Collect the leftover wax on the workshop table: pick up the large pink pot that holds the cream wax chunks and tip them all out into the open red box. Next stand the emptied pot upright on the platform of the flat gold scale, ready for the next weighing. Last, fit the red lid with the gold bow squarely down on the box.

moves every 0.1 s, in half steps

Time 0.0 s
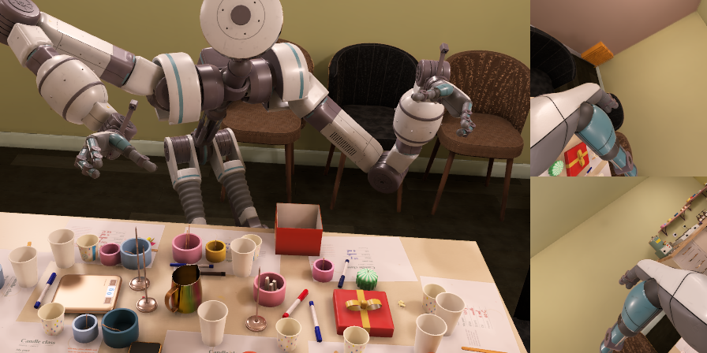C530 R430666536565509425431467436119t521486652i530630654m506630655e334621652 L622651598441499419423470557119t521513652i530370654m506370654e621751696

hold
R500500500
L500502500
Re498500493 Le495500505
Re494498490 Le490498506
Re493498488 Le487496509
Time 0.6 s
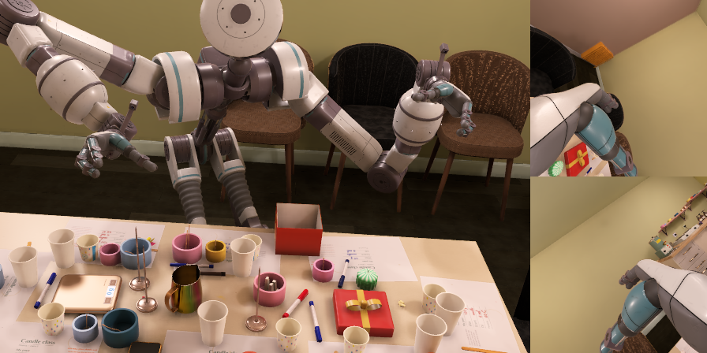C530 R430666536565508425431467436119t521486652i530630654m506630655e334620651 L622651598441499419423471557119t521513652i530370654m506370654e620751697

R500504500e493500486 Le487496511
R501504498e492500483 Le487494511
Re490500483 Le484494512
Re490500483 L501502498e480492513
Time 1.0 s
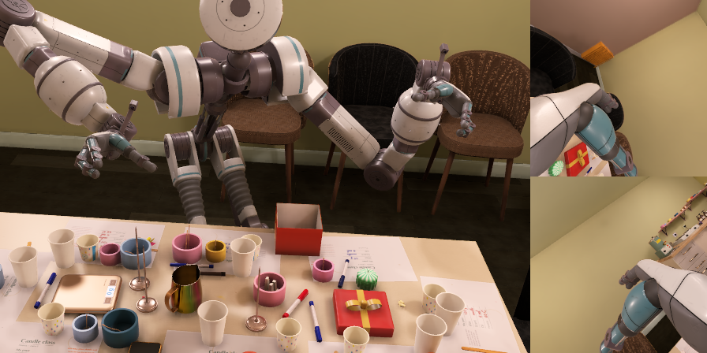C530 R430666536565508425431467436119t521486652i530630654m506630655e332620648 L622651598441499419423470557119t521513652i530370654m506370654e617750699

Re489498480 Le479492517
Re489500480 Le477490517
Re489500480 Le475490518
Re489502480 Le475488518
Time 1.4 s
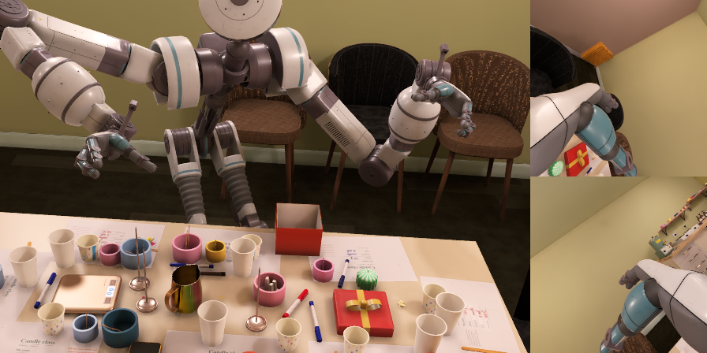C530 R430666536565508425431467436119t521486652i530630654m506630655e330620644 L622651597441499419423471557119t521513652i530370654m506370654e613748702

Re488502482 Le475486518
R500502500e490502483 Le475486518
Re489502485 Le475486518
Re489502485 Le475486518
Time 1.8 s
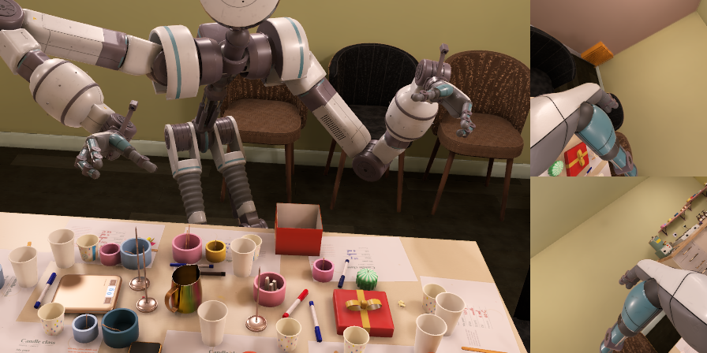C530 R430667536565508425431467436119t521486652i530630654m506630655e328621641 L622651598441499420423470557119t521513652i530370654m506370654e608745706

Re491504487 Le475484518
Re490504489 Le473484518
Re490506489 Le473482518
Re490506491 Le472480520
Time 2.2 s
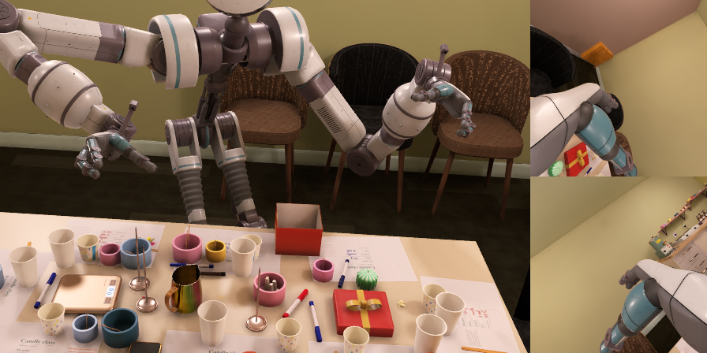C530 R430667536565508425430467436119t521486652i530630654m506630655e326622638 L622651598441499419423471557119t521513652i530370654m506370654e602742710

Re492506492 L501502498e472478520
Re491506494 Le470478519
Re493508496 Le468478519
Re492508498 L500500500e468476519
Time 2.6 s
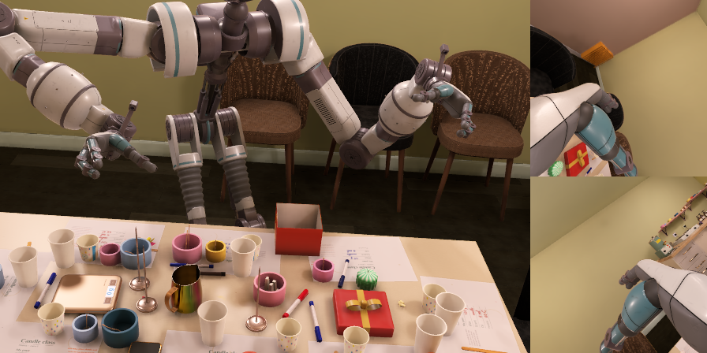C530 R430667536565508425430467436119t521486652i530630654m506630655e324623637 L622652597441499419423470557119t521513652i530370654m506370654e596738714

R498500499e492508500 Le468474519
Re494508500 L500498500e468472519
Re493508502 Le468470519
R500500500e495508503 Le473474516
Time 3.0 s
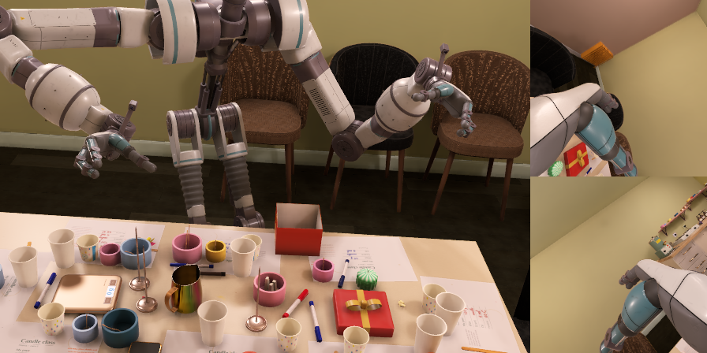C530 R430667536565508425430467436119t521486652i530630654m506630655e323625637 L622651598441499420423471557119t521513652i530370654m506370654e589732717

Re497506503 L500500500e478480513
Re497504503 L500500500e485484509
R500496500 Le490486506
L500498500
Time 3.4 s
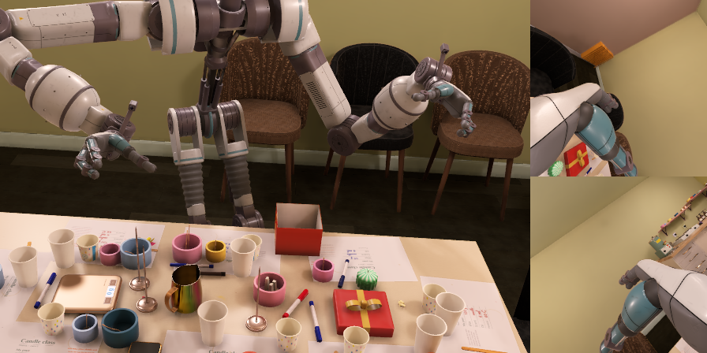C530 R430667536565509425431467436119t521486652i530630654m506630655e322626638 L622651598441500419423470557119t521513652i530370654m506370654e586728720

Re499498502 L500496500e495492503
hold
hold
hold
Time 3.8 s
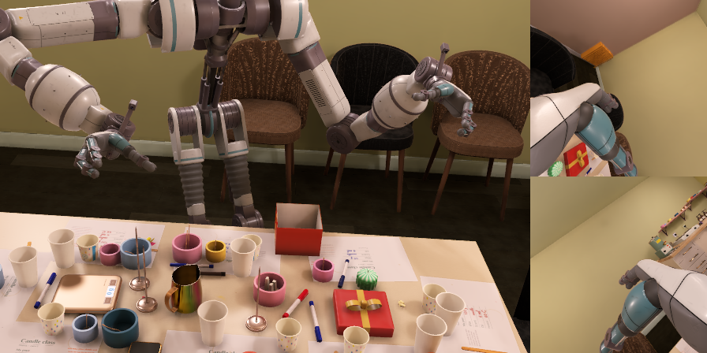C530 R430667536565509425431467436119t521486652i530630654m506630655e322626638 L622651598441500419423470557119t521513652i530370654m506370654e585727720

hold
hold
R500498500501500496500t500501500i500499500m500499500
R502500501504500493500t500504501i500496501m500496500
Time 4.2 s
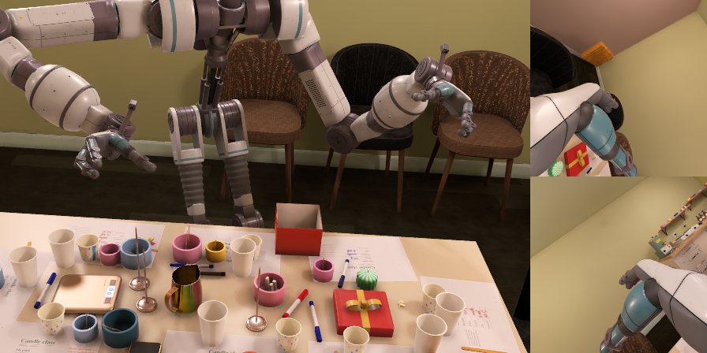C530 R430666536565508425430468436119t521487652i530629654m506630655e322626638 L622651598441500419423470557119t521513652i530370654m506370654e585728720

R502502501507502487500t500507501i500493501m500492500
R503502503511504482500t500508501i500493501m500495500
R505504503515506475500t500507500i500495500m500495500
R507504504518506470500t500501500i500501500m500499500
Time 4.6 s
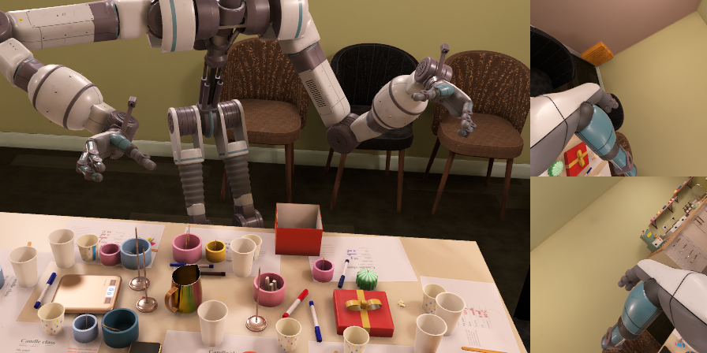C530 R431667537564506424426482436106t522495653i530621655m506624654e323629637 L622651598441500419423470557119t521513652i530370654m506370654e585727720

R506506502521506468500t500507501i500497500m500496500
R505506503521506468500t500501500i500499500m500499500
R505506503521506466500t500503500i500499500
R505506503521506466500t500498500i500500499m500498500
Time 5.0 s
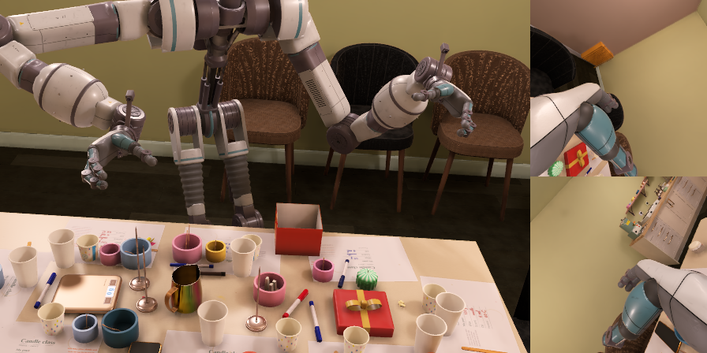C530 R432669537562502422422509438101t522499653i530620655m506621654e323631636 L622651598441500419423470557119t521513652i530370654m506370654e585727720

R506506502521506466500i500499500m500498500
R507506504521506468500i500499500
R507506504521506468500
R505506503521506468500
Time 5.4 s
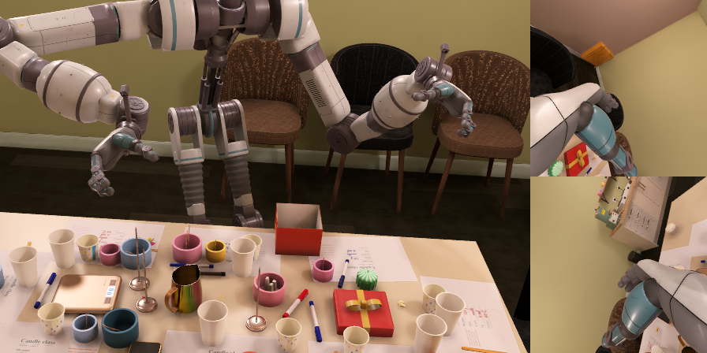C530 R433670538559499419425536445102t522497654i530619655m506619654e324633636 L622651598441500419423470557119t521513652i530370654m506370654e585727720

R506506502521506466500
R508506502523506467500
R507506504523506467500
R507506504521506468500
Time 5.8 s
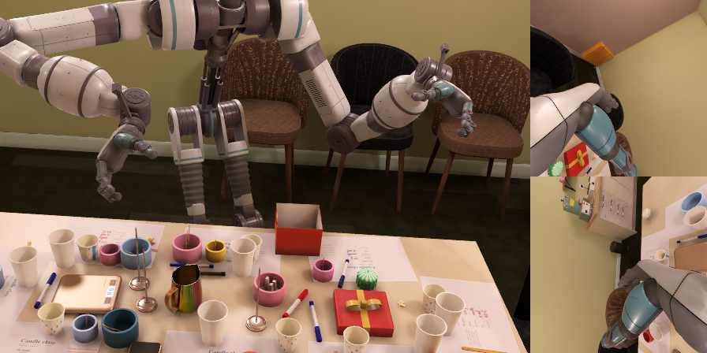C530 R434671538555498416435561456102t522497654i530619655m506619654e324633635 L622651598441500419423470557119t521513652i530370654m506370654e585727720

R505506503521506468500
R505506503521506468500
R506504502521506466500
R508506502521506466500
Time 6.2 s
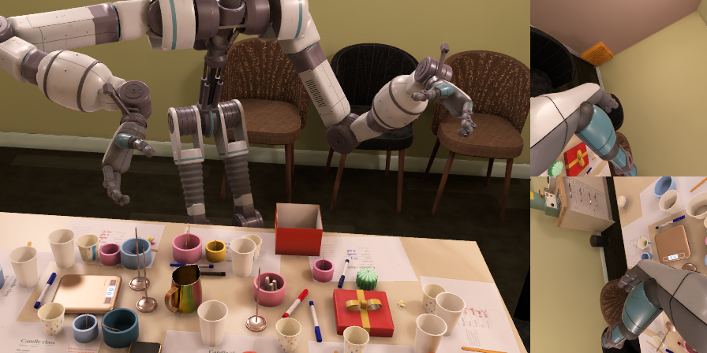C530 R435672539551498414447578467102t522497654i530619655m506619654e324631635 L622651598441500419423470557119t521513652i530370654m506370654e585727720

R505506503521506468500
R505506503521506468500
R505504503521506466500
R507504504521504466500
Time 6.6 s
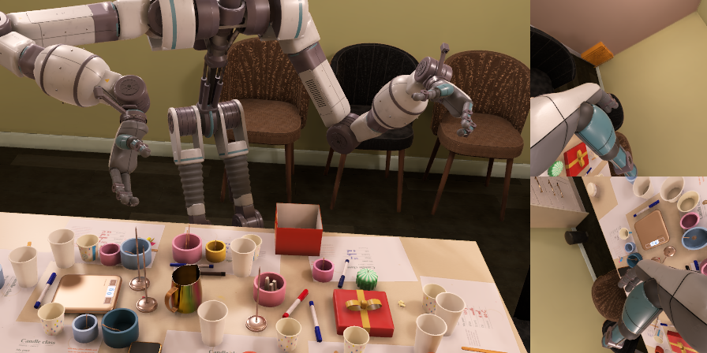C530 R437674539546499411470594484102t522497654i530619655m506619654e323628636 L622651598441500419423470557119t521513652i530370654m506370654e585727720

R507504504521504468500
R506506502523506469500
R506506502523506467500
R508506502521506466500
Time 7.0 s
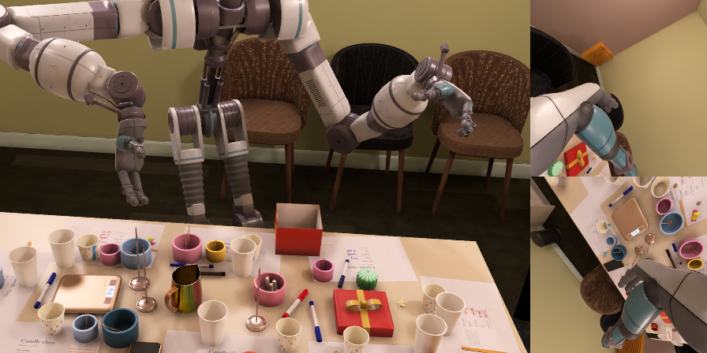C530 R438675540542503409493600499102t522497654i530619655m506619654e322623637 L622651598441500419423470557119t521513652i530370654m506370654e585727720

R513510505523506469500
R523518508524506471500
R537526510525508474500
R547532510527510476500
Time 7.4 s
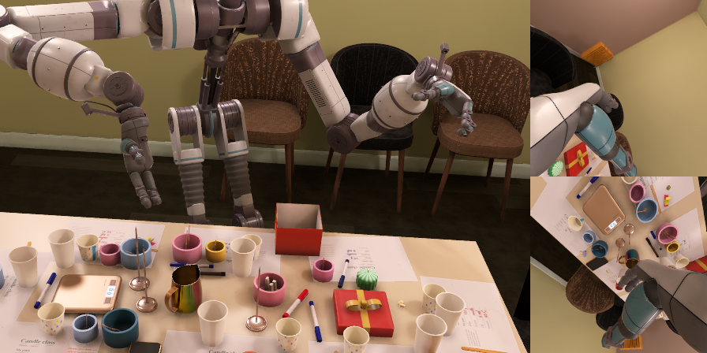C530 R441678541539508408512598513102t522497654i530619655m506619654e323626636 L622651598441500419423470557119t521513652i530370654m506370654e585727720

R559538511530512479500
R567544513532514481500e543618453
R574548517534514482500
R575546515533514484500
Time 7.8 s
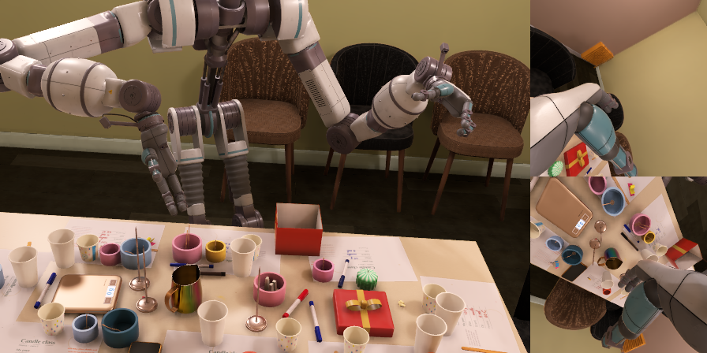C530 R455688544532525408530589535102t522497654i530619655m506619654e331648628 L622651597441500419423470557119t521513652i530370654m506370654e585727720

R572548517533514484500
R573546515532514481500 L500500500
R573546515532514481500
R573548515534514482500
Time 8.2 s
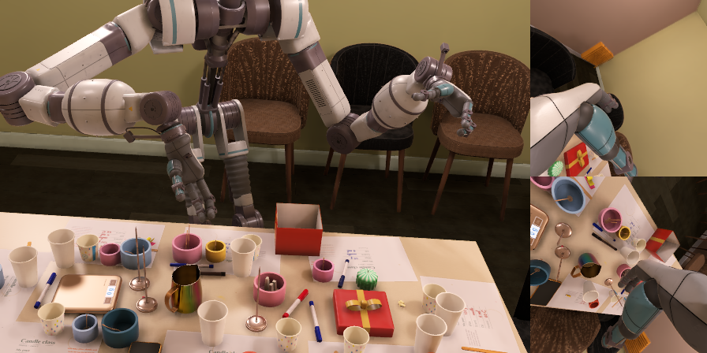C530 R470698548527542413545574550102t522497654i530619655m506619654e344668620 L622651598441500419423470557119t521513652i530370654m506370654e585727720

R571548514534514482500
R571548514532514481500
R571548514532512481500
R571548514532512481500
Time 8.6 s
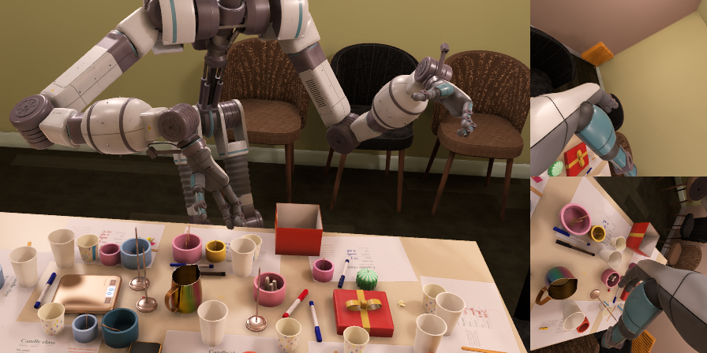C530 R485709551526558423558554560102t522497654i530619655m506619654e357681615 L622651598441500419423470557119t521513652i530370654m506370654e585727720

R569548512534514482500
R569548512534514482500
R571548514532514481500
R569548514532514481500
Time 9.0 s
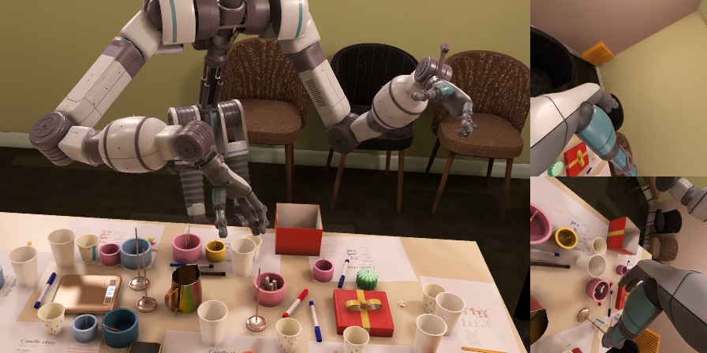C530 R499719554527572436570531564102t522497654i530619655m506619654e369692614 L622651597441500419423470557119t521513652i530370654m506370654e585727720

R567550513533514484500
R562552508533512486500
R551556501532512490500
R539558494531512494500
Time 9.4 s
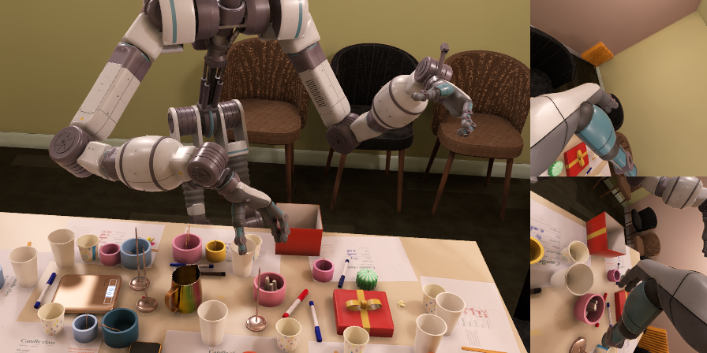C530 R512730557529582451578509562102t522497654i530619655m506619654e381702614 L622651598441500419423470557119t521513652i530370654m506370654e585727720

R524554488527510499500
R514546487522508504500
R505532489515506506500
R502522492509504504500
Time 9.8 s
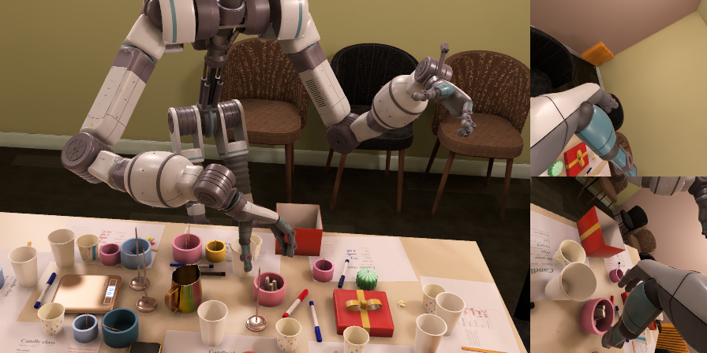C530 R516740555525590464582500558102t522497654i530619655m506619654e388705613 L622651597441500419423470557119t521513652i530370654m506370654e585727720

hold
hold
hold
hold
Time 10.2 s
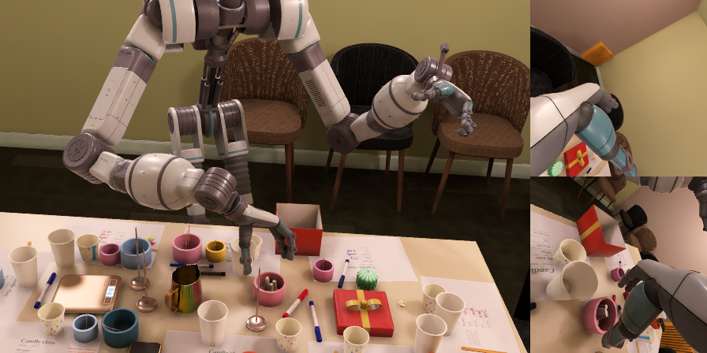C530 R516742555524591465582500557102t522497654i530619655m506619654e389705613 L622651598441500419423470557119t521513652i530370654m506370654e585727720

R499508498
R499518496
R498534493
R498546491
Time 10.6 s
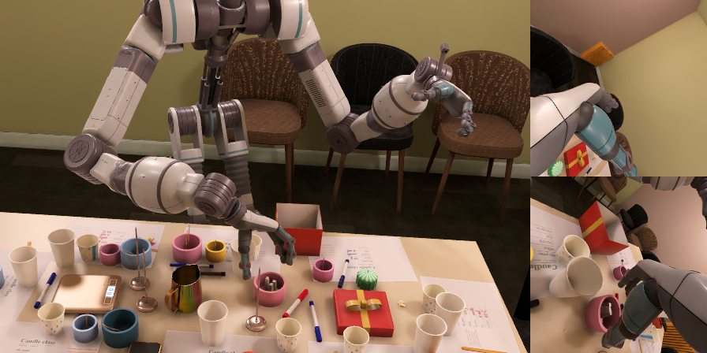C530 R515746554524591465582500557102t522497654i530619655m506619654e389706614 L622651598441500419423470557119t521513652i530370654m506370654e585727720

R499554489
R501554488
R501546488
R501538490i500499500m500498500
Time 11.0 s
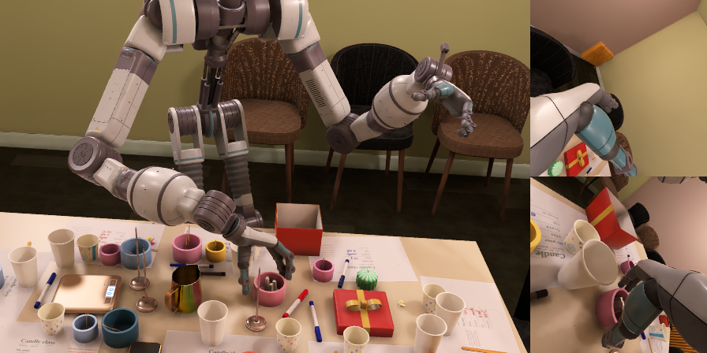C530 R515757551524591465582500557102t522497654i530619655m506619654e391709616 L622651597441500419423470557119t521513652i530370654m506370654e585727720

R502524494t500503500i500496500m500495500
R503516497m500495500
Ri500496500m500495500
Rt500503500i500496500m500495500
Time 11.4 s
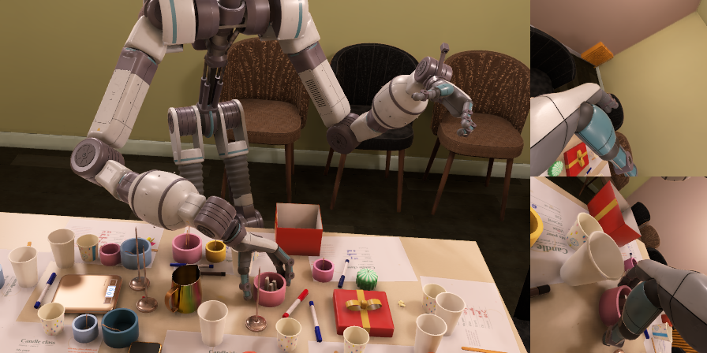C530 R516760551524591465582500557094t522500654i530615655m506614654e393710616 L622651598441500419423470557119t521513652i530370654m506370654e585727720

Ri500496500
Rt500503500i500496500m500495500
Rt500502499i500495500m500495500
Rt500502499i500495500m500495500
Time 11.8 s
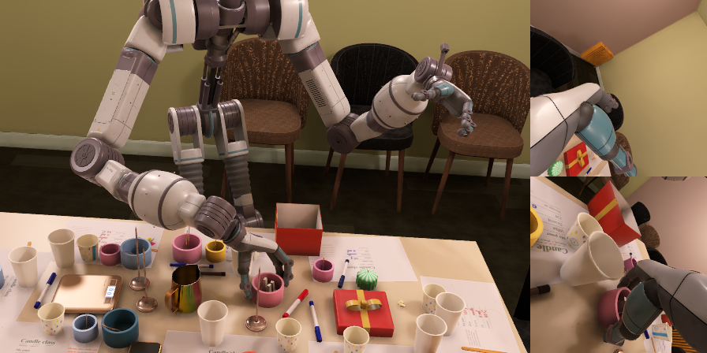C530 R516759551524591465582500557085t522504653i530609655m506608654e392710616 L622651598441500419423470557119t521513652i530370654m506370654e585727720

Rt500503500i500495500m500495500
Rt500505500i500495500m500495500
Rt500501500i500495500m499500500
Ri501500500m500499500
Rt500511501i500494500m500496500
Rt500524500i500488499m500492499
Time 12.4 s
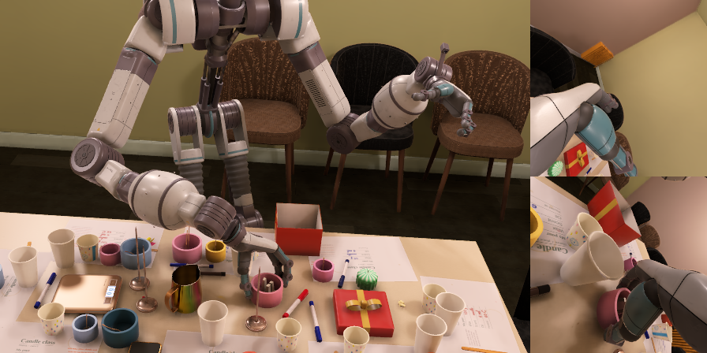C530 R516759551524591465582500557079t522505653i530605655m506606655e392710616 L622651598441500419423470557119t521513652i530370654m506370654e585727720

Rt501532498i499482498m500490498
hold
R500500500t502530497i499481498m501489498
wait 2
R500494500
R500486500
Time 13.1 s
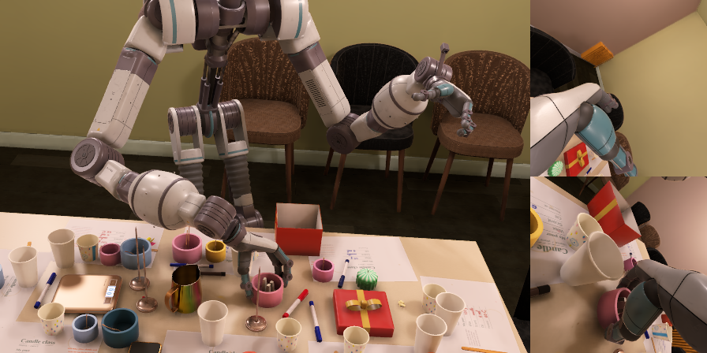C530 R516759551524591465582500557077t522507653i530604654m506605654e392710616 L622651597441500419423470557119t521513652i530370654m506370654e585727720

R500470500
R499458502
R502446507502504499500
R505440514502508499500
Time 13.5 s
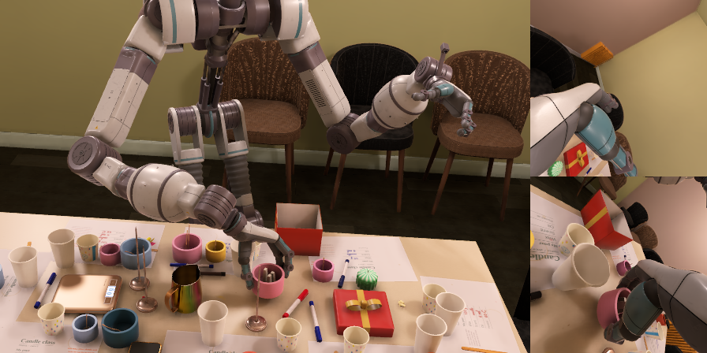C530 R516750551524591466583499555077t522507653i530604654m506605654e391708615 L622651597441500419423470557119t521513652i530370654m506370654e585727720

R509438521504514499500
R513440530506520500500
R519448544508526500500
R524456558508532500500
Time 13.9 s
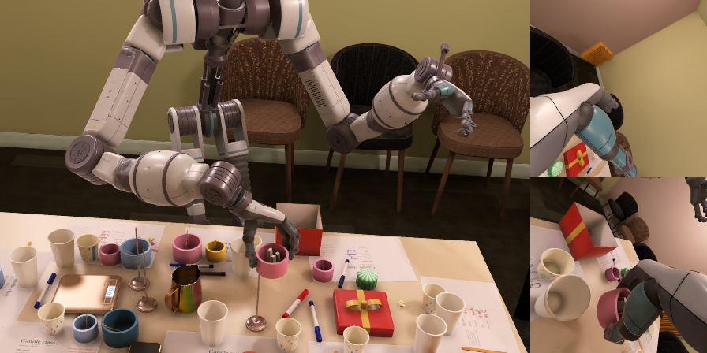C530 R519739558518592466591497542077t522507653i530604654m506605654e390707615 L622651597441500419423470557119t521513652i530370654m506370654e585727720

R529462572508534500500
R533466579508536500500e518534527
R537470586510536501500e529540530
R538474593510536501500e539544533
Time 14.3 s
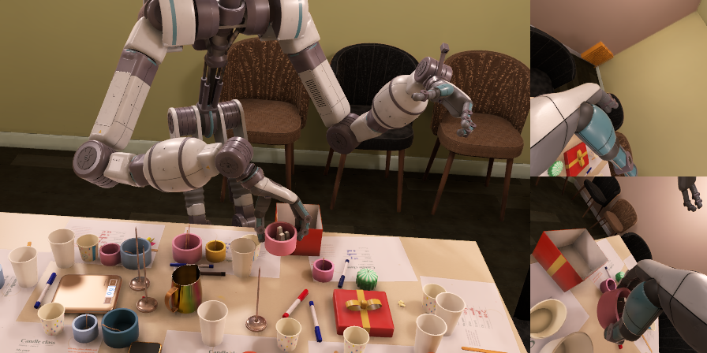C530 R525732575509595469598496517077t522507653i530604654m506605654e393713620 L622651597441500419423470557119t521513652i530370654m506370654e585727720

R538472593508534500500
R537476594508534500500
R540478593510534501500
R539484595510534501500
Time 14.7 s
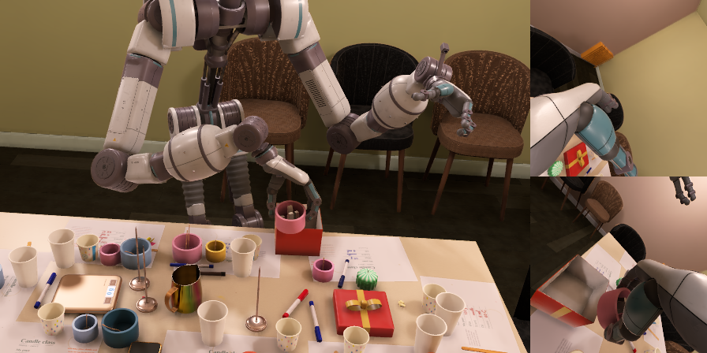C530 R532728594502597474600496492077t522507653i530604654m506605654e403722627 L622651598441500419423470557119t521513652i530370654m506370654e585727720

R539488597508532500500
R539492597508532502500
R539496597508530502500
R538496593506528502500
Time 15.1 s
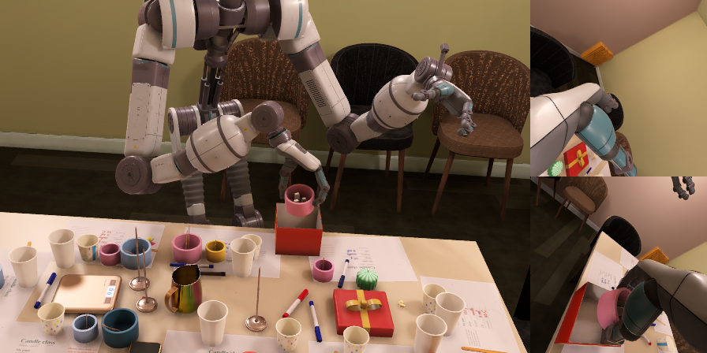C530 R539726611496598479596498472077t522507653i530604654m506605654e418731637 L622651597441500419423470557119t521513652i530370654m506370654e585727720

R533500581506522502500
R525498564504518501500
R518500544504512501500
R511500528502508501500
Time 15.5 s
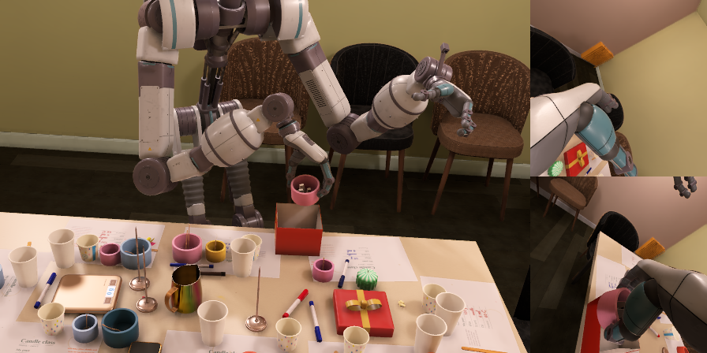C530 R545726626493598484591500458077t522507653i530604654m506605654e429735645 L622651598441500419423470557119t521513652i530370654m506370654e585727720

R505500512
hold
hold
R500498500
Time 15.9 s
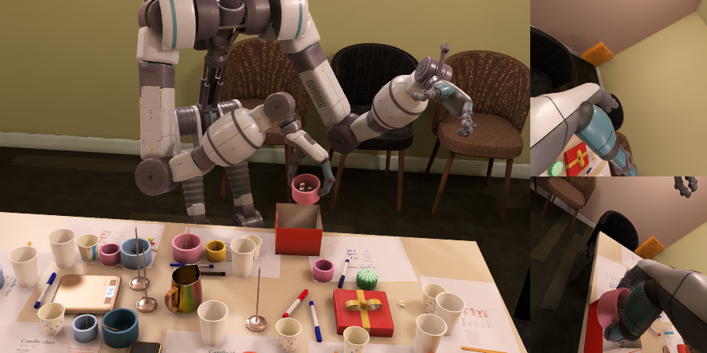C530 R545726627493598484590500457077t522507653i530604654m506605654e430736646 L622651598441500419423470557119t521513652i530370654m506370654e585727720

hold
R500498500502500499500e497498495
R502496499507502496500e493494486
R503494497512506493500e491490477
R505492495517510492500
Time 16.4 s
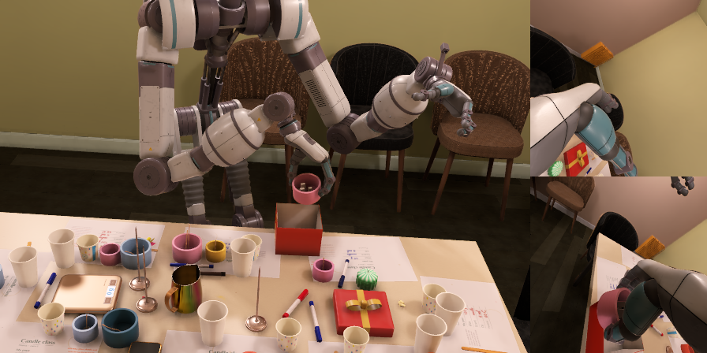C530 R545726627495599488590499456077t522507653i530604654m506605654e429735644 L622651598441500419423470557119t521513652i530370654m506370654e585727720

R508490494521514489500e502502507
R510488492524516486500e497500503
R508490492527516484500e487496493
R505492489527518482500e486504505
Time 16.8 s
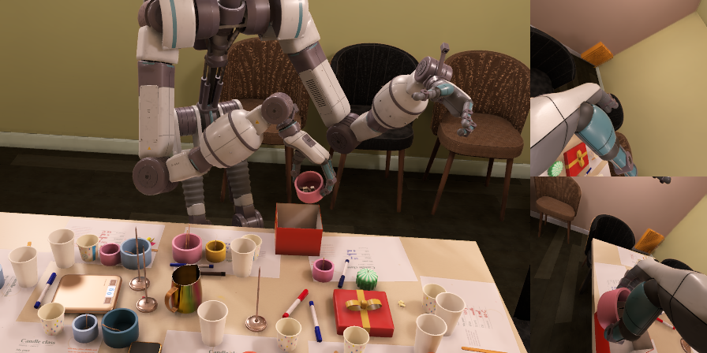C530 R548724626504600505585499447077t522507653i530604654m506605654e428735644 L622651598441500419423470557119t521513652i530370654m506370654e585727720

R505492487528518480500e490512524
R505494489526518480500
R503496488524518479500
R501498490524518479500
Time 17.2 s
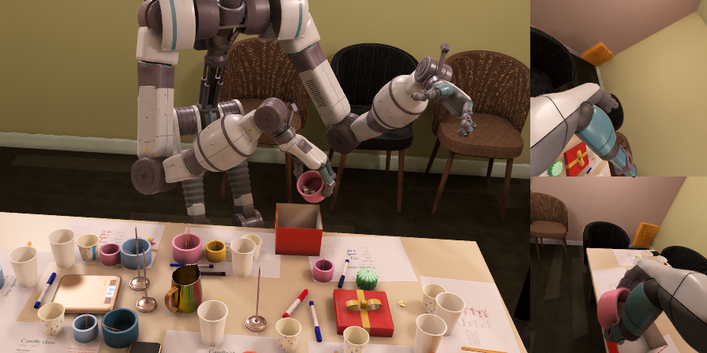C530 R549723625517596521578500438077t522507653i530604654m506605654e426737650 L622651597441500419423470557119t521513652i530370654m506370654e585727720

R499498487524518477500e472510530
R498500485523518477500e457504514
R496502484521518476500e457506522
R495502486521516474500
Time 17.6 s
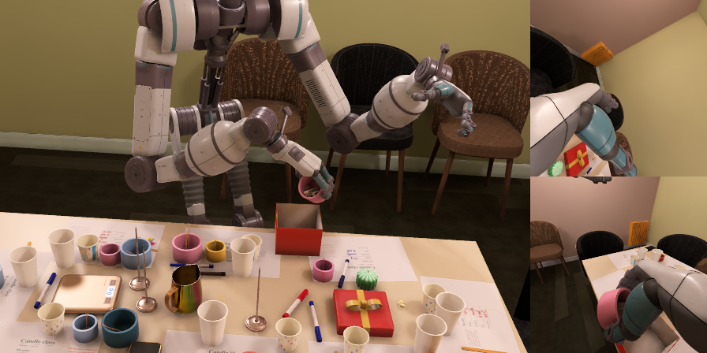C530 R550722622537586534568499427077t522507653i530604654m506605654e420739655 L622651597441500419423470557119t521513652i530370654m506370654e585727720

R495502488521516474500
R493504488521518474500
R493508486519518474500
R491508485520518472500t503530498m500489499
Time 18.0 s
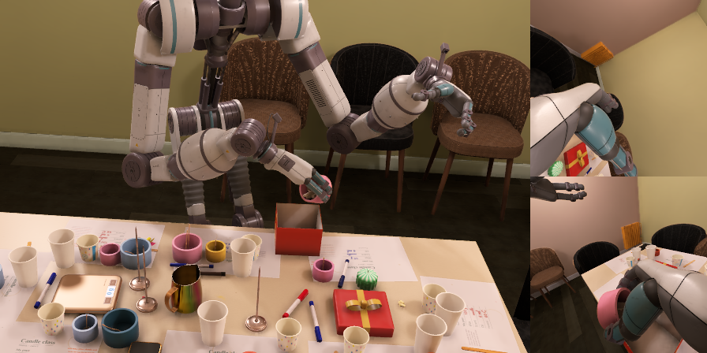C530 R549723620554574540560499420077t522507653i530604654m506605654e415742668 L622651598441500419423470557119t521513652i530370654m506370654e585727720

R491508487518518472500e465506555
R490508489518518472500e452500541
R488508491516518471500e459500547
R486510490516518471500e473504563
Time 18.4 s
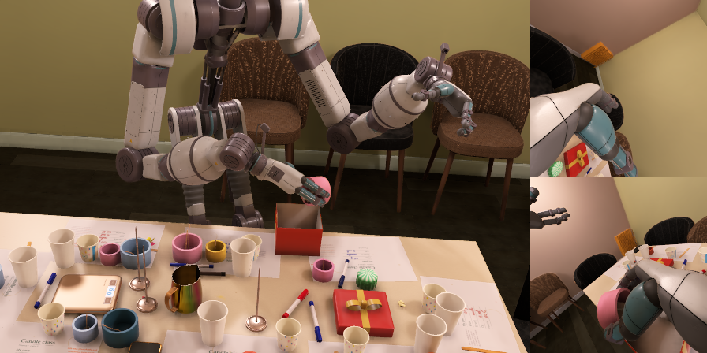C530 R548724617574554540548499412077t522507653i530604654m505605655e408743678 L622651597441500419423470557119t521513652i530370654m506370654e585727720

R486508490514518471500
R486506490514518471500
R486506492512518468500
R485506494512518468500
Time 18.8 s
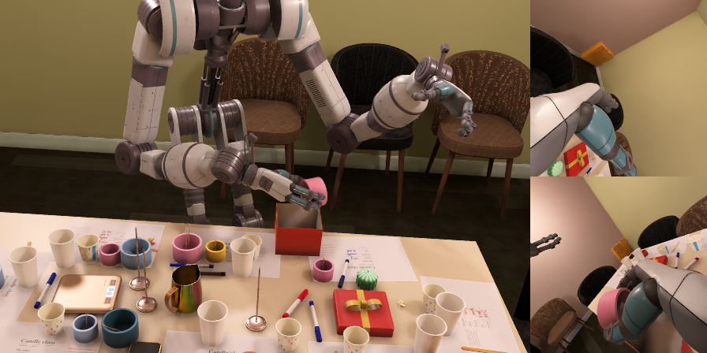C530 R546724615588533534537499407077t522507653i530604654m505605655e404743691 L622651598441500419423470557119t521513652i530370654m506370654e585727720

R485506494511518468500e470494542
R483504494511518468500e458490520
R483506494510518470500e454488511
R482504497508518469500e457488505
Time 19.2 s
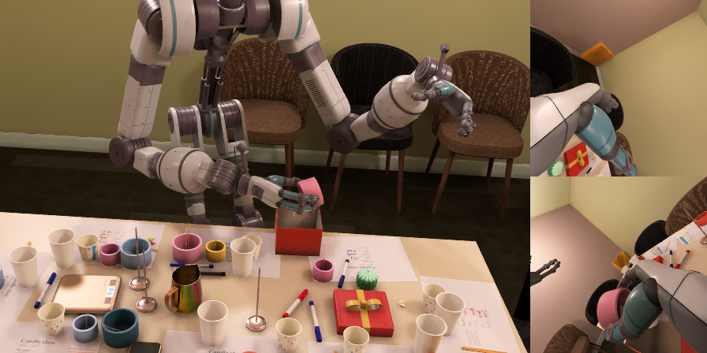C530 R543724613597510524524499403077t522507653i529604654m505605655e397742697 L622651598441500419423470557119t521513652i530370654m506370654e585727720

R484504498507518467500e454486488
R484508500506516469500
R486506498505514472500
R488506497504512478500
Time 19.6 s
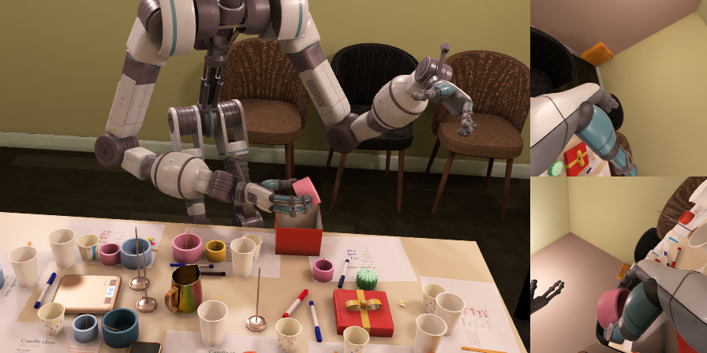C530 R540725612599489513513499401077t522507653i529604654m505605655e386738690 L622651598441500419423470557119t521513652i530370654m506370654e585727720

R492504498502508484500
R496500501503504490500
R498498501501502496500
hold
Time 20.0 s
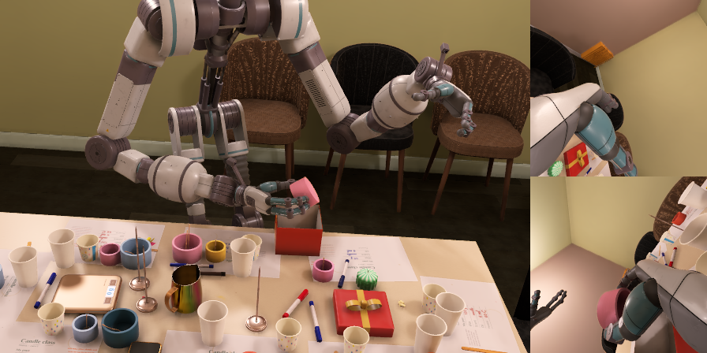C530 R538725612598481508508500400077t522507653i529604654m505605655e382736684 L622651597441500419423470557119t521513652i530370654m506370654e585727720

hold
R501500498
hold
hold
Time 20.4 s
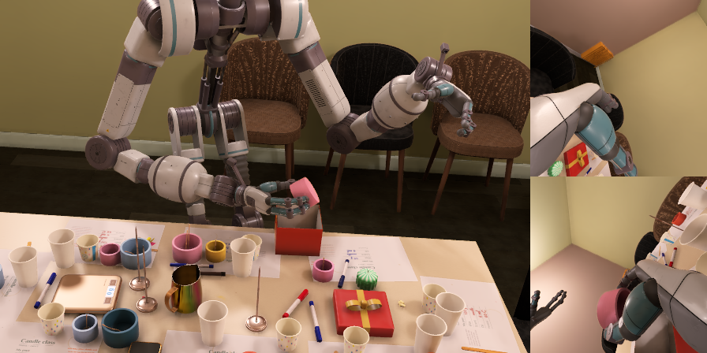C530 R538725612598481508508500400077t522507653i529604654m505605655e382736684 L622651597441500419423470557119t521513652i530370654m506370654e585727720

R502498501499498502500
R504498501498496506500
R508496500499494512500
R512494501497490518500t501530497
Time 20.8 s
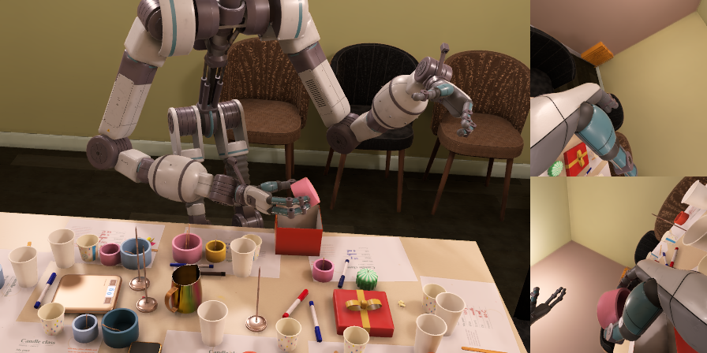C530 R539725612598485511511500401077t522507653i529604654m505605655e384737687 L622651597441500419423470557119t521513652i530370654m506370654e585727720

R514492504496486524500
R514490502495484528500
R516494502494484531500
R516494502491484533500
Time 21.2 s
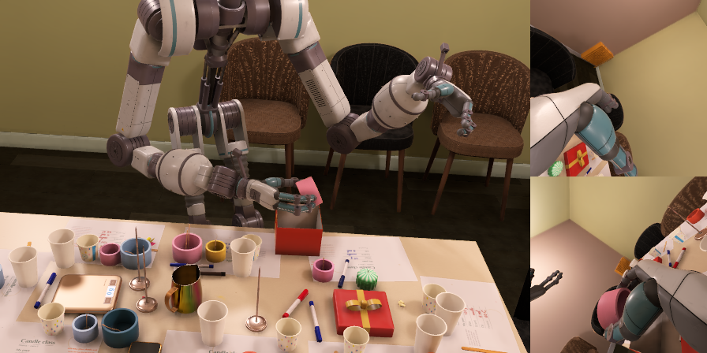C530 R542724613598504522522499402077t521507653i529604654m505605655e397742699 L622651598441500419423470557119t521513652i530370654m506370654e585727720

R517496505491482533500
R515494504491482533500
R514492504489482532500
R511490505488482532500
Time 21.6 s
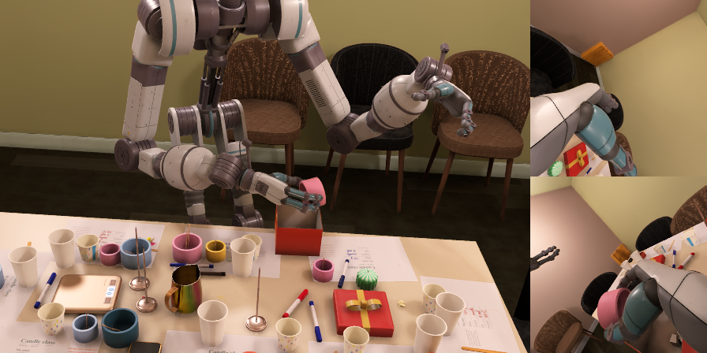C530 R545724614592525531532500405077t521507653i529604654m505605655e403743693 L622651597441500419423470557119t521513652i530370654m506370654e585727720

R509488506486482531500e513500435
R505486505486482531500
R497484503486480531500
R488478499484480531500
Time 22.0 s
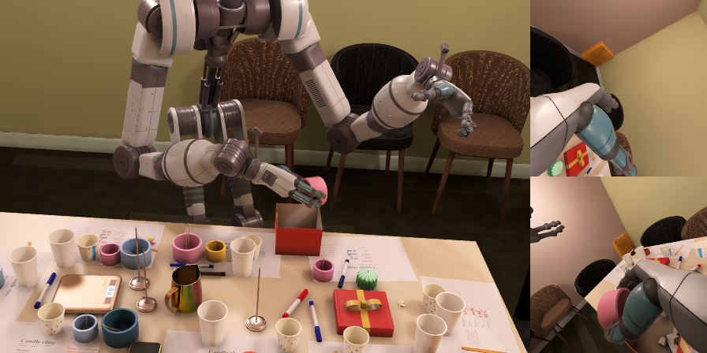C530 R546723616579547539544499410077t521507653i529604654m505605655e405743679 L622651598441500419423470557119t521513652i530370654m506370654e585727720

R477472494482480528500
R466468489483480527500
R453462484483478527500
R441460481481478526500
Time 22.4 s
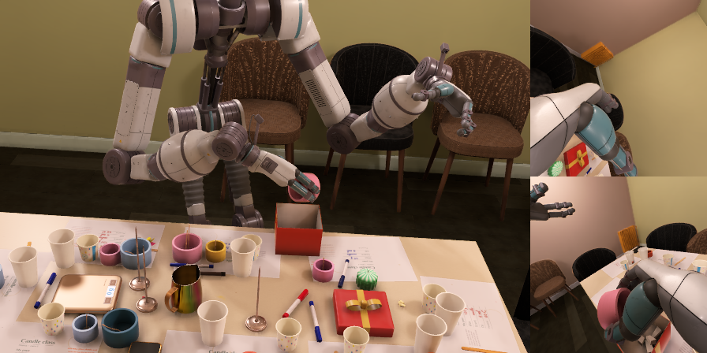C530 R538718614560569542558499419077t521507653i529604654m505605655e401737659 L622651598441500419423470557119t521513652i530370654m506370654e585727720

R434456477481478524500
R428456475482478522500
R423456472482478520500
R419456469482480520500t503530497m501489498
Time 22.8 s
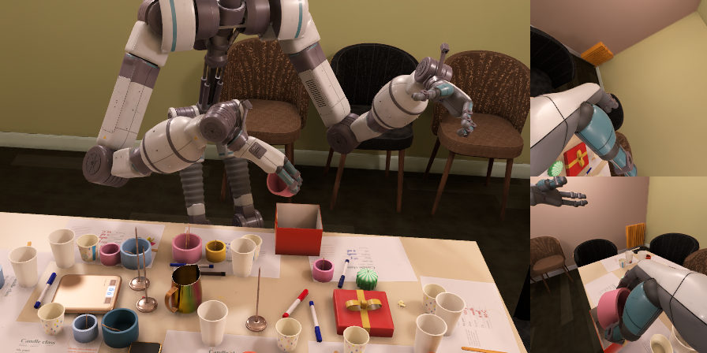C530 R523710609541583539570499428077t521507653i530604654m505605655e390727641 L622651597441500419423470557119t521513652i530370654m506370654e585727720

R414454465483482518500e441440439
R411454462484482514500
R409458462484480514500
R407462459484480514500
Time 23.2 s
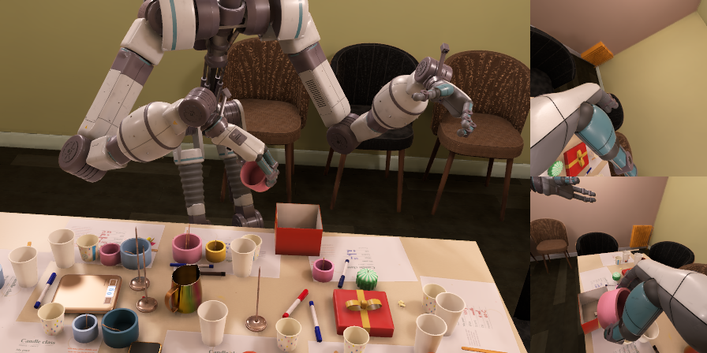C530 R505702601527591532578499438077t522507653i530604654m505605655e377714631 L622651598441500419423470557119t521513652i530370654m506370654e585727720

R408470457484482512500
R406478457484482512500e425440495
R404486456484482512500e426444506
R404490454482482512500e427444512
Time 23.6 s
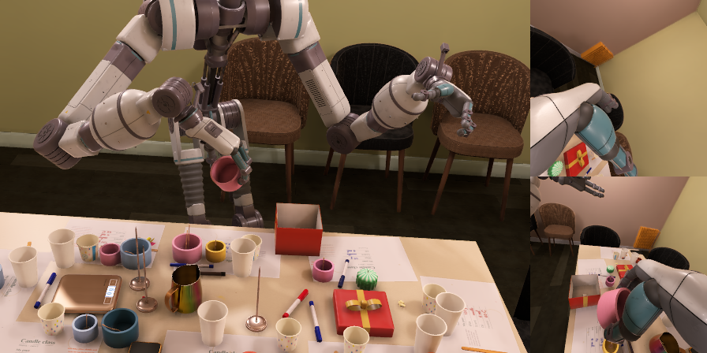C530 R487698593516596524585499447077t522507653i530604654m505605655e361701629 L622651597441500419423470557119t521513652i530370654m506370654e585727720

R404496454483482510500e425444520
R404498454483484510500e427446525
R404498454483484510500e433448528
R404498454481482510500e439450529
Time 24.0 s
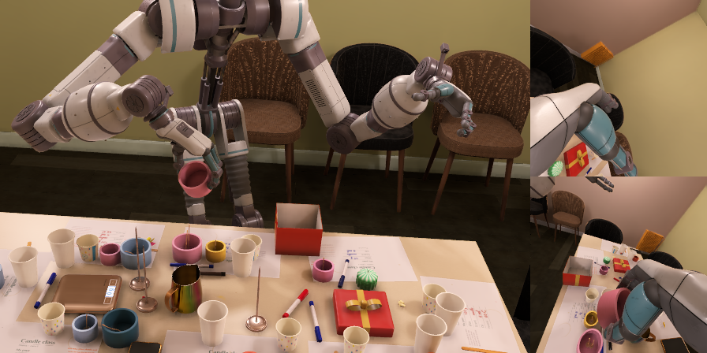C530 R465697582506599512591499459077t522507653i530604654m505605655e347690634 L622651597441500420423470557119t521513652i530370654m506370654e585727720

R405496452481482510500e444454533
R405498452481482510500e452462535
R405498451480482507500
R405500452480482507500
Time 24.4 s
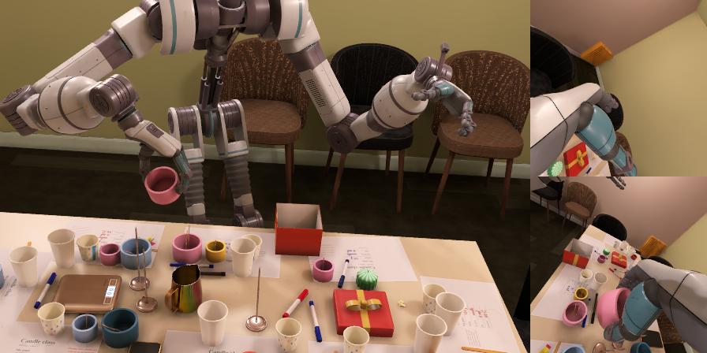C530 R444697572501600498596499472077t522507653i530604654m505605655e336683642 L622651598441500420423470557119t521513652i530370654m506370654e585727720

R405498451478484507500
R405498451477484509500
R407500451475486508500e488510536
R407500451473488507500
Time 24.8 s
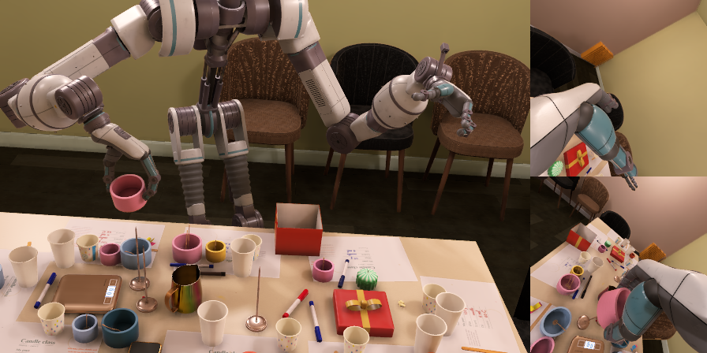C530 R425697561498598482599499483077t522507653i530604654m505605655e332682651 L622651598441500420423470557119t521513652i530370654m506370654e585727720

R407506451474490506500
R413510453474492506500
R424526459476494506500
R437544465480496505500
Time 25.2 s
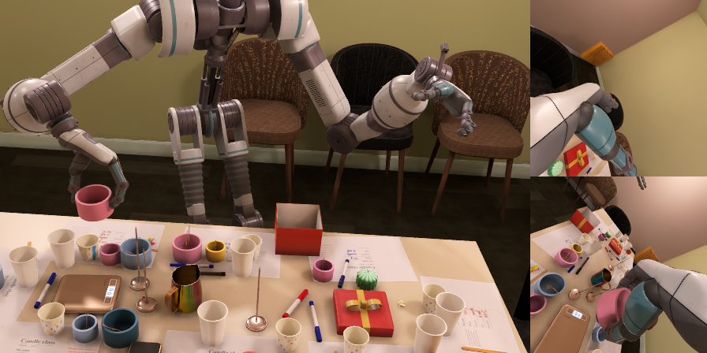C530 R407699551497593464599499490077t523507653i530604654m505605655e332688659 L622651598441500419423470557119t521513652i530370654m506370654e585727720

R453566473487498503500
R466584481493500502500t500530497
R478598488
R484604492
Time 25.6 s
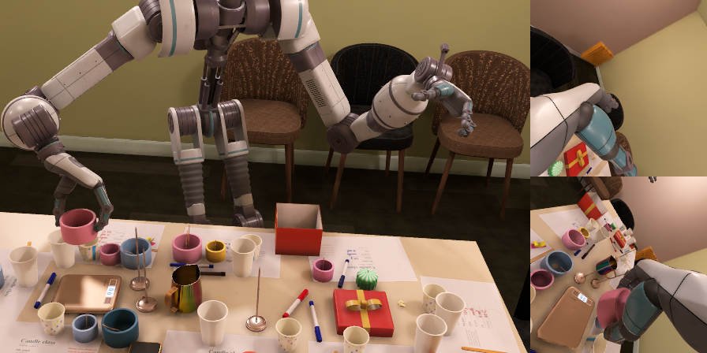C530 R399715546497591459600500491077t522507653i530604654m505605655e334695666 L622651597441500419423470557119t521513652i530370654m506370654e585727720

R486606492
R487604493
R489596495
R491586496e523532516
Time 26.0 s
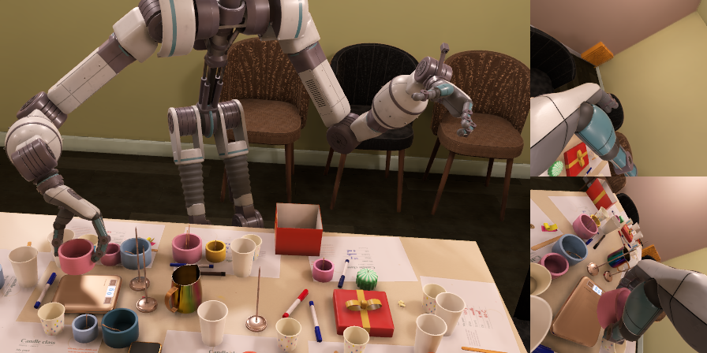C530 R396737545496591459600500491077t522507653i530604654m505605655e338701670 L622651597441500419423470557119t521513652i530370654m506370654e585727720

R494570498
R498552499
R500532500
R500520500
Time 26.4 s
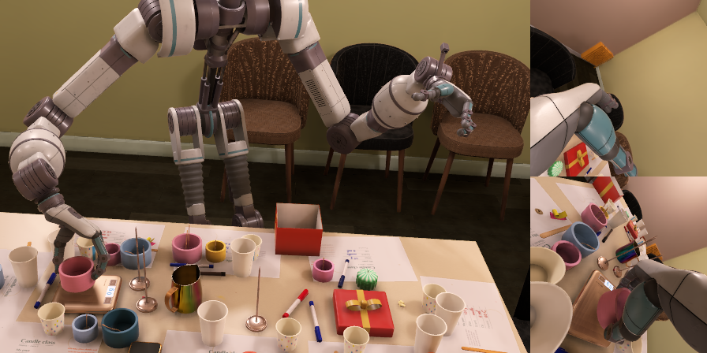C530 R395749545496591459600500491077t522507653i530604654m505605655e341705672 L622651597441500419423470557119t521513652i530370654m506370654e585727720

R500508500
hold
hold
hold
R499500502
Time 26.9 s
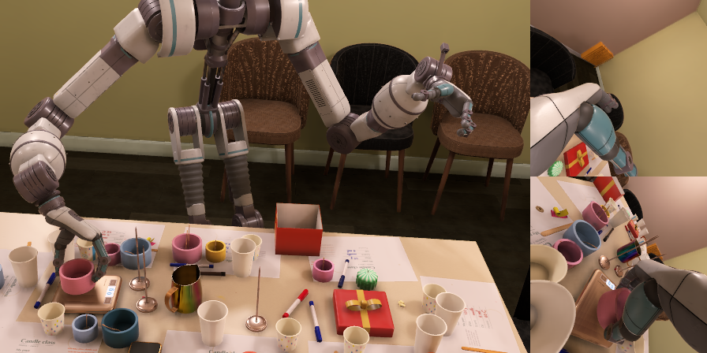C530 R395750545496591458600500491077t522507653i530604654m505605655e341706672 L622651597441500419423470557119t521513652i530370654m506370654e585727720

R501504502
R503506503
R505508503
R503508503
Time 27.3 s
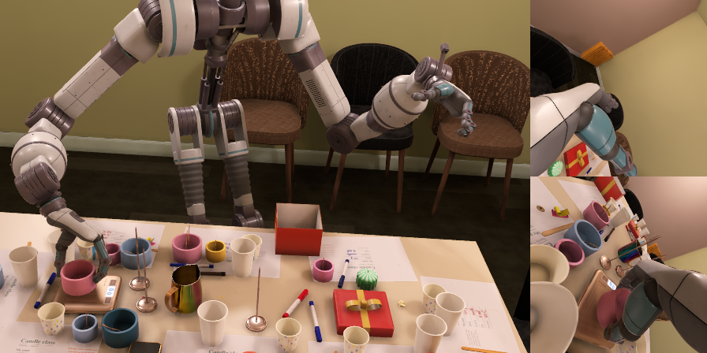C530 R396752545496591459600500491077t522507653i530604654m505605655e342706672 L622651597441500419423470557119t521513652i530370654m506370654e585727720

R501510502
R500510500
R502512501
R502510501
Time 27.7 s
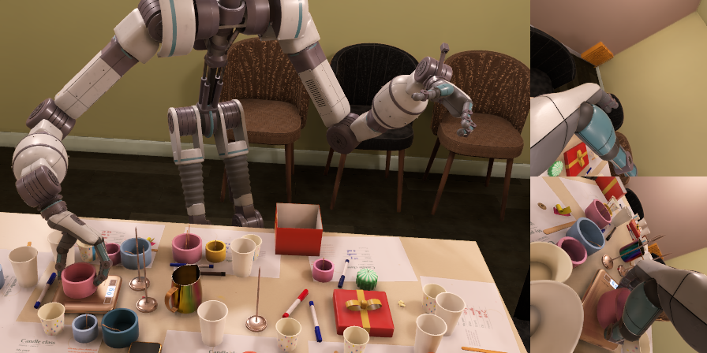C530 R396754545496591459600500491077t522507653i530604654m505605655e342707673 L622651597441500419423470557119t521513652i530370654m506370654e585727720

R500510500
R500510500
R500510500
R500510500
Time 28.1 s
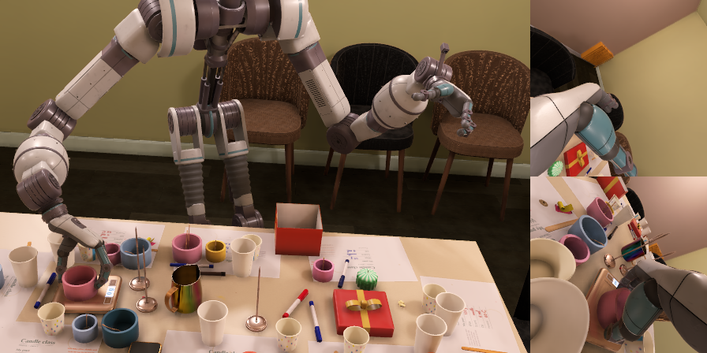C530 R396756545496591458600500491077t522507653i530604654m505605655e343708673 L622651597441500419423470557119t521513652i530370654m506370654e585727720

R500510500
R500498500
hold
hold
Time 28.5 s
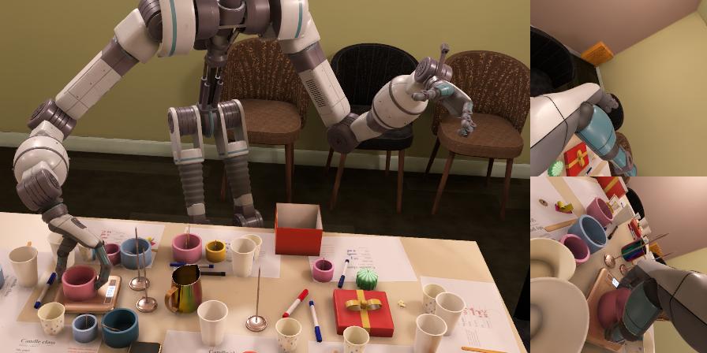C530 R396756545496591458600500491077t521507653i530604654m505605654e343708673 L622651597441500419423470557119t521513652i530370654m506370654e585727720

R500500500
hold
hold
R500500500t502527498i500484499m501490499
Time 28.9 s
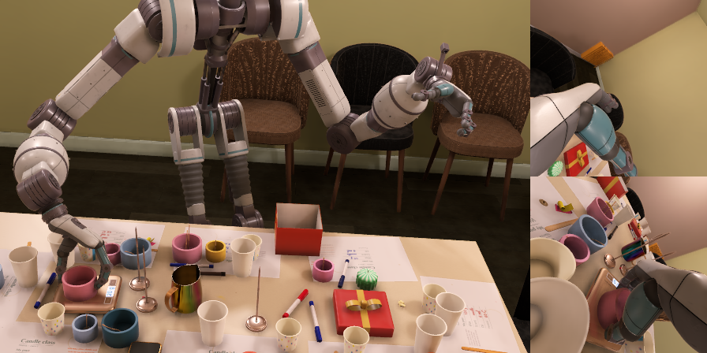C530 R396756545496591458600500491077t521507653i530604654m505605655e343708673 L622651598441500419423470557119t521513652i530370654m506370654e585727720

Rt501512500i500493500m500496500
Rt500499500i499500500m499500500
R499500502i500501500m500501500
Ri500501500
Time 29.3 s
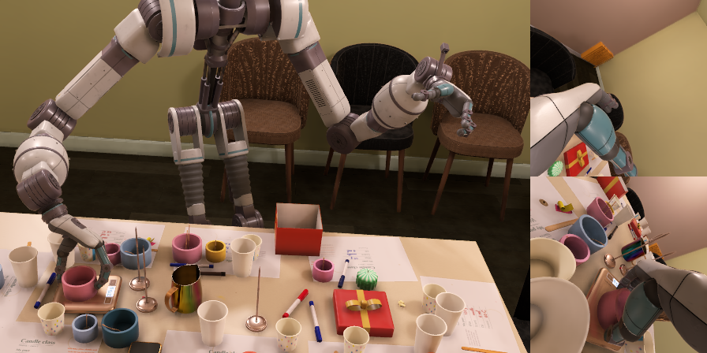C530 R396756545496591458600500491081t521504653i530605654m505606655e343708673 L622651598441500419423470557119t521513652i530370654m506370654e585727720

Rt500501500i500501500m501501500
Rt500499500i500502500m500502500
Rt500495500i500507500m500507500
Rt500492500i500511500m500510500
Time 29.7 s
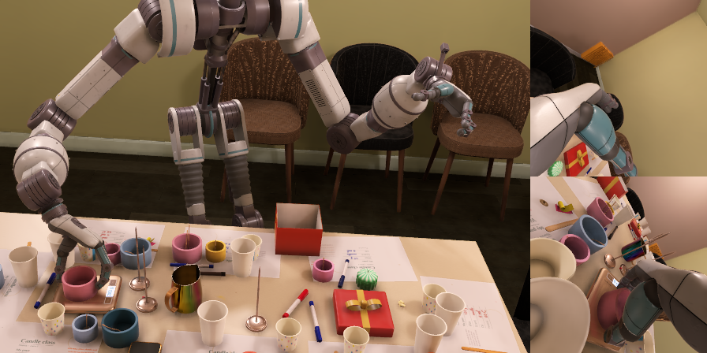C530 R396756545496591458600500491088t521502653i530610655m505611655e343708673 L622651598441500419423470557119t521513652i530370654m506370654e585727720

Ri500510500m500509500
Rt500497500
Rt500501500
hold
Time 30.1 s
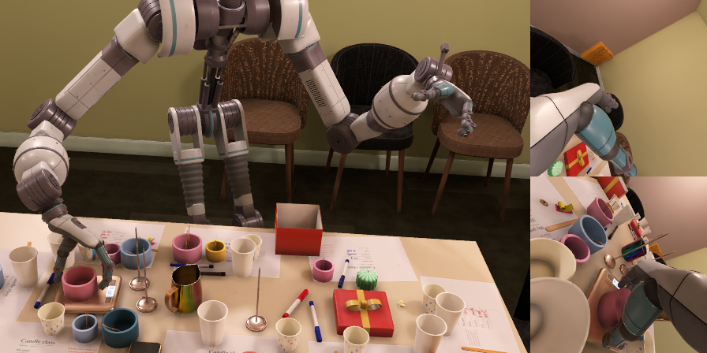C530 R396756545496591458600500491100t521497653i530617655m505617655e343708673 L622651598441500419423470557119t521513652i530370654m506370654e585727720

hold
hold
R499494502 L497504497501502498500t500498501i500502501m500502500
R501486504 L494510492502502494500t500495501i500506501m500506500
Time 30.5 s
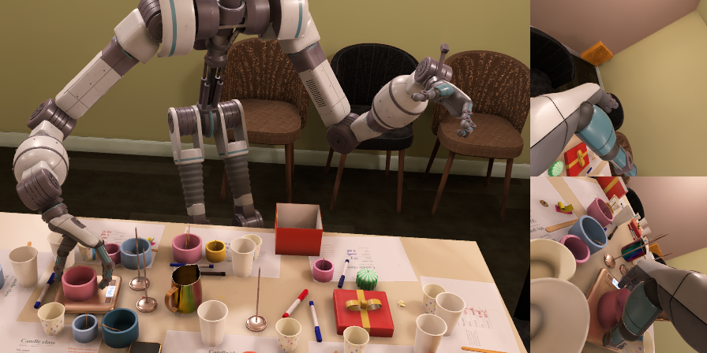C530 R396756545496591458600500491099t521498653i530617655m505617655e343708673 L621651597440500420423471557119t521513652i530371654m506370654e585727720

R500474506 L490520483502504486500t500491501i500509501m500509500
R502462509 L486530476503508480500t500490501i500510500m500511500
R503444513 L479540468504510476500t500489500i500510500m500511500
R504430517 L475548462506512470500t500489500i500510500m500511500
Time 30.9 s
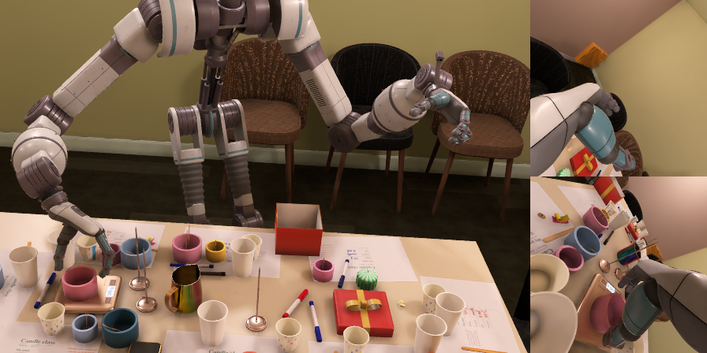C530 R396746548496591458600500491099t521498653i530618655m505618655e340705674 L618659592436511424423481561095t522500653i530385655m506384654e586727721

R501418519 L471552459505514466500t500489500i500510500m500511500
R501416519 L472554458505514466500t500489500i500511500m500511500
R502422517 L470556455507514467500t500489500i500511500m500511500
R503432513 L470556455507514465500t500490500i500511500m500511500
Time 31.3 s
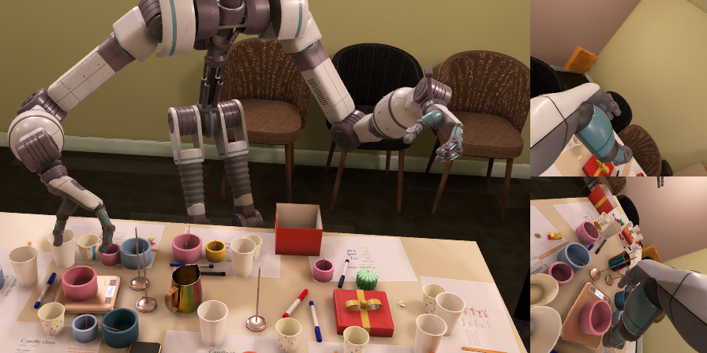C530 R397730551496591458600500491099t521498653i530618655m505618655e336700675 L611671583434530431427497569069t522487653i530398655m506397654e589725721

R501452511 L468554455505514464500t500490500i500511500m500512500
R500472506 L468554455505512466500t500491500i500511500m500512500
R499488502 L468554455507512467500t500491500i500505500m500506500
L468554457507514465500t500492500i500505500m500505500
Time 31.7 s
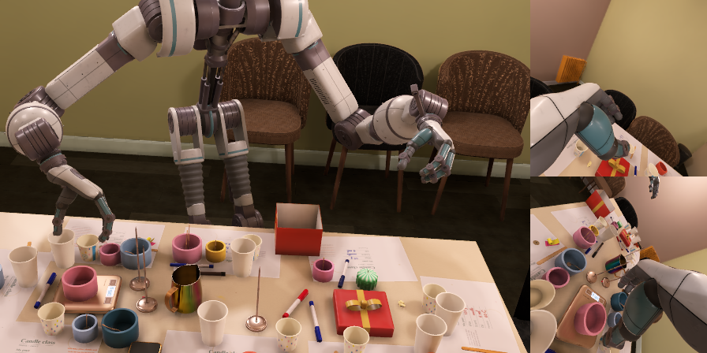C530 R397724553496591458600500491099t521498653i530618655m505618655e334698674 L605683574437549440435510576047t522476653i530409655m506409654e592723719

L468554457505514464500t500500499m500501500
L468556457505514464500t500491498i500511498m500506499
L466556456507514467500t500499500i500502500m500502500
L466554454505514466500t500498500i500502500
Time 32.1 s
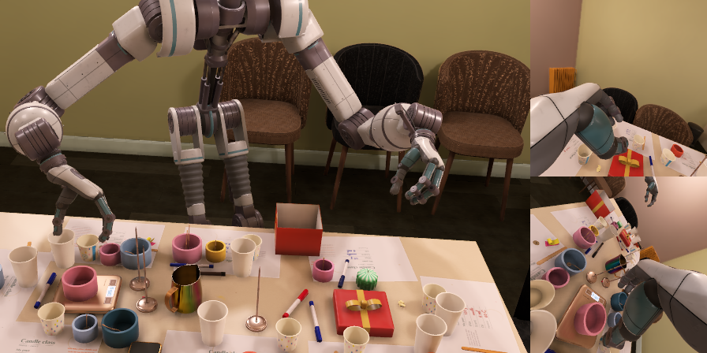C530 R397724552496591458600500491099t521498653i530618655m505618655e334698674 L599695566446566448448522583036t522471653i530415654m506413654e594720715

R500500500 L465556454505514466500t501490499i500505499m500504499
L464556456505514464500t500501500i500499500m499500500
L466556456507512465500t500501500i500497500m500499500
L466556456505512466500t499505501
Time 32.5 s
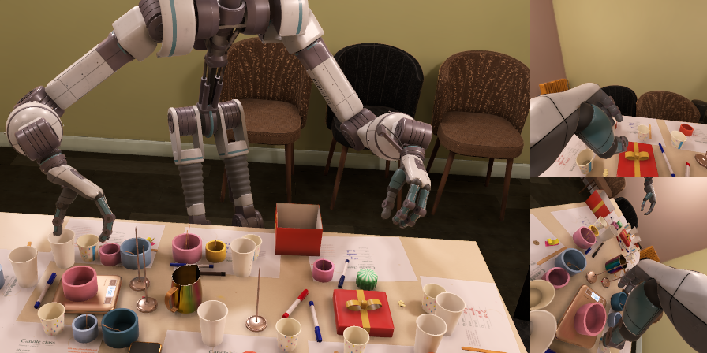C530 R397724553496591458600500491099t521498653i530618655m505618655e334698674 L592708557459580456463529588036t522470653i530414654m506413654e595718709

L464556456505514466500
L464558456505514464500
L464556456505514464500
L464558456507514467500
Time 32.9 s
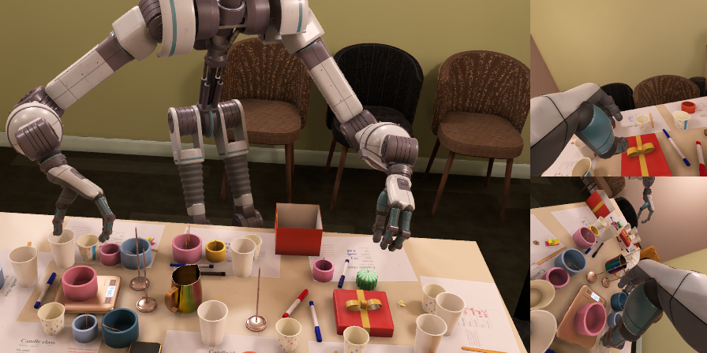C530 R397724552496591458600500491099t521498653i530618655m505618655e334698674 L585720548476590463480533592038t521471653i530413654m506413654e594716701

L465558458507514467500
L467560460504512468500
L472564464503510472500
L476564467504508476500
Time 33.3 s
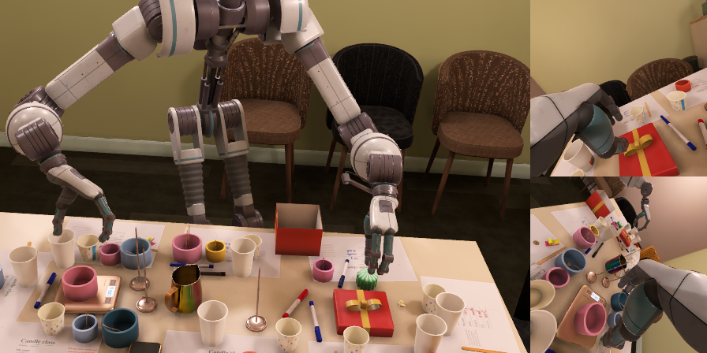C530 R397724552496591458600500491099t521498653i530618655m505618655e334698674 L580733540493594468495532595038t521471653i530413654m506413654e591715694

L484556475503506482500
L488548482501506488500
L494536490
L498524493501502496500
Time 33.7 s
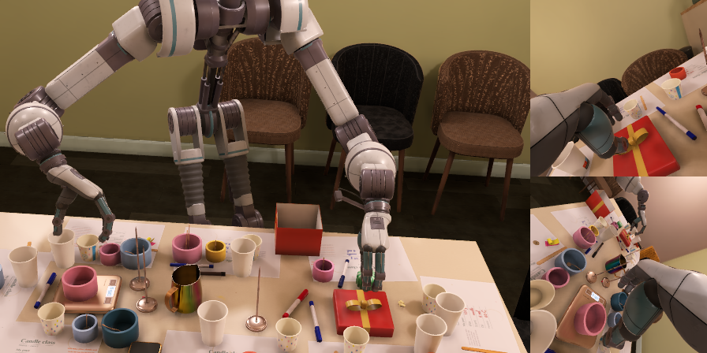C530 R397724552496591458600500491099t521498653i530618655m505618655e334698674 L578742537499595469501531595038t521471653i530413654m506413654e588715690

hold
hold
hold
L498506499
L499512498
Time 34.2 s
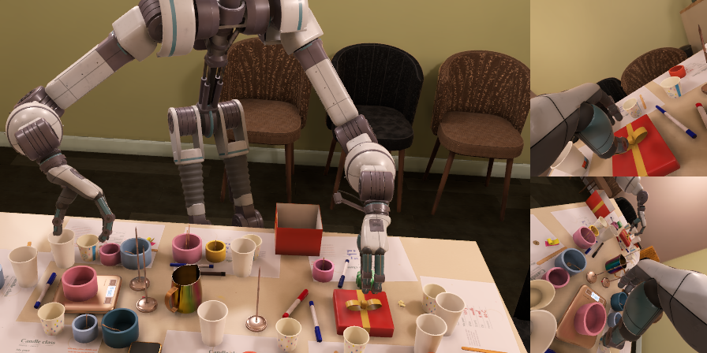C530 R397724553496591458600500491099t521498653i530618655m505618655e334698674 L578743537500595469502531595038t521471653i530413654m506413654e587715690

L497522495
L495528495
L493536494498500499500
L496536493
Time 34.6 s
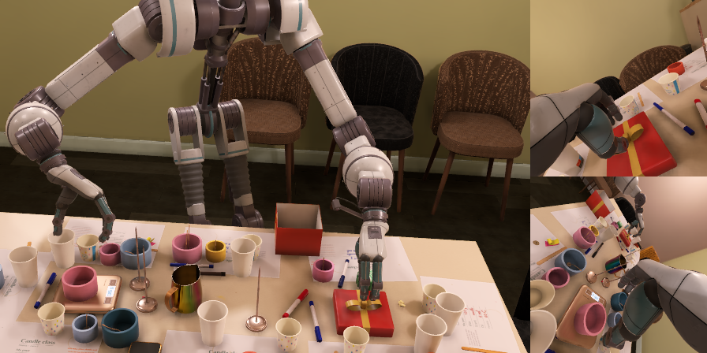C530 R397724552496591458600500491099t521498653i530618655m505618655e334698674 L577749536499595469502531595038t521471653i530413654m506413654e585716690

L498532493
L501524496500498500500t500498500i500501500m500501500
L501518498t500499500m500500501
L501510498t500496500m500501500
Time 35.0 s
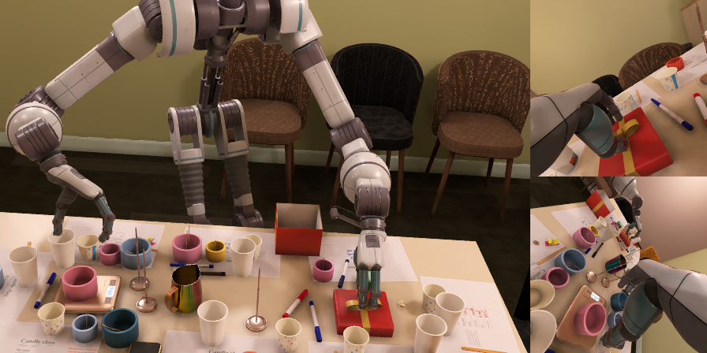C530 R397724552496591458600500491099t521498653i530618655m505618655e334698674 L577754535500595469501531595036t522470653i530413654m506413654e583718689

L501506498t500499500
L500504500t500496500i500503500m500505500
L500506500t500496500i500504500
Lm500505500
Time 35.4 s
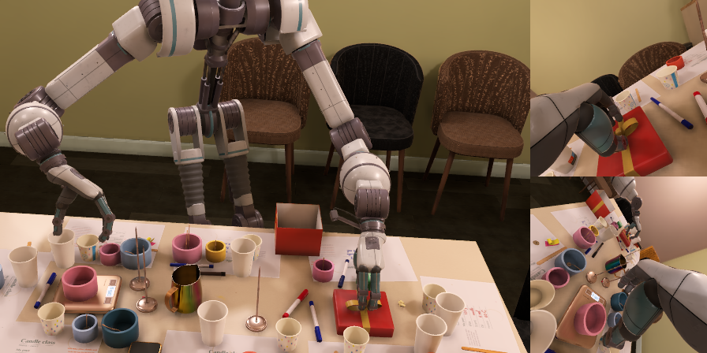C530 R397724552496591458600500491099t521498653i530618655m505618655e334698674 L577755535500595469501531595030t522466653i530416654m506417655e583718689

L498504499t500497500i500504500m500505500
Lt500497500i500504500m500505500
Lt500497500i500504500m500505500
Lt500497500i500504500m500505500
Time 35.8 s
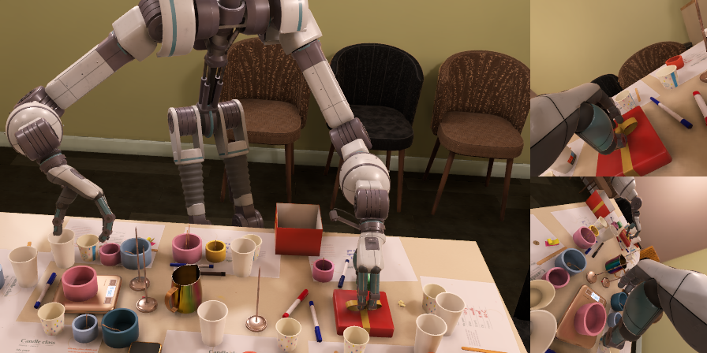C530 R397724553496591458600500491099t521498653i530618655m505618655e334698674 L577756535500595469501531595021t522462653i530420654m506422655e583718689

Lt500497500i500504500m500505500
Lt500497500i500504500m500505500
Lt500497500i500504500m500501499
Lt500501500i500504500m500500499
Lt500496499i500502499m500503499
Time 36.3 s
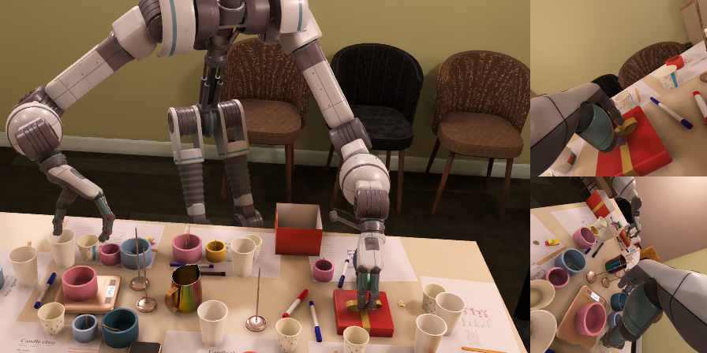C530 R397724552496591458600500491099t521498653i530618655m505618655e334698674 L577756535500595469501531595015t522460653i530425655m506426655e583718689

Lt500491497i500505498m500505498
hold
hold
Lm500504499
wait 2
L500492500
L500484500
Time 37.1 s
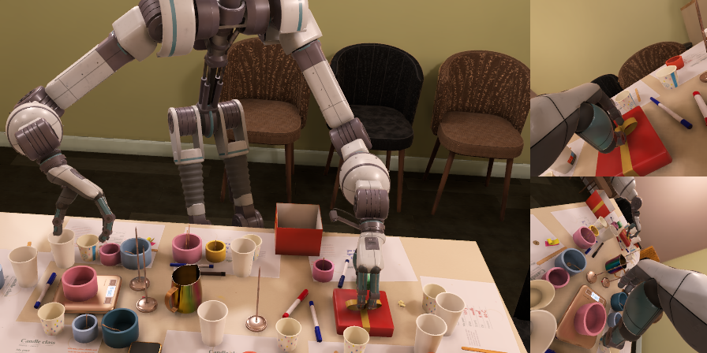C530 R397724552496591458600500491099t521498653i530618655m505618655e334698674 L577755535500595469501531595013t522459653i530425654m506427655e583718689

L502468501500502500500
L501454502500504500500
L498436506500510500500
L495424511500516500500
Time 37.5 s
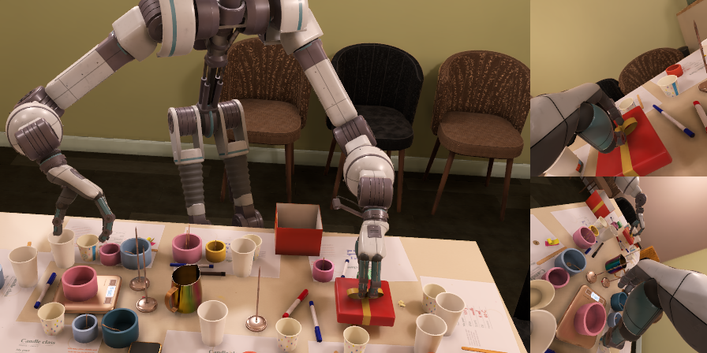C530 R397724552496591458600500491099t521498653i530618655m505618655e334698674 L576745535499595469505531595013t522459653i530425654m506427655e586715689

L495414517498522499500t501491498i500505499
L492412525498530501500t501489497i500506498m501505498
L488420536498536501500t501488497i500507498
L484430545498540501500t501487496
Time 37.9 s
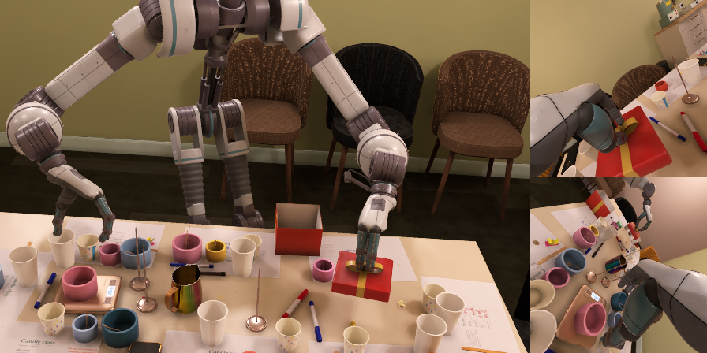C530 R397724552496591458600500491099t521498653i530618655m505618655e334698674 L574728541492594468525533591012t522459653i530426654m506427655e597708691

L479452558498540501500i500507497m500506498
L474466568498542501500
L468482576498542501500
L467492580498542501500
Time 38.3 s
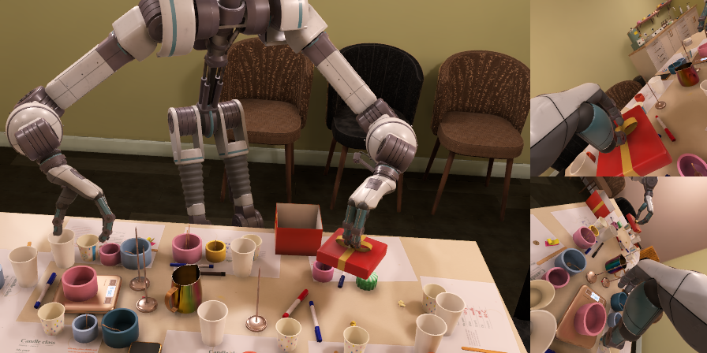C530 R397724552496591458600500491099t521498653i530618655m505618655e334698674 L568721555484594469550535579012t522459653i530426654m506427655e606704698

L466500584498540501500
L466500584499540502500
L464498584499542502500
L464498584498542501500
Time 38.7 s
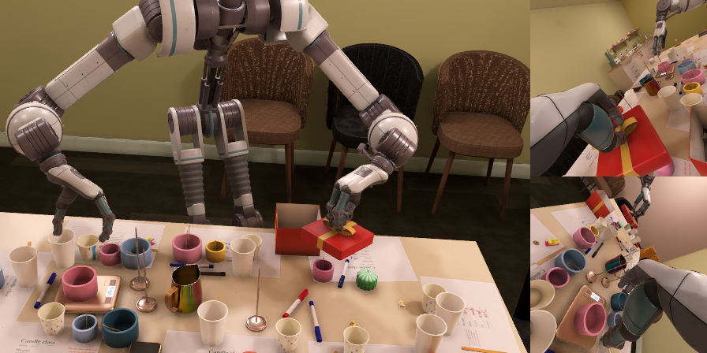C530 R397724552496591458600500491099t521498653i530618655m505618655e334698674 L561721570476593472567536565012t522459653i530426654m506427655e610703707

L464500584498542501500
L464500584498542501500
L464500584499542502500
L466500584499540502500
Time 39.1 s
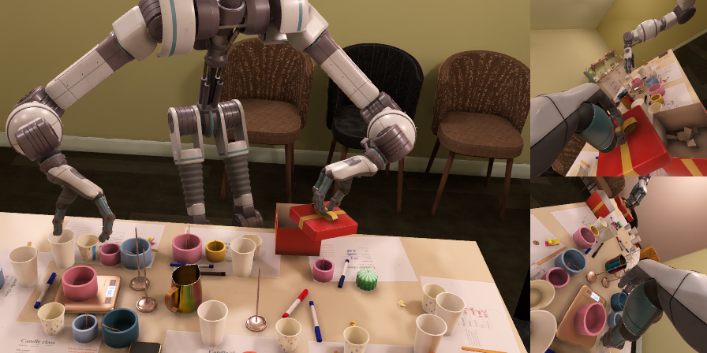C530 R397724552496591458600500491099t521498653i530618655m505618655e334698674 L553721589468592478584538539012t522459653i530426654m506427655e611704713

L466500582498540501500
L465502580498540501500
L466508576500540500500
L470512569500538500500
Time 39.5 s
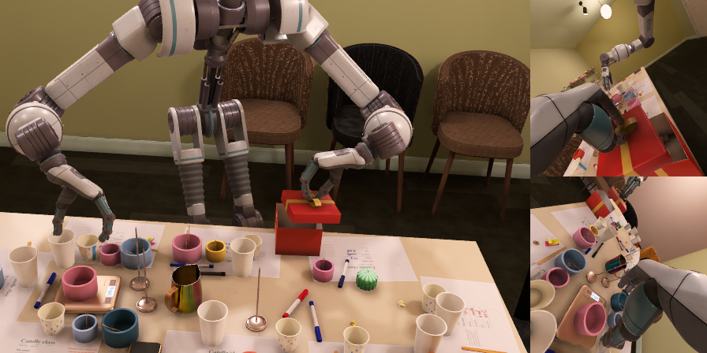C530 R397724553496591458600500491099t521498653i530618655m505618655e334698674 L545721606463592486591538514012t522459653i530426654m506427655e612704718

L475516556500534500500
L481518542500528500500
L489516528500520500500
L494512517500512500500t501489497i499506499m500505498
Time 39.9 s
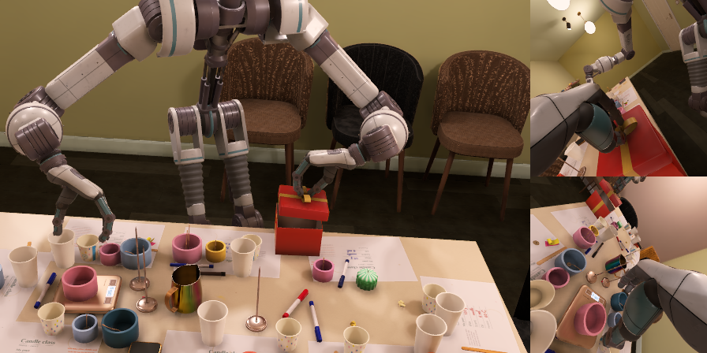C530 R397724552496591458600500491099t521498653i530618655m505618655e334698674 L542724614461592491592539498012t522459653i530426654m506427655e612705718

L498506508t501491498i499504499m500504498
L499502502502502501500
L500500500
Li500505499
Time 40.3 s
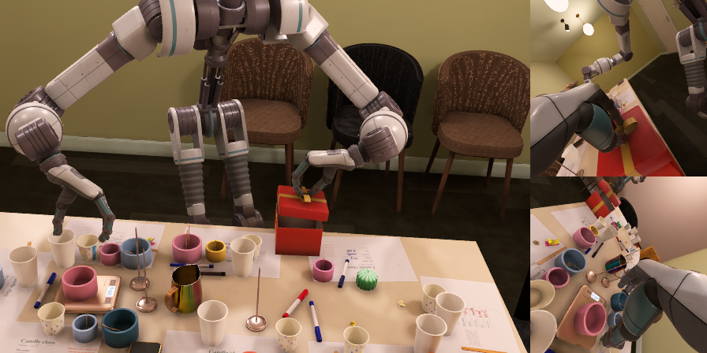C530 R397724552496591458600500491099t521498653i530618655m505618655e334698674 L542724614461592492592539497012t522459653i529425654m505427654e611705718

hold
L498502499
L499506498501500498500
L499508498502502499500
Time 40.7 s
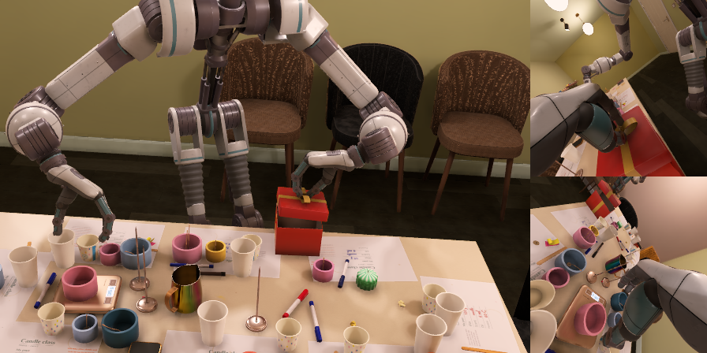C530 R397724553496591458600500491099t521498653i530618655m505618655e334698674 L541725614462592493592538497012t522459653i529426654m505427654e611705718

L499508496503502497500e503494490
L497510495e502496492
L499510498
L500512500
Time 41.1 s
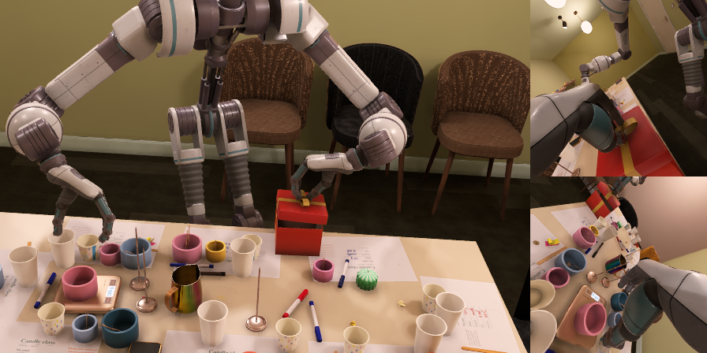C530 R397724552496591458600500491099t521498653i530618655m505618655e334698674 L541727614463593494593537496012t522459653i529426654m505427654e611705716

L500510500
L500510500
L500510500
L501510498
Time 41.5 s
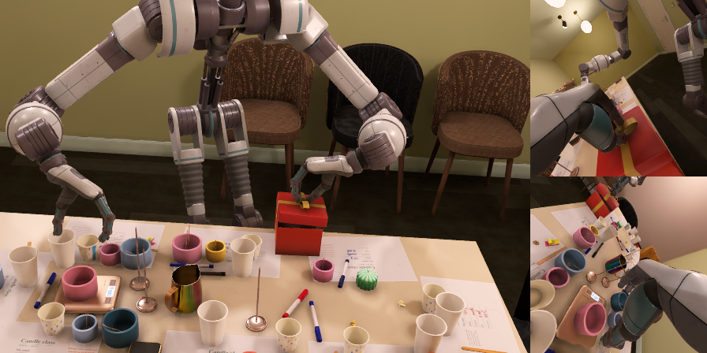C530 R397724552496591458600500491099t521498653i530618655m505618655e334698674 L541729614463593494593537497012t522459653i529426654m505427654e611706717

L499510498
L500506494t500491497m501503499
L500502492
L498498491
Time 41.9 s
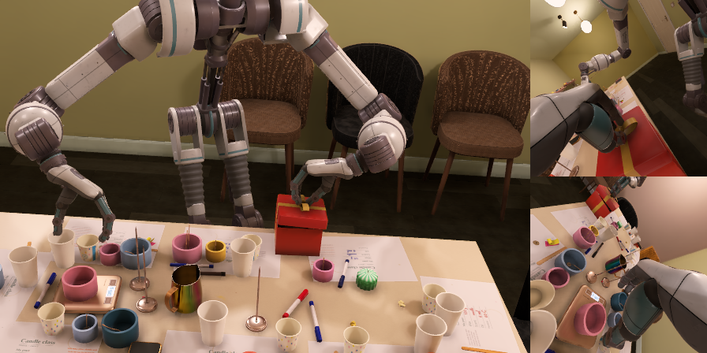C530 R397724552496591458600500491099t521498653i530618655m505618655e334698674 L541731612463593494593537496012t522459653i529426654m506427655e610706716

L496500493
L493500496
L490500497
L490500497501500498500
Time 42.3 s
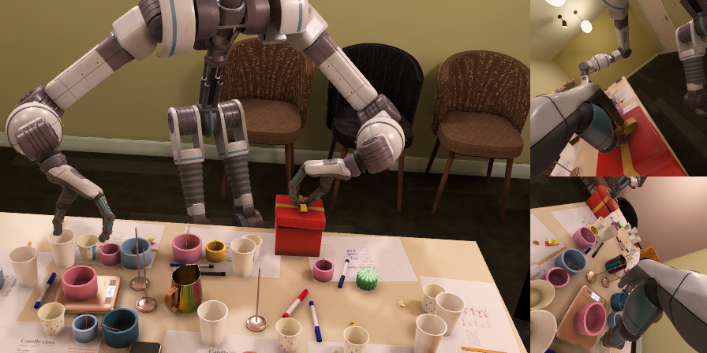C530 R397724552496591458600500491099t521498653i530618655m505618655e334698674 L540731611463593494593537496012t522459653i529426654m506427655e610707715

L492504498503500497500
L495506497503500495500
L495508497505500495500
L495508495505500495500
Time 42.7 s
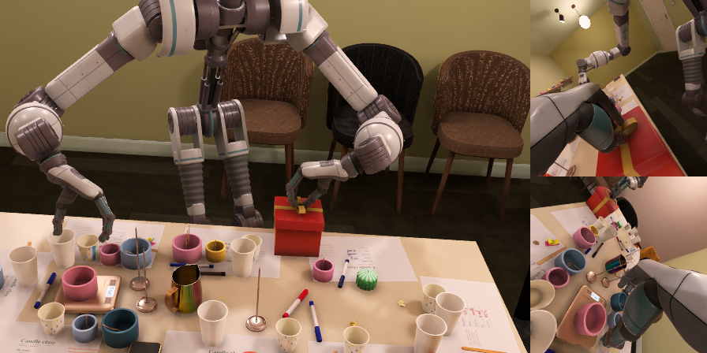C530 R397724552496591458600500491099t521498653i530618655m505618655e334698674 L538732611466594497594534497012t522459653i529426654m506427655e609706713

L495510497506500493500
L495510497506500493500
L497508495506500493500
L499508496505500495500
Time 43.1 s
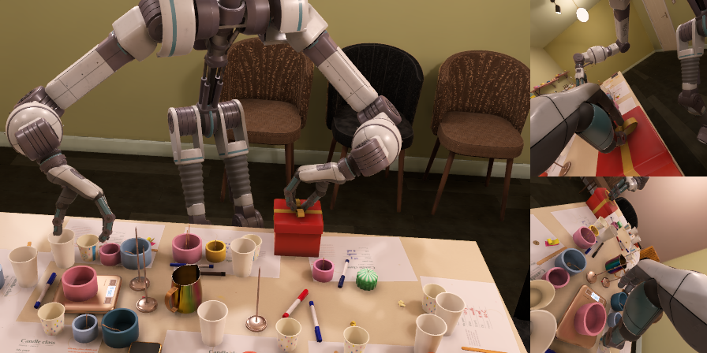C530 R397724552496591458600500491099t521498653i530618655m505618655e334698674 L538734610470595501595530499012t522459653i529426654m506427655e609706710

L499510498
L498512501
L499512502
L502510501
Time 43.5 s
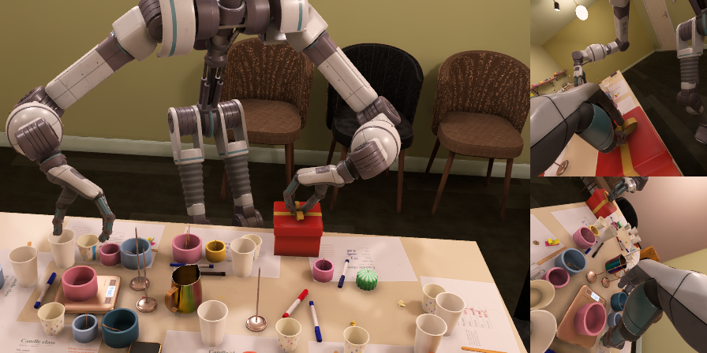C530 R397724552496591458600500491099t521498653i530618655m505618655e334698674 L538736610471596502596529499012t522459653i529426654m506427655e608706709

L502510501
L500510500
L500512500
L500510500
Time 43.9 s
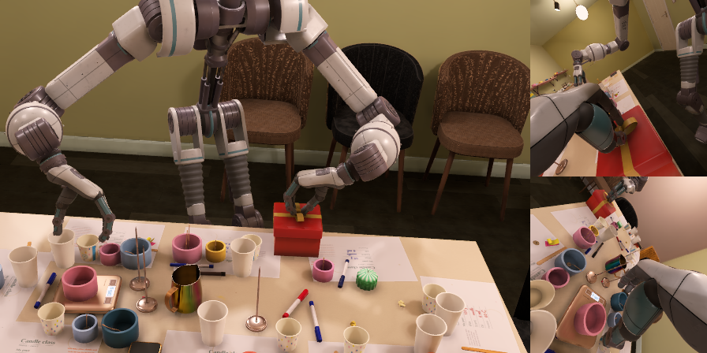C530 R397724553496591458600500491099t521498653i530618655m505618655e334698674 L538738610471596502596529499012t522459653i529426654m506427655e608707710

L500512500t499490497i500506498m500504499
L500500500t499488497i500507498
hold
Li500508497m500505498
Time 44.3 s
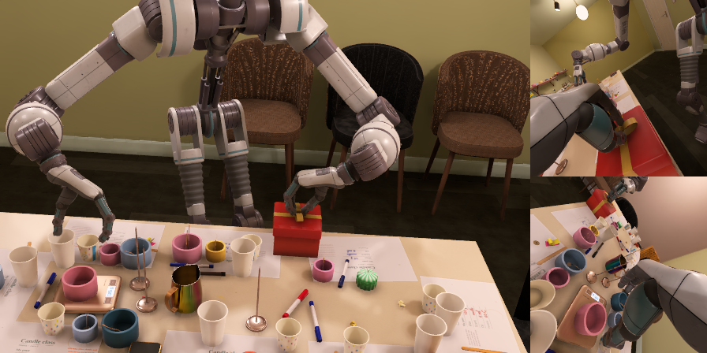C530 R397724552496591458600500491099t521498653i530618655m505618655e334698674 L538738610471596502596529499012t521458653i529426654m506427655e608707710

hold
hold
hold
Lt500492498i500505499m500503499
L500498500t500498500i500501500m500501500
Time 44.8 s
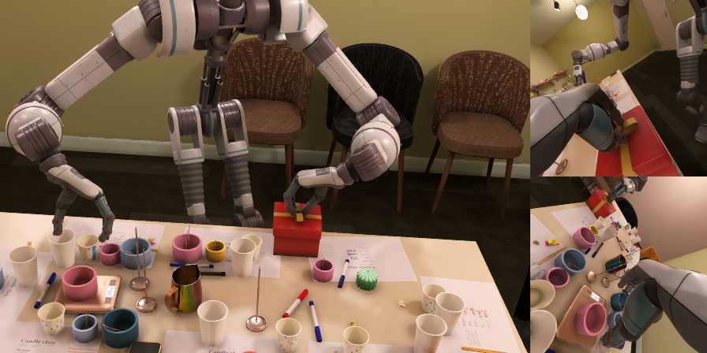C530 R397724552496591458600500491099t521498653i530618655m505618655e334698674 L538738610471596502596529499012t521459653i530426654m506427655e608707710

L500496500t500501500i500499500m500499500
L500494500
L500492500t500501500i500499500m500499500
L500486500t500499500i500501500m500501500
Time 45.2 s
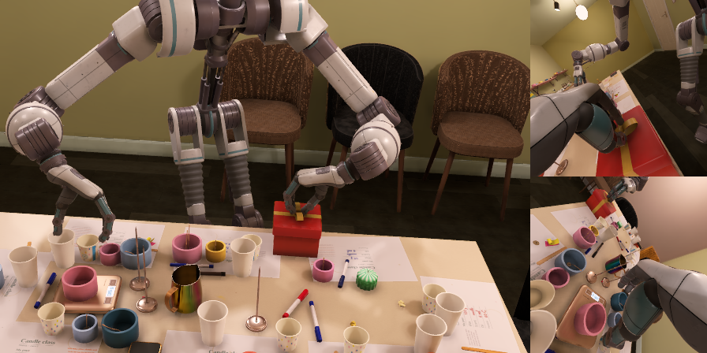C530 R397724552496591458600500491099t521498653i530618655m505618655e334698674 L538737610471596502596529499015t521461653i530425654m506426655e608706709

L500476500t500501500i500498500m500498500
L502464501t500505500i500495500m500494500
L502450501t500510499i500490500m500489499
L504438501t500511499i500488500m500488499
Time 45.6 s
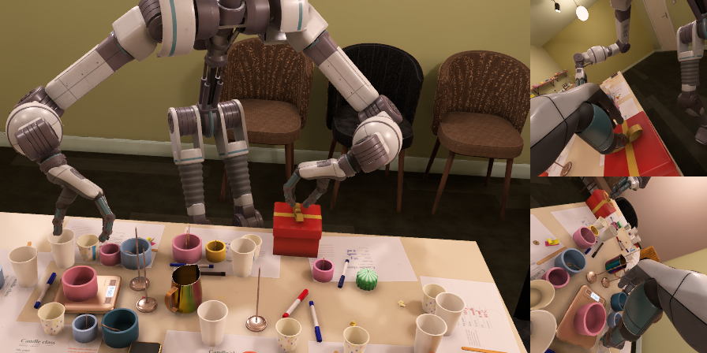C530 R397724552496591458600500491099t521498653i530618655m505618655e334698674 L538730610471596502596529499025t521465653i530420654m506420655e609704708

L504424499t500512500i500487500m500488499
L506416500t500510500i500489500m500490500
L506420500i500494500
L506430502t500503500
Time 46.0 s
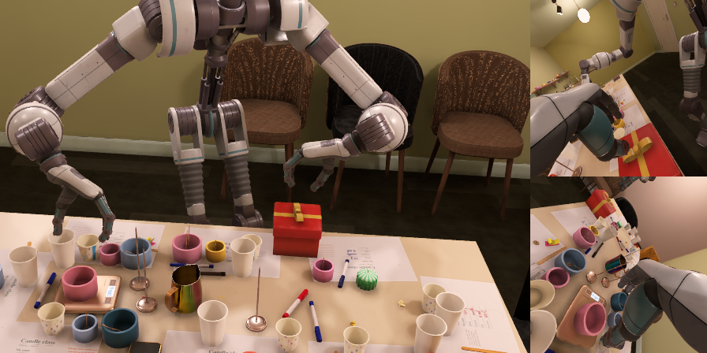C530 R397724552496591458600500491099t521498653i530618655m505618655e334698674 L539713610471596501596529499051t521477653i530406654m506407654e613700705

L504450501
L502466501
L500486500
hold
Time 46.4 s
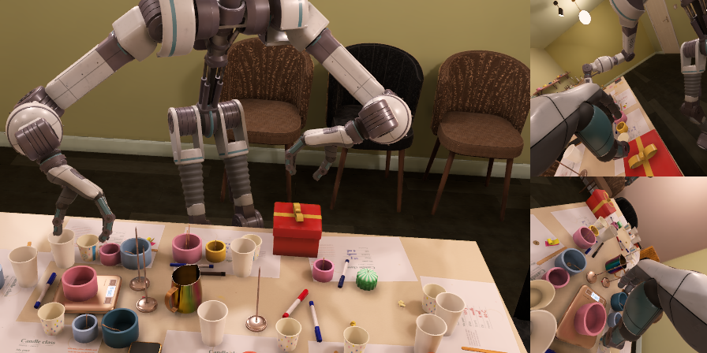C530 R397724552496591458600500491099t521498653i530618655m505618655e334698674 L540706610471596502596529499052t521478653i530406654m506406654e614697703

L500500500
hold
hold
hold
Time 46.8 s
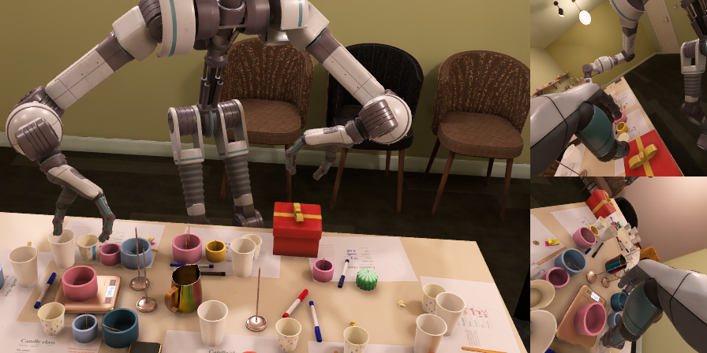C530 R397724552496591458600500491099t521498653i530618655m505618655e334698674 L540705610471596502596529499052t521478653i530406654m506406654e614697703

hold
hold
hold
hold
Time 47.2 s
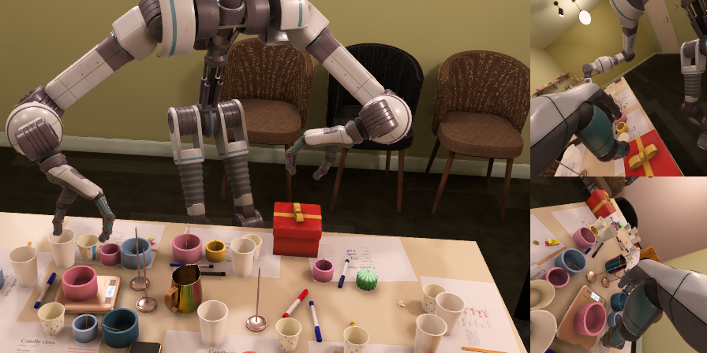C530 R397724552496591458600500491099t521498653i530618655m505618655e334698674 L540706610471596502596529499052t521478653i530406654m506406654e614697703

done
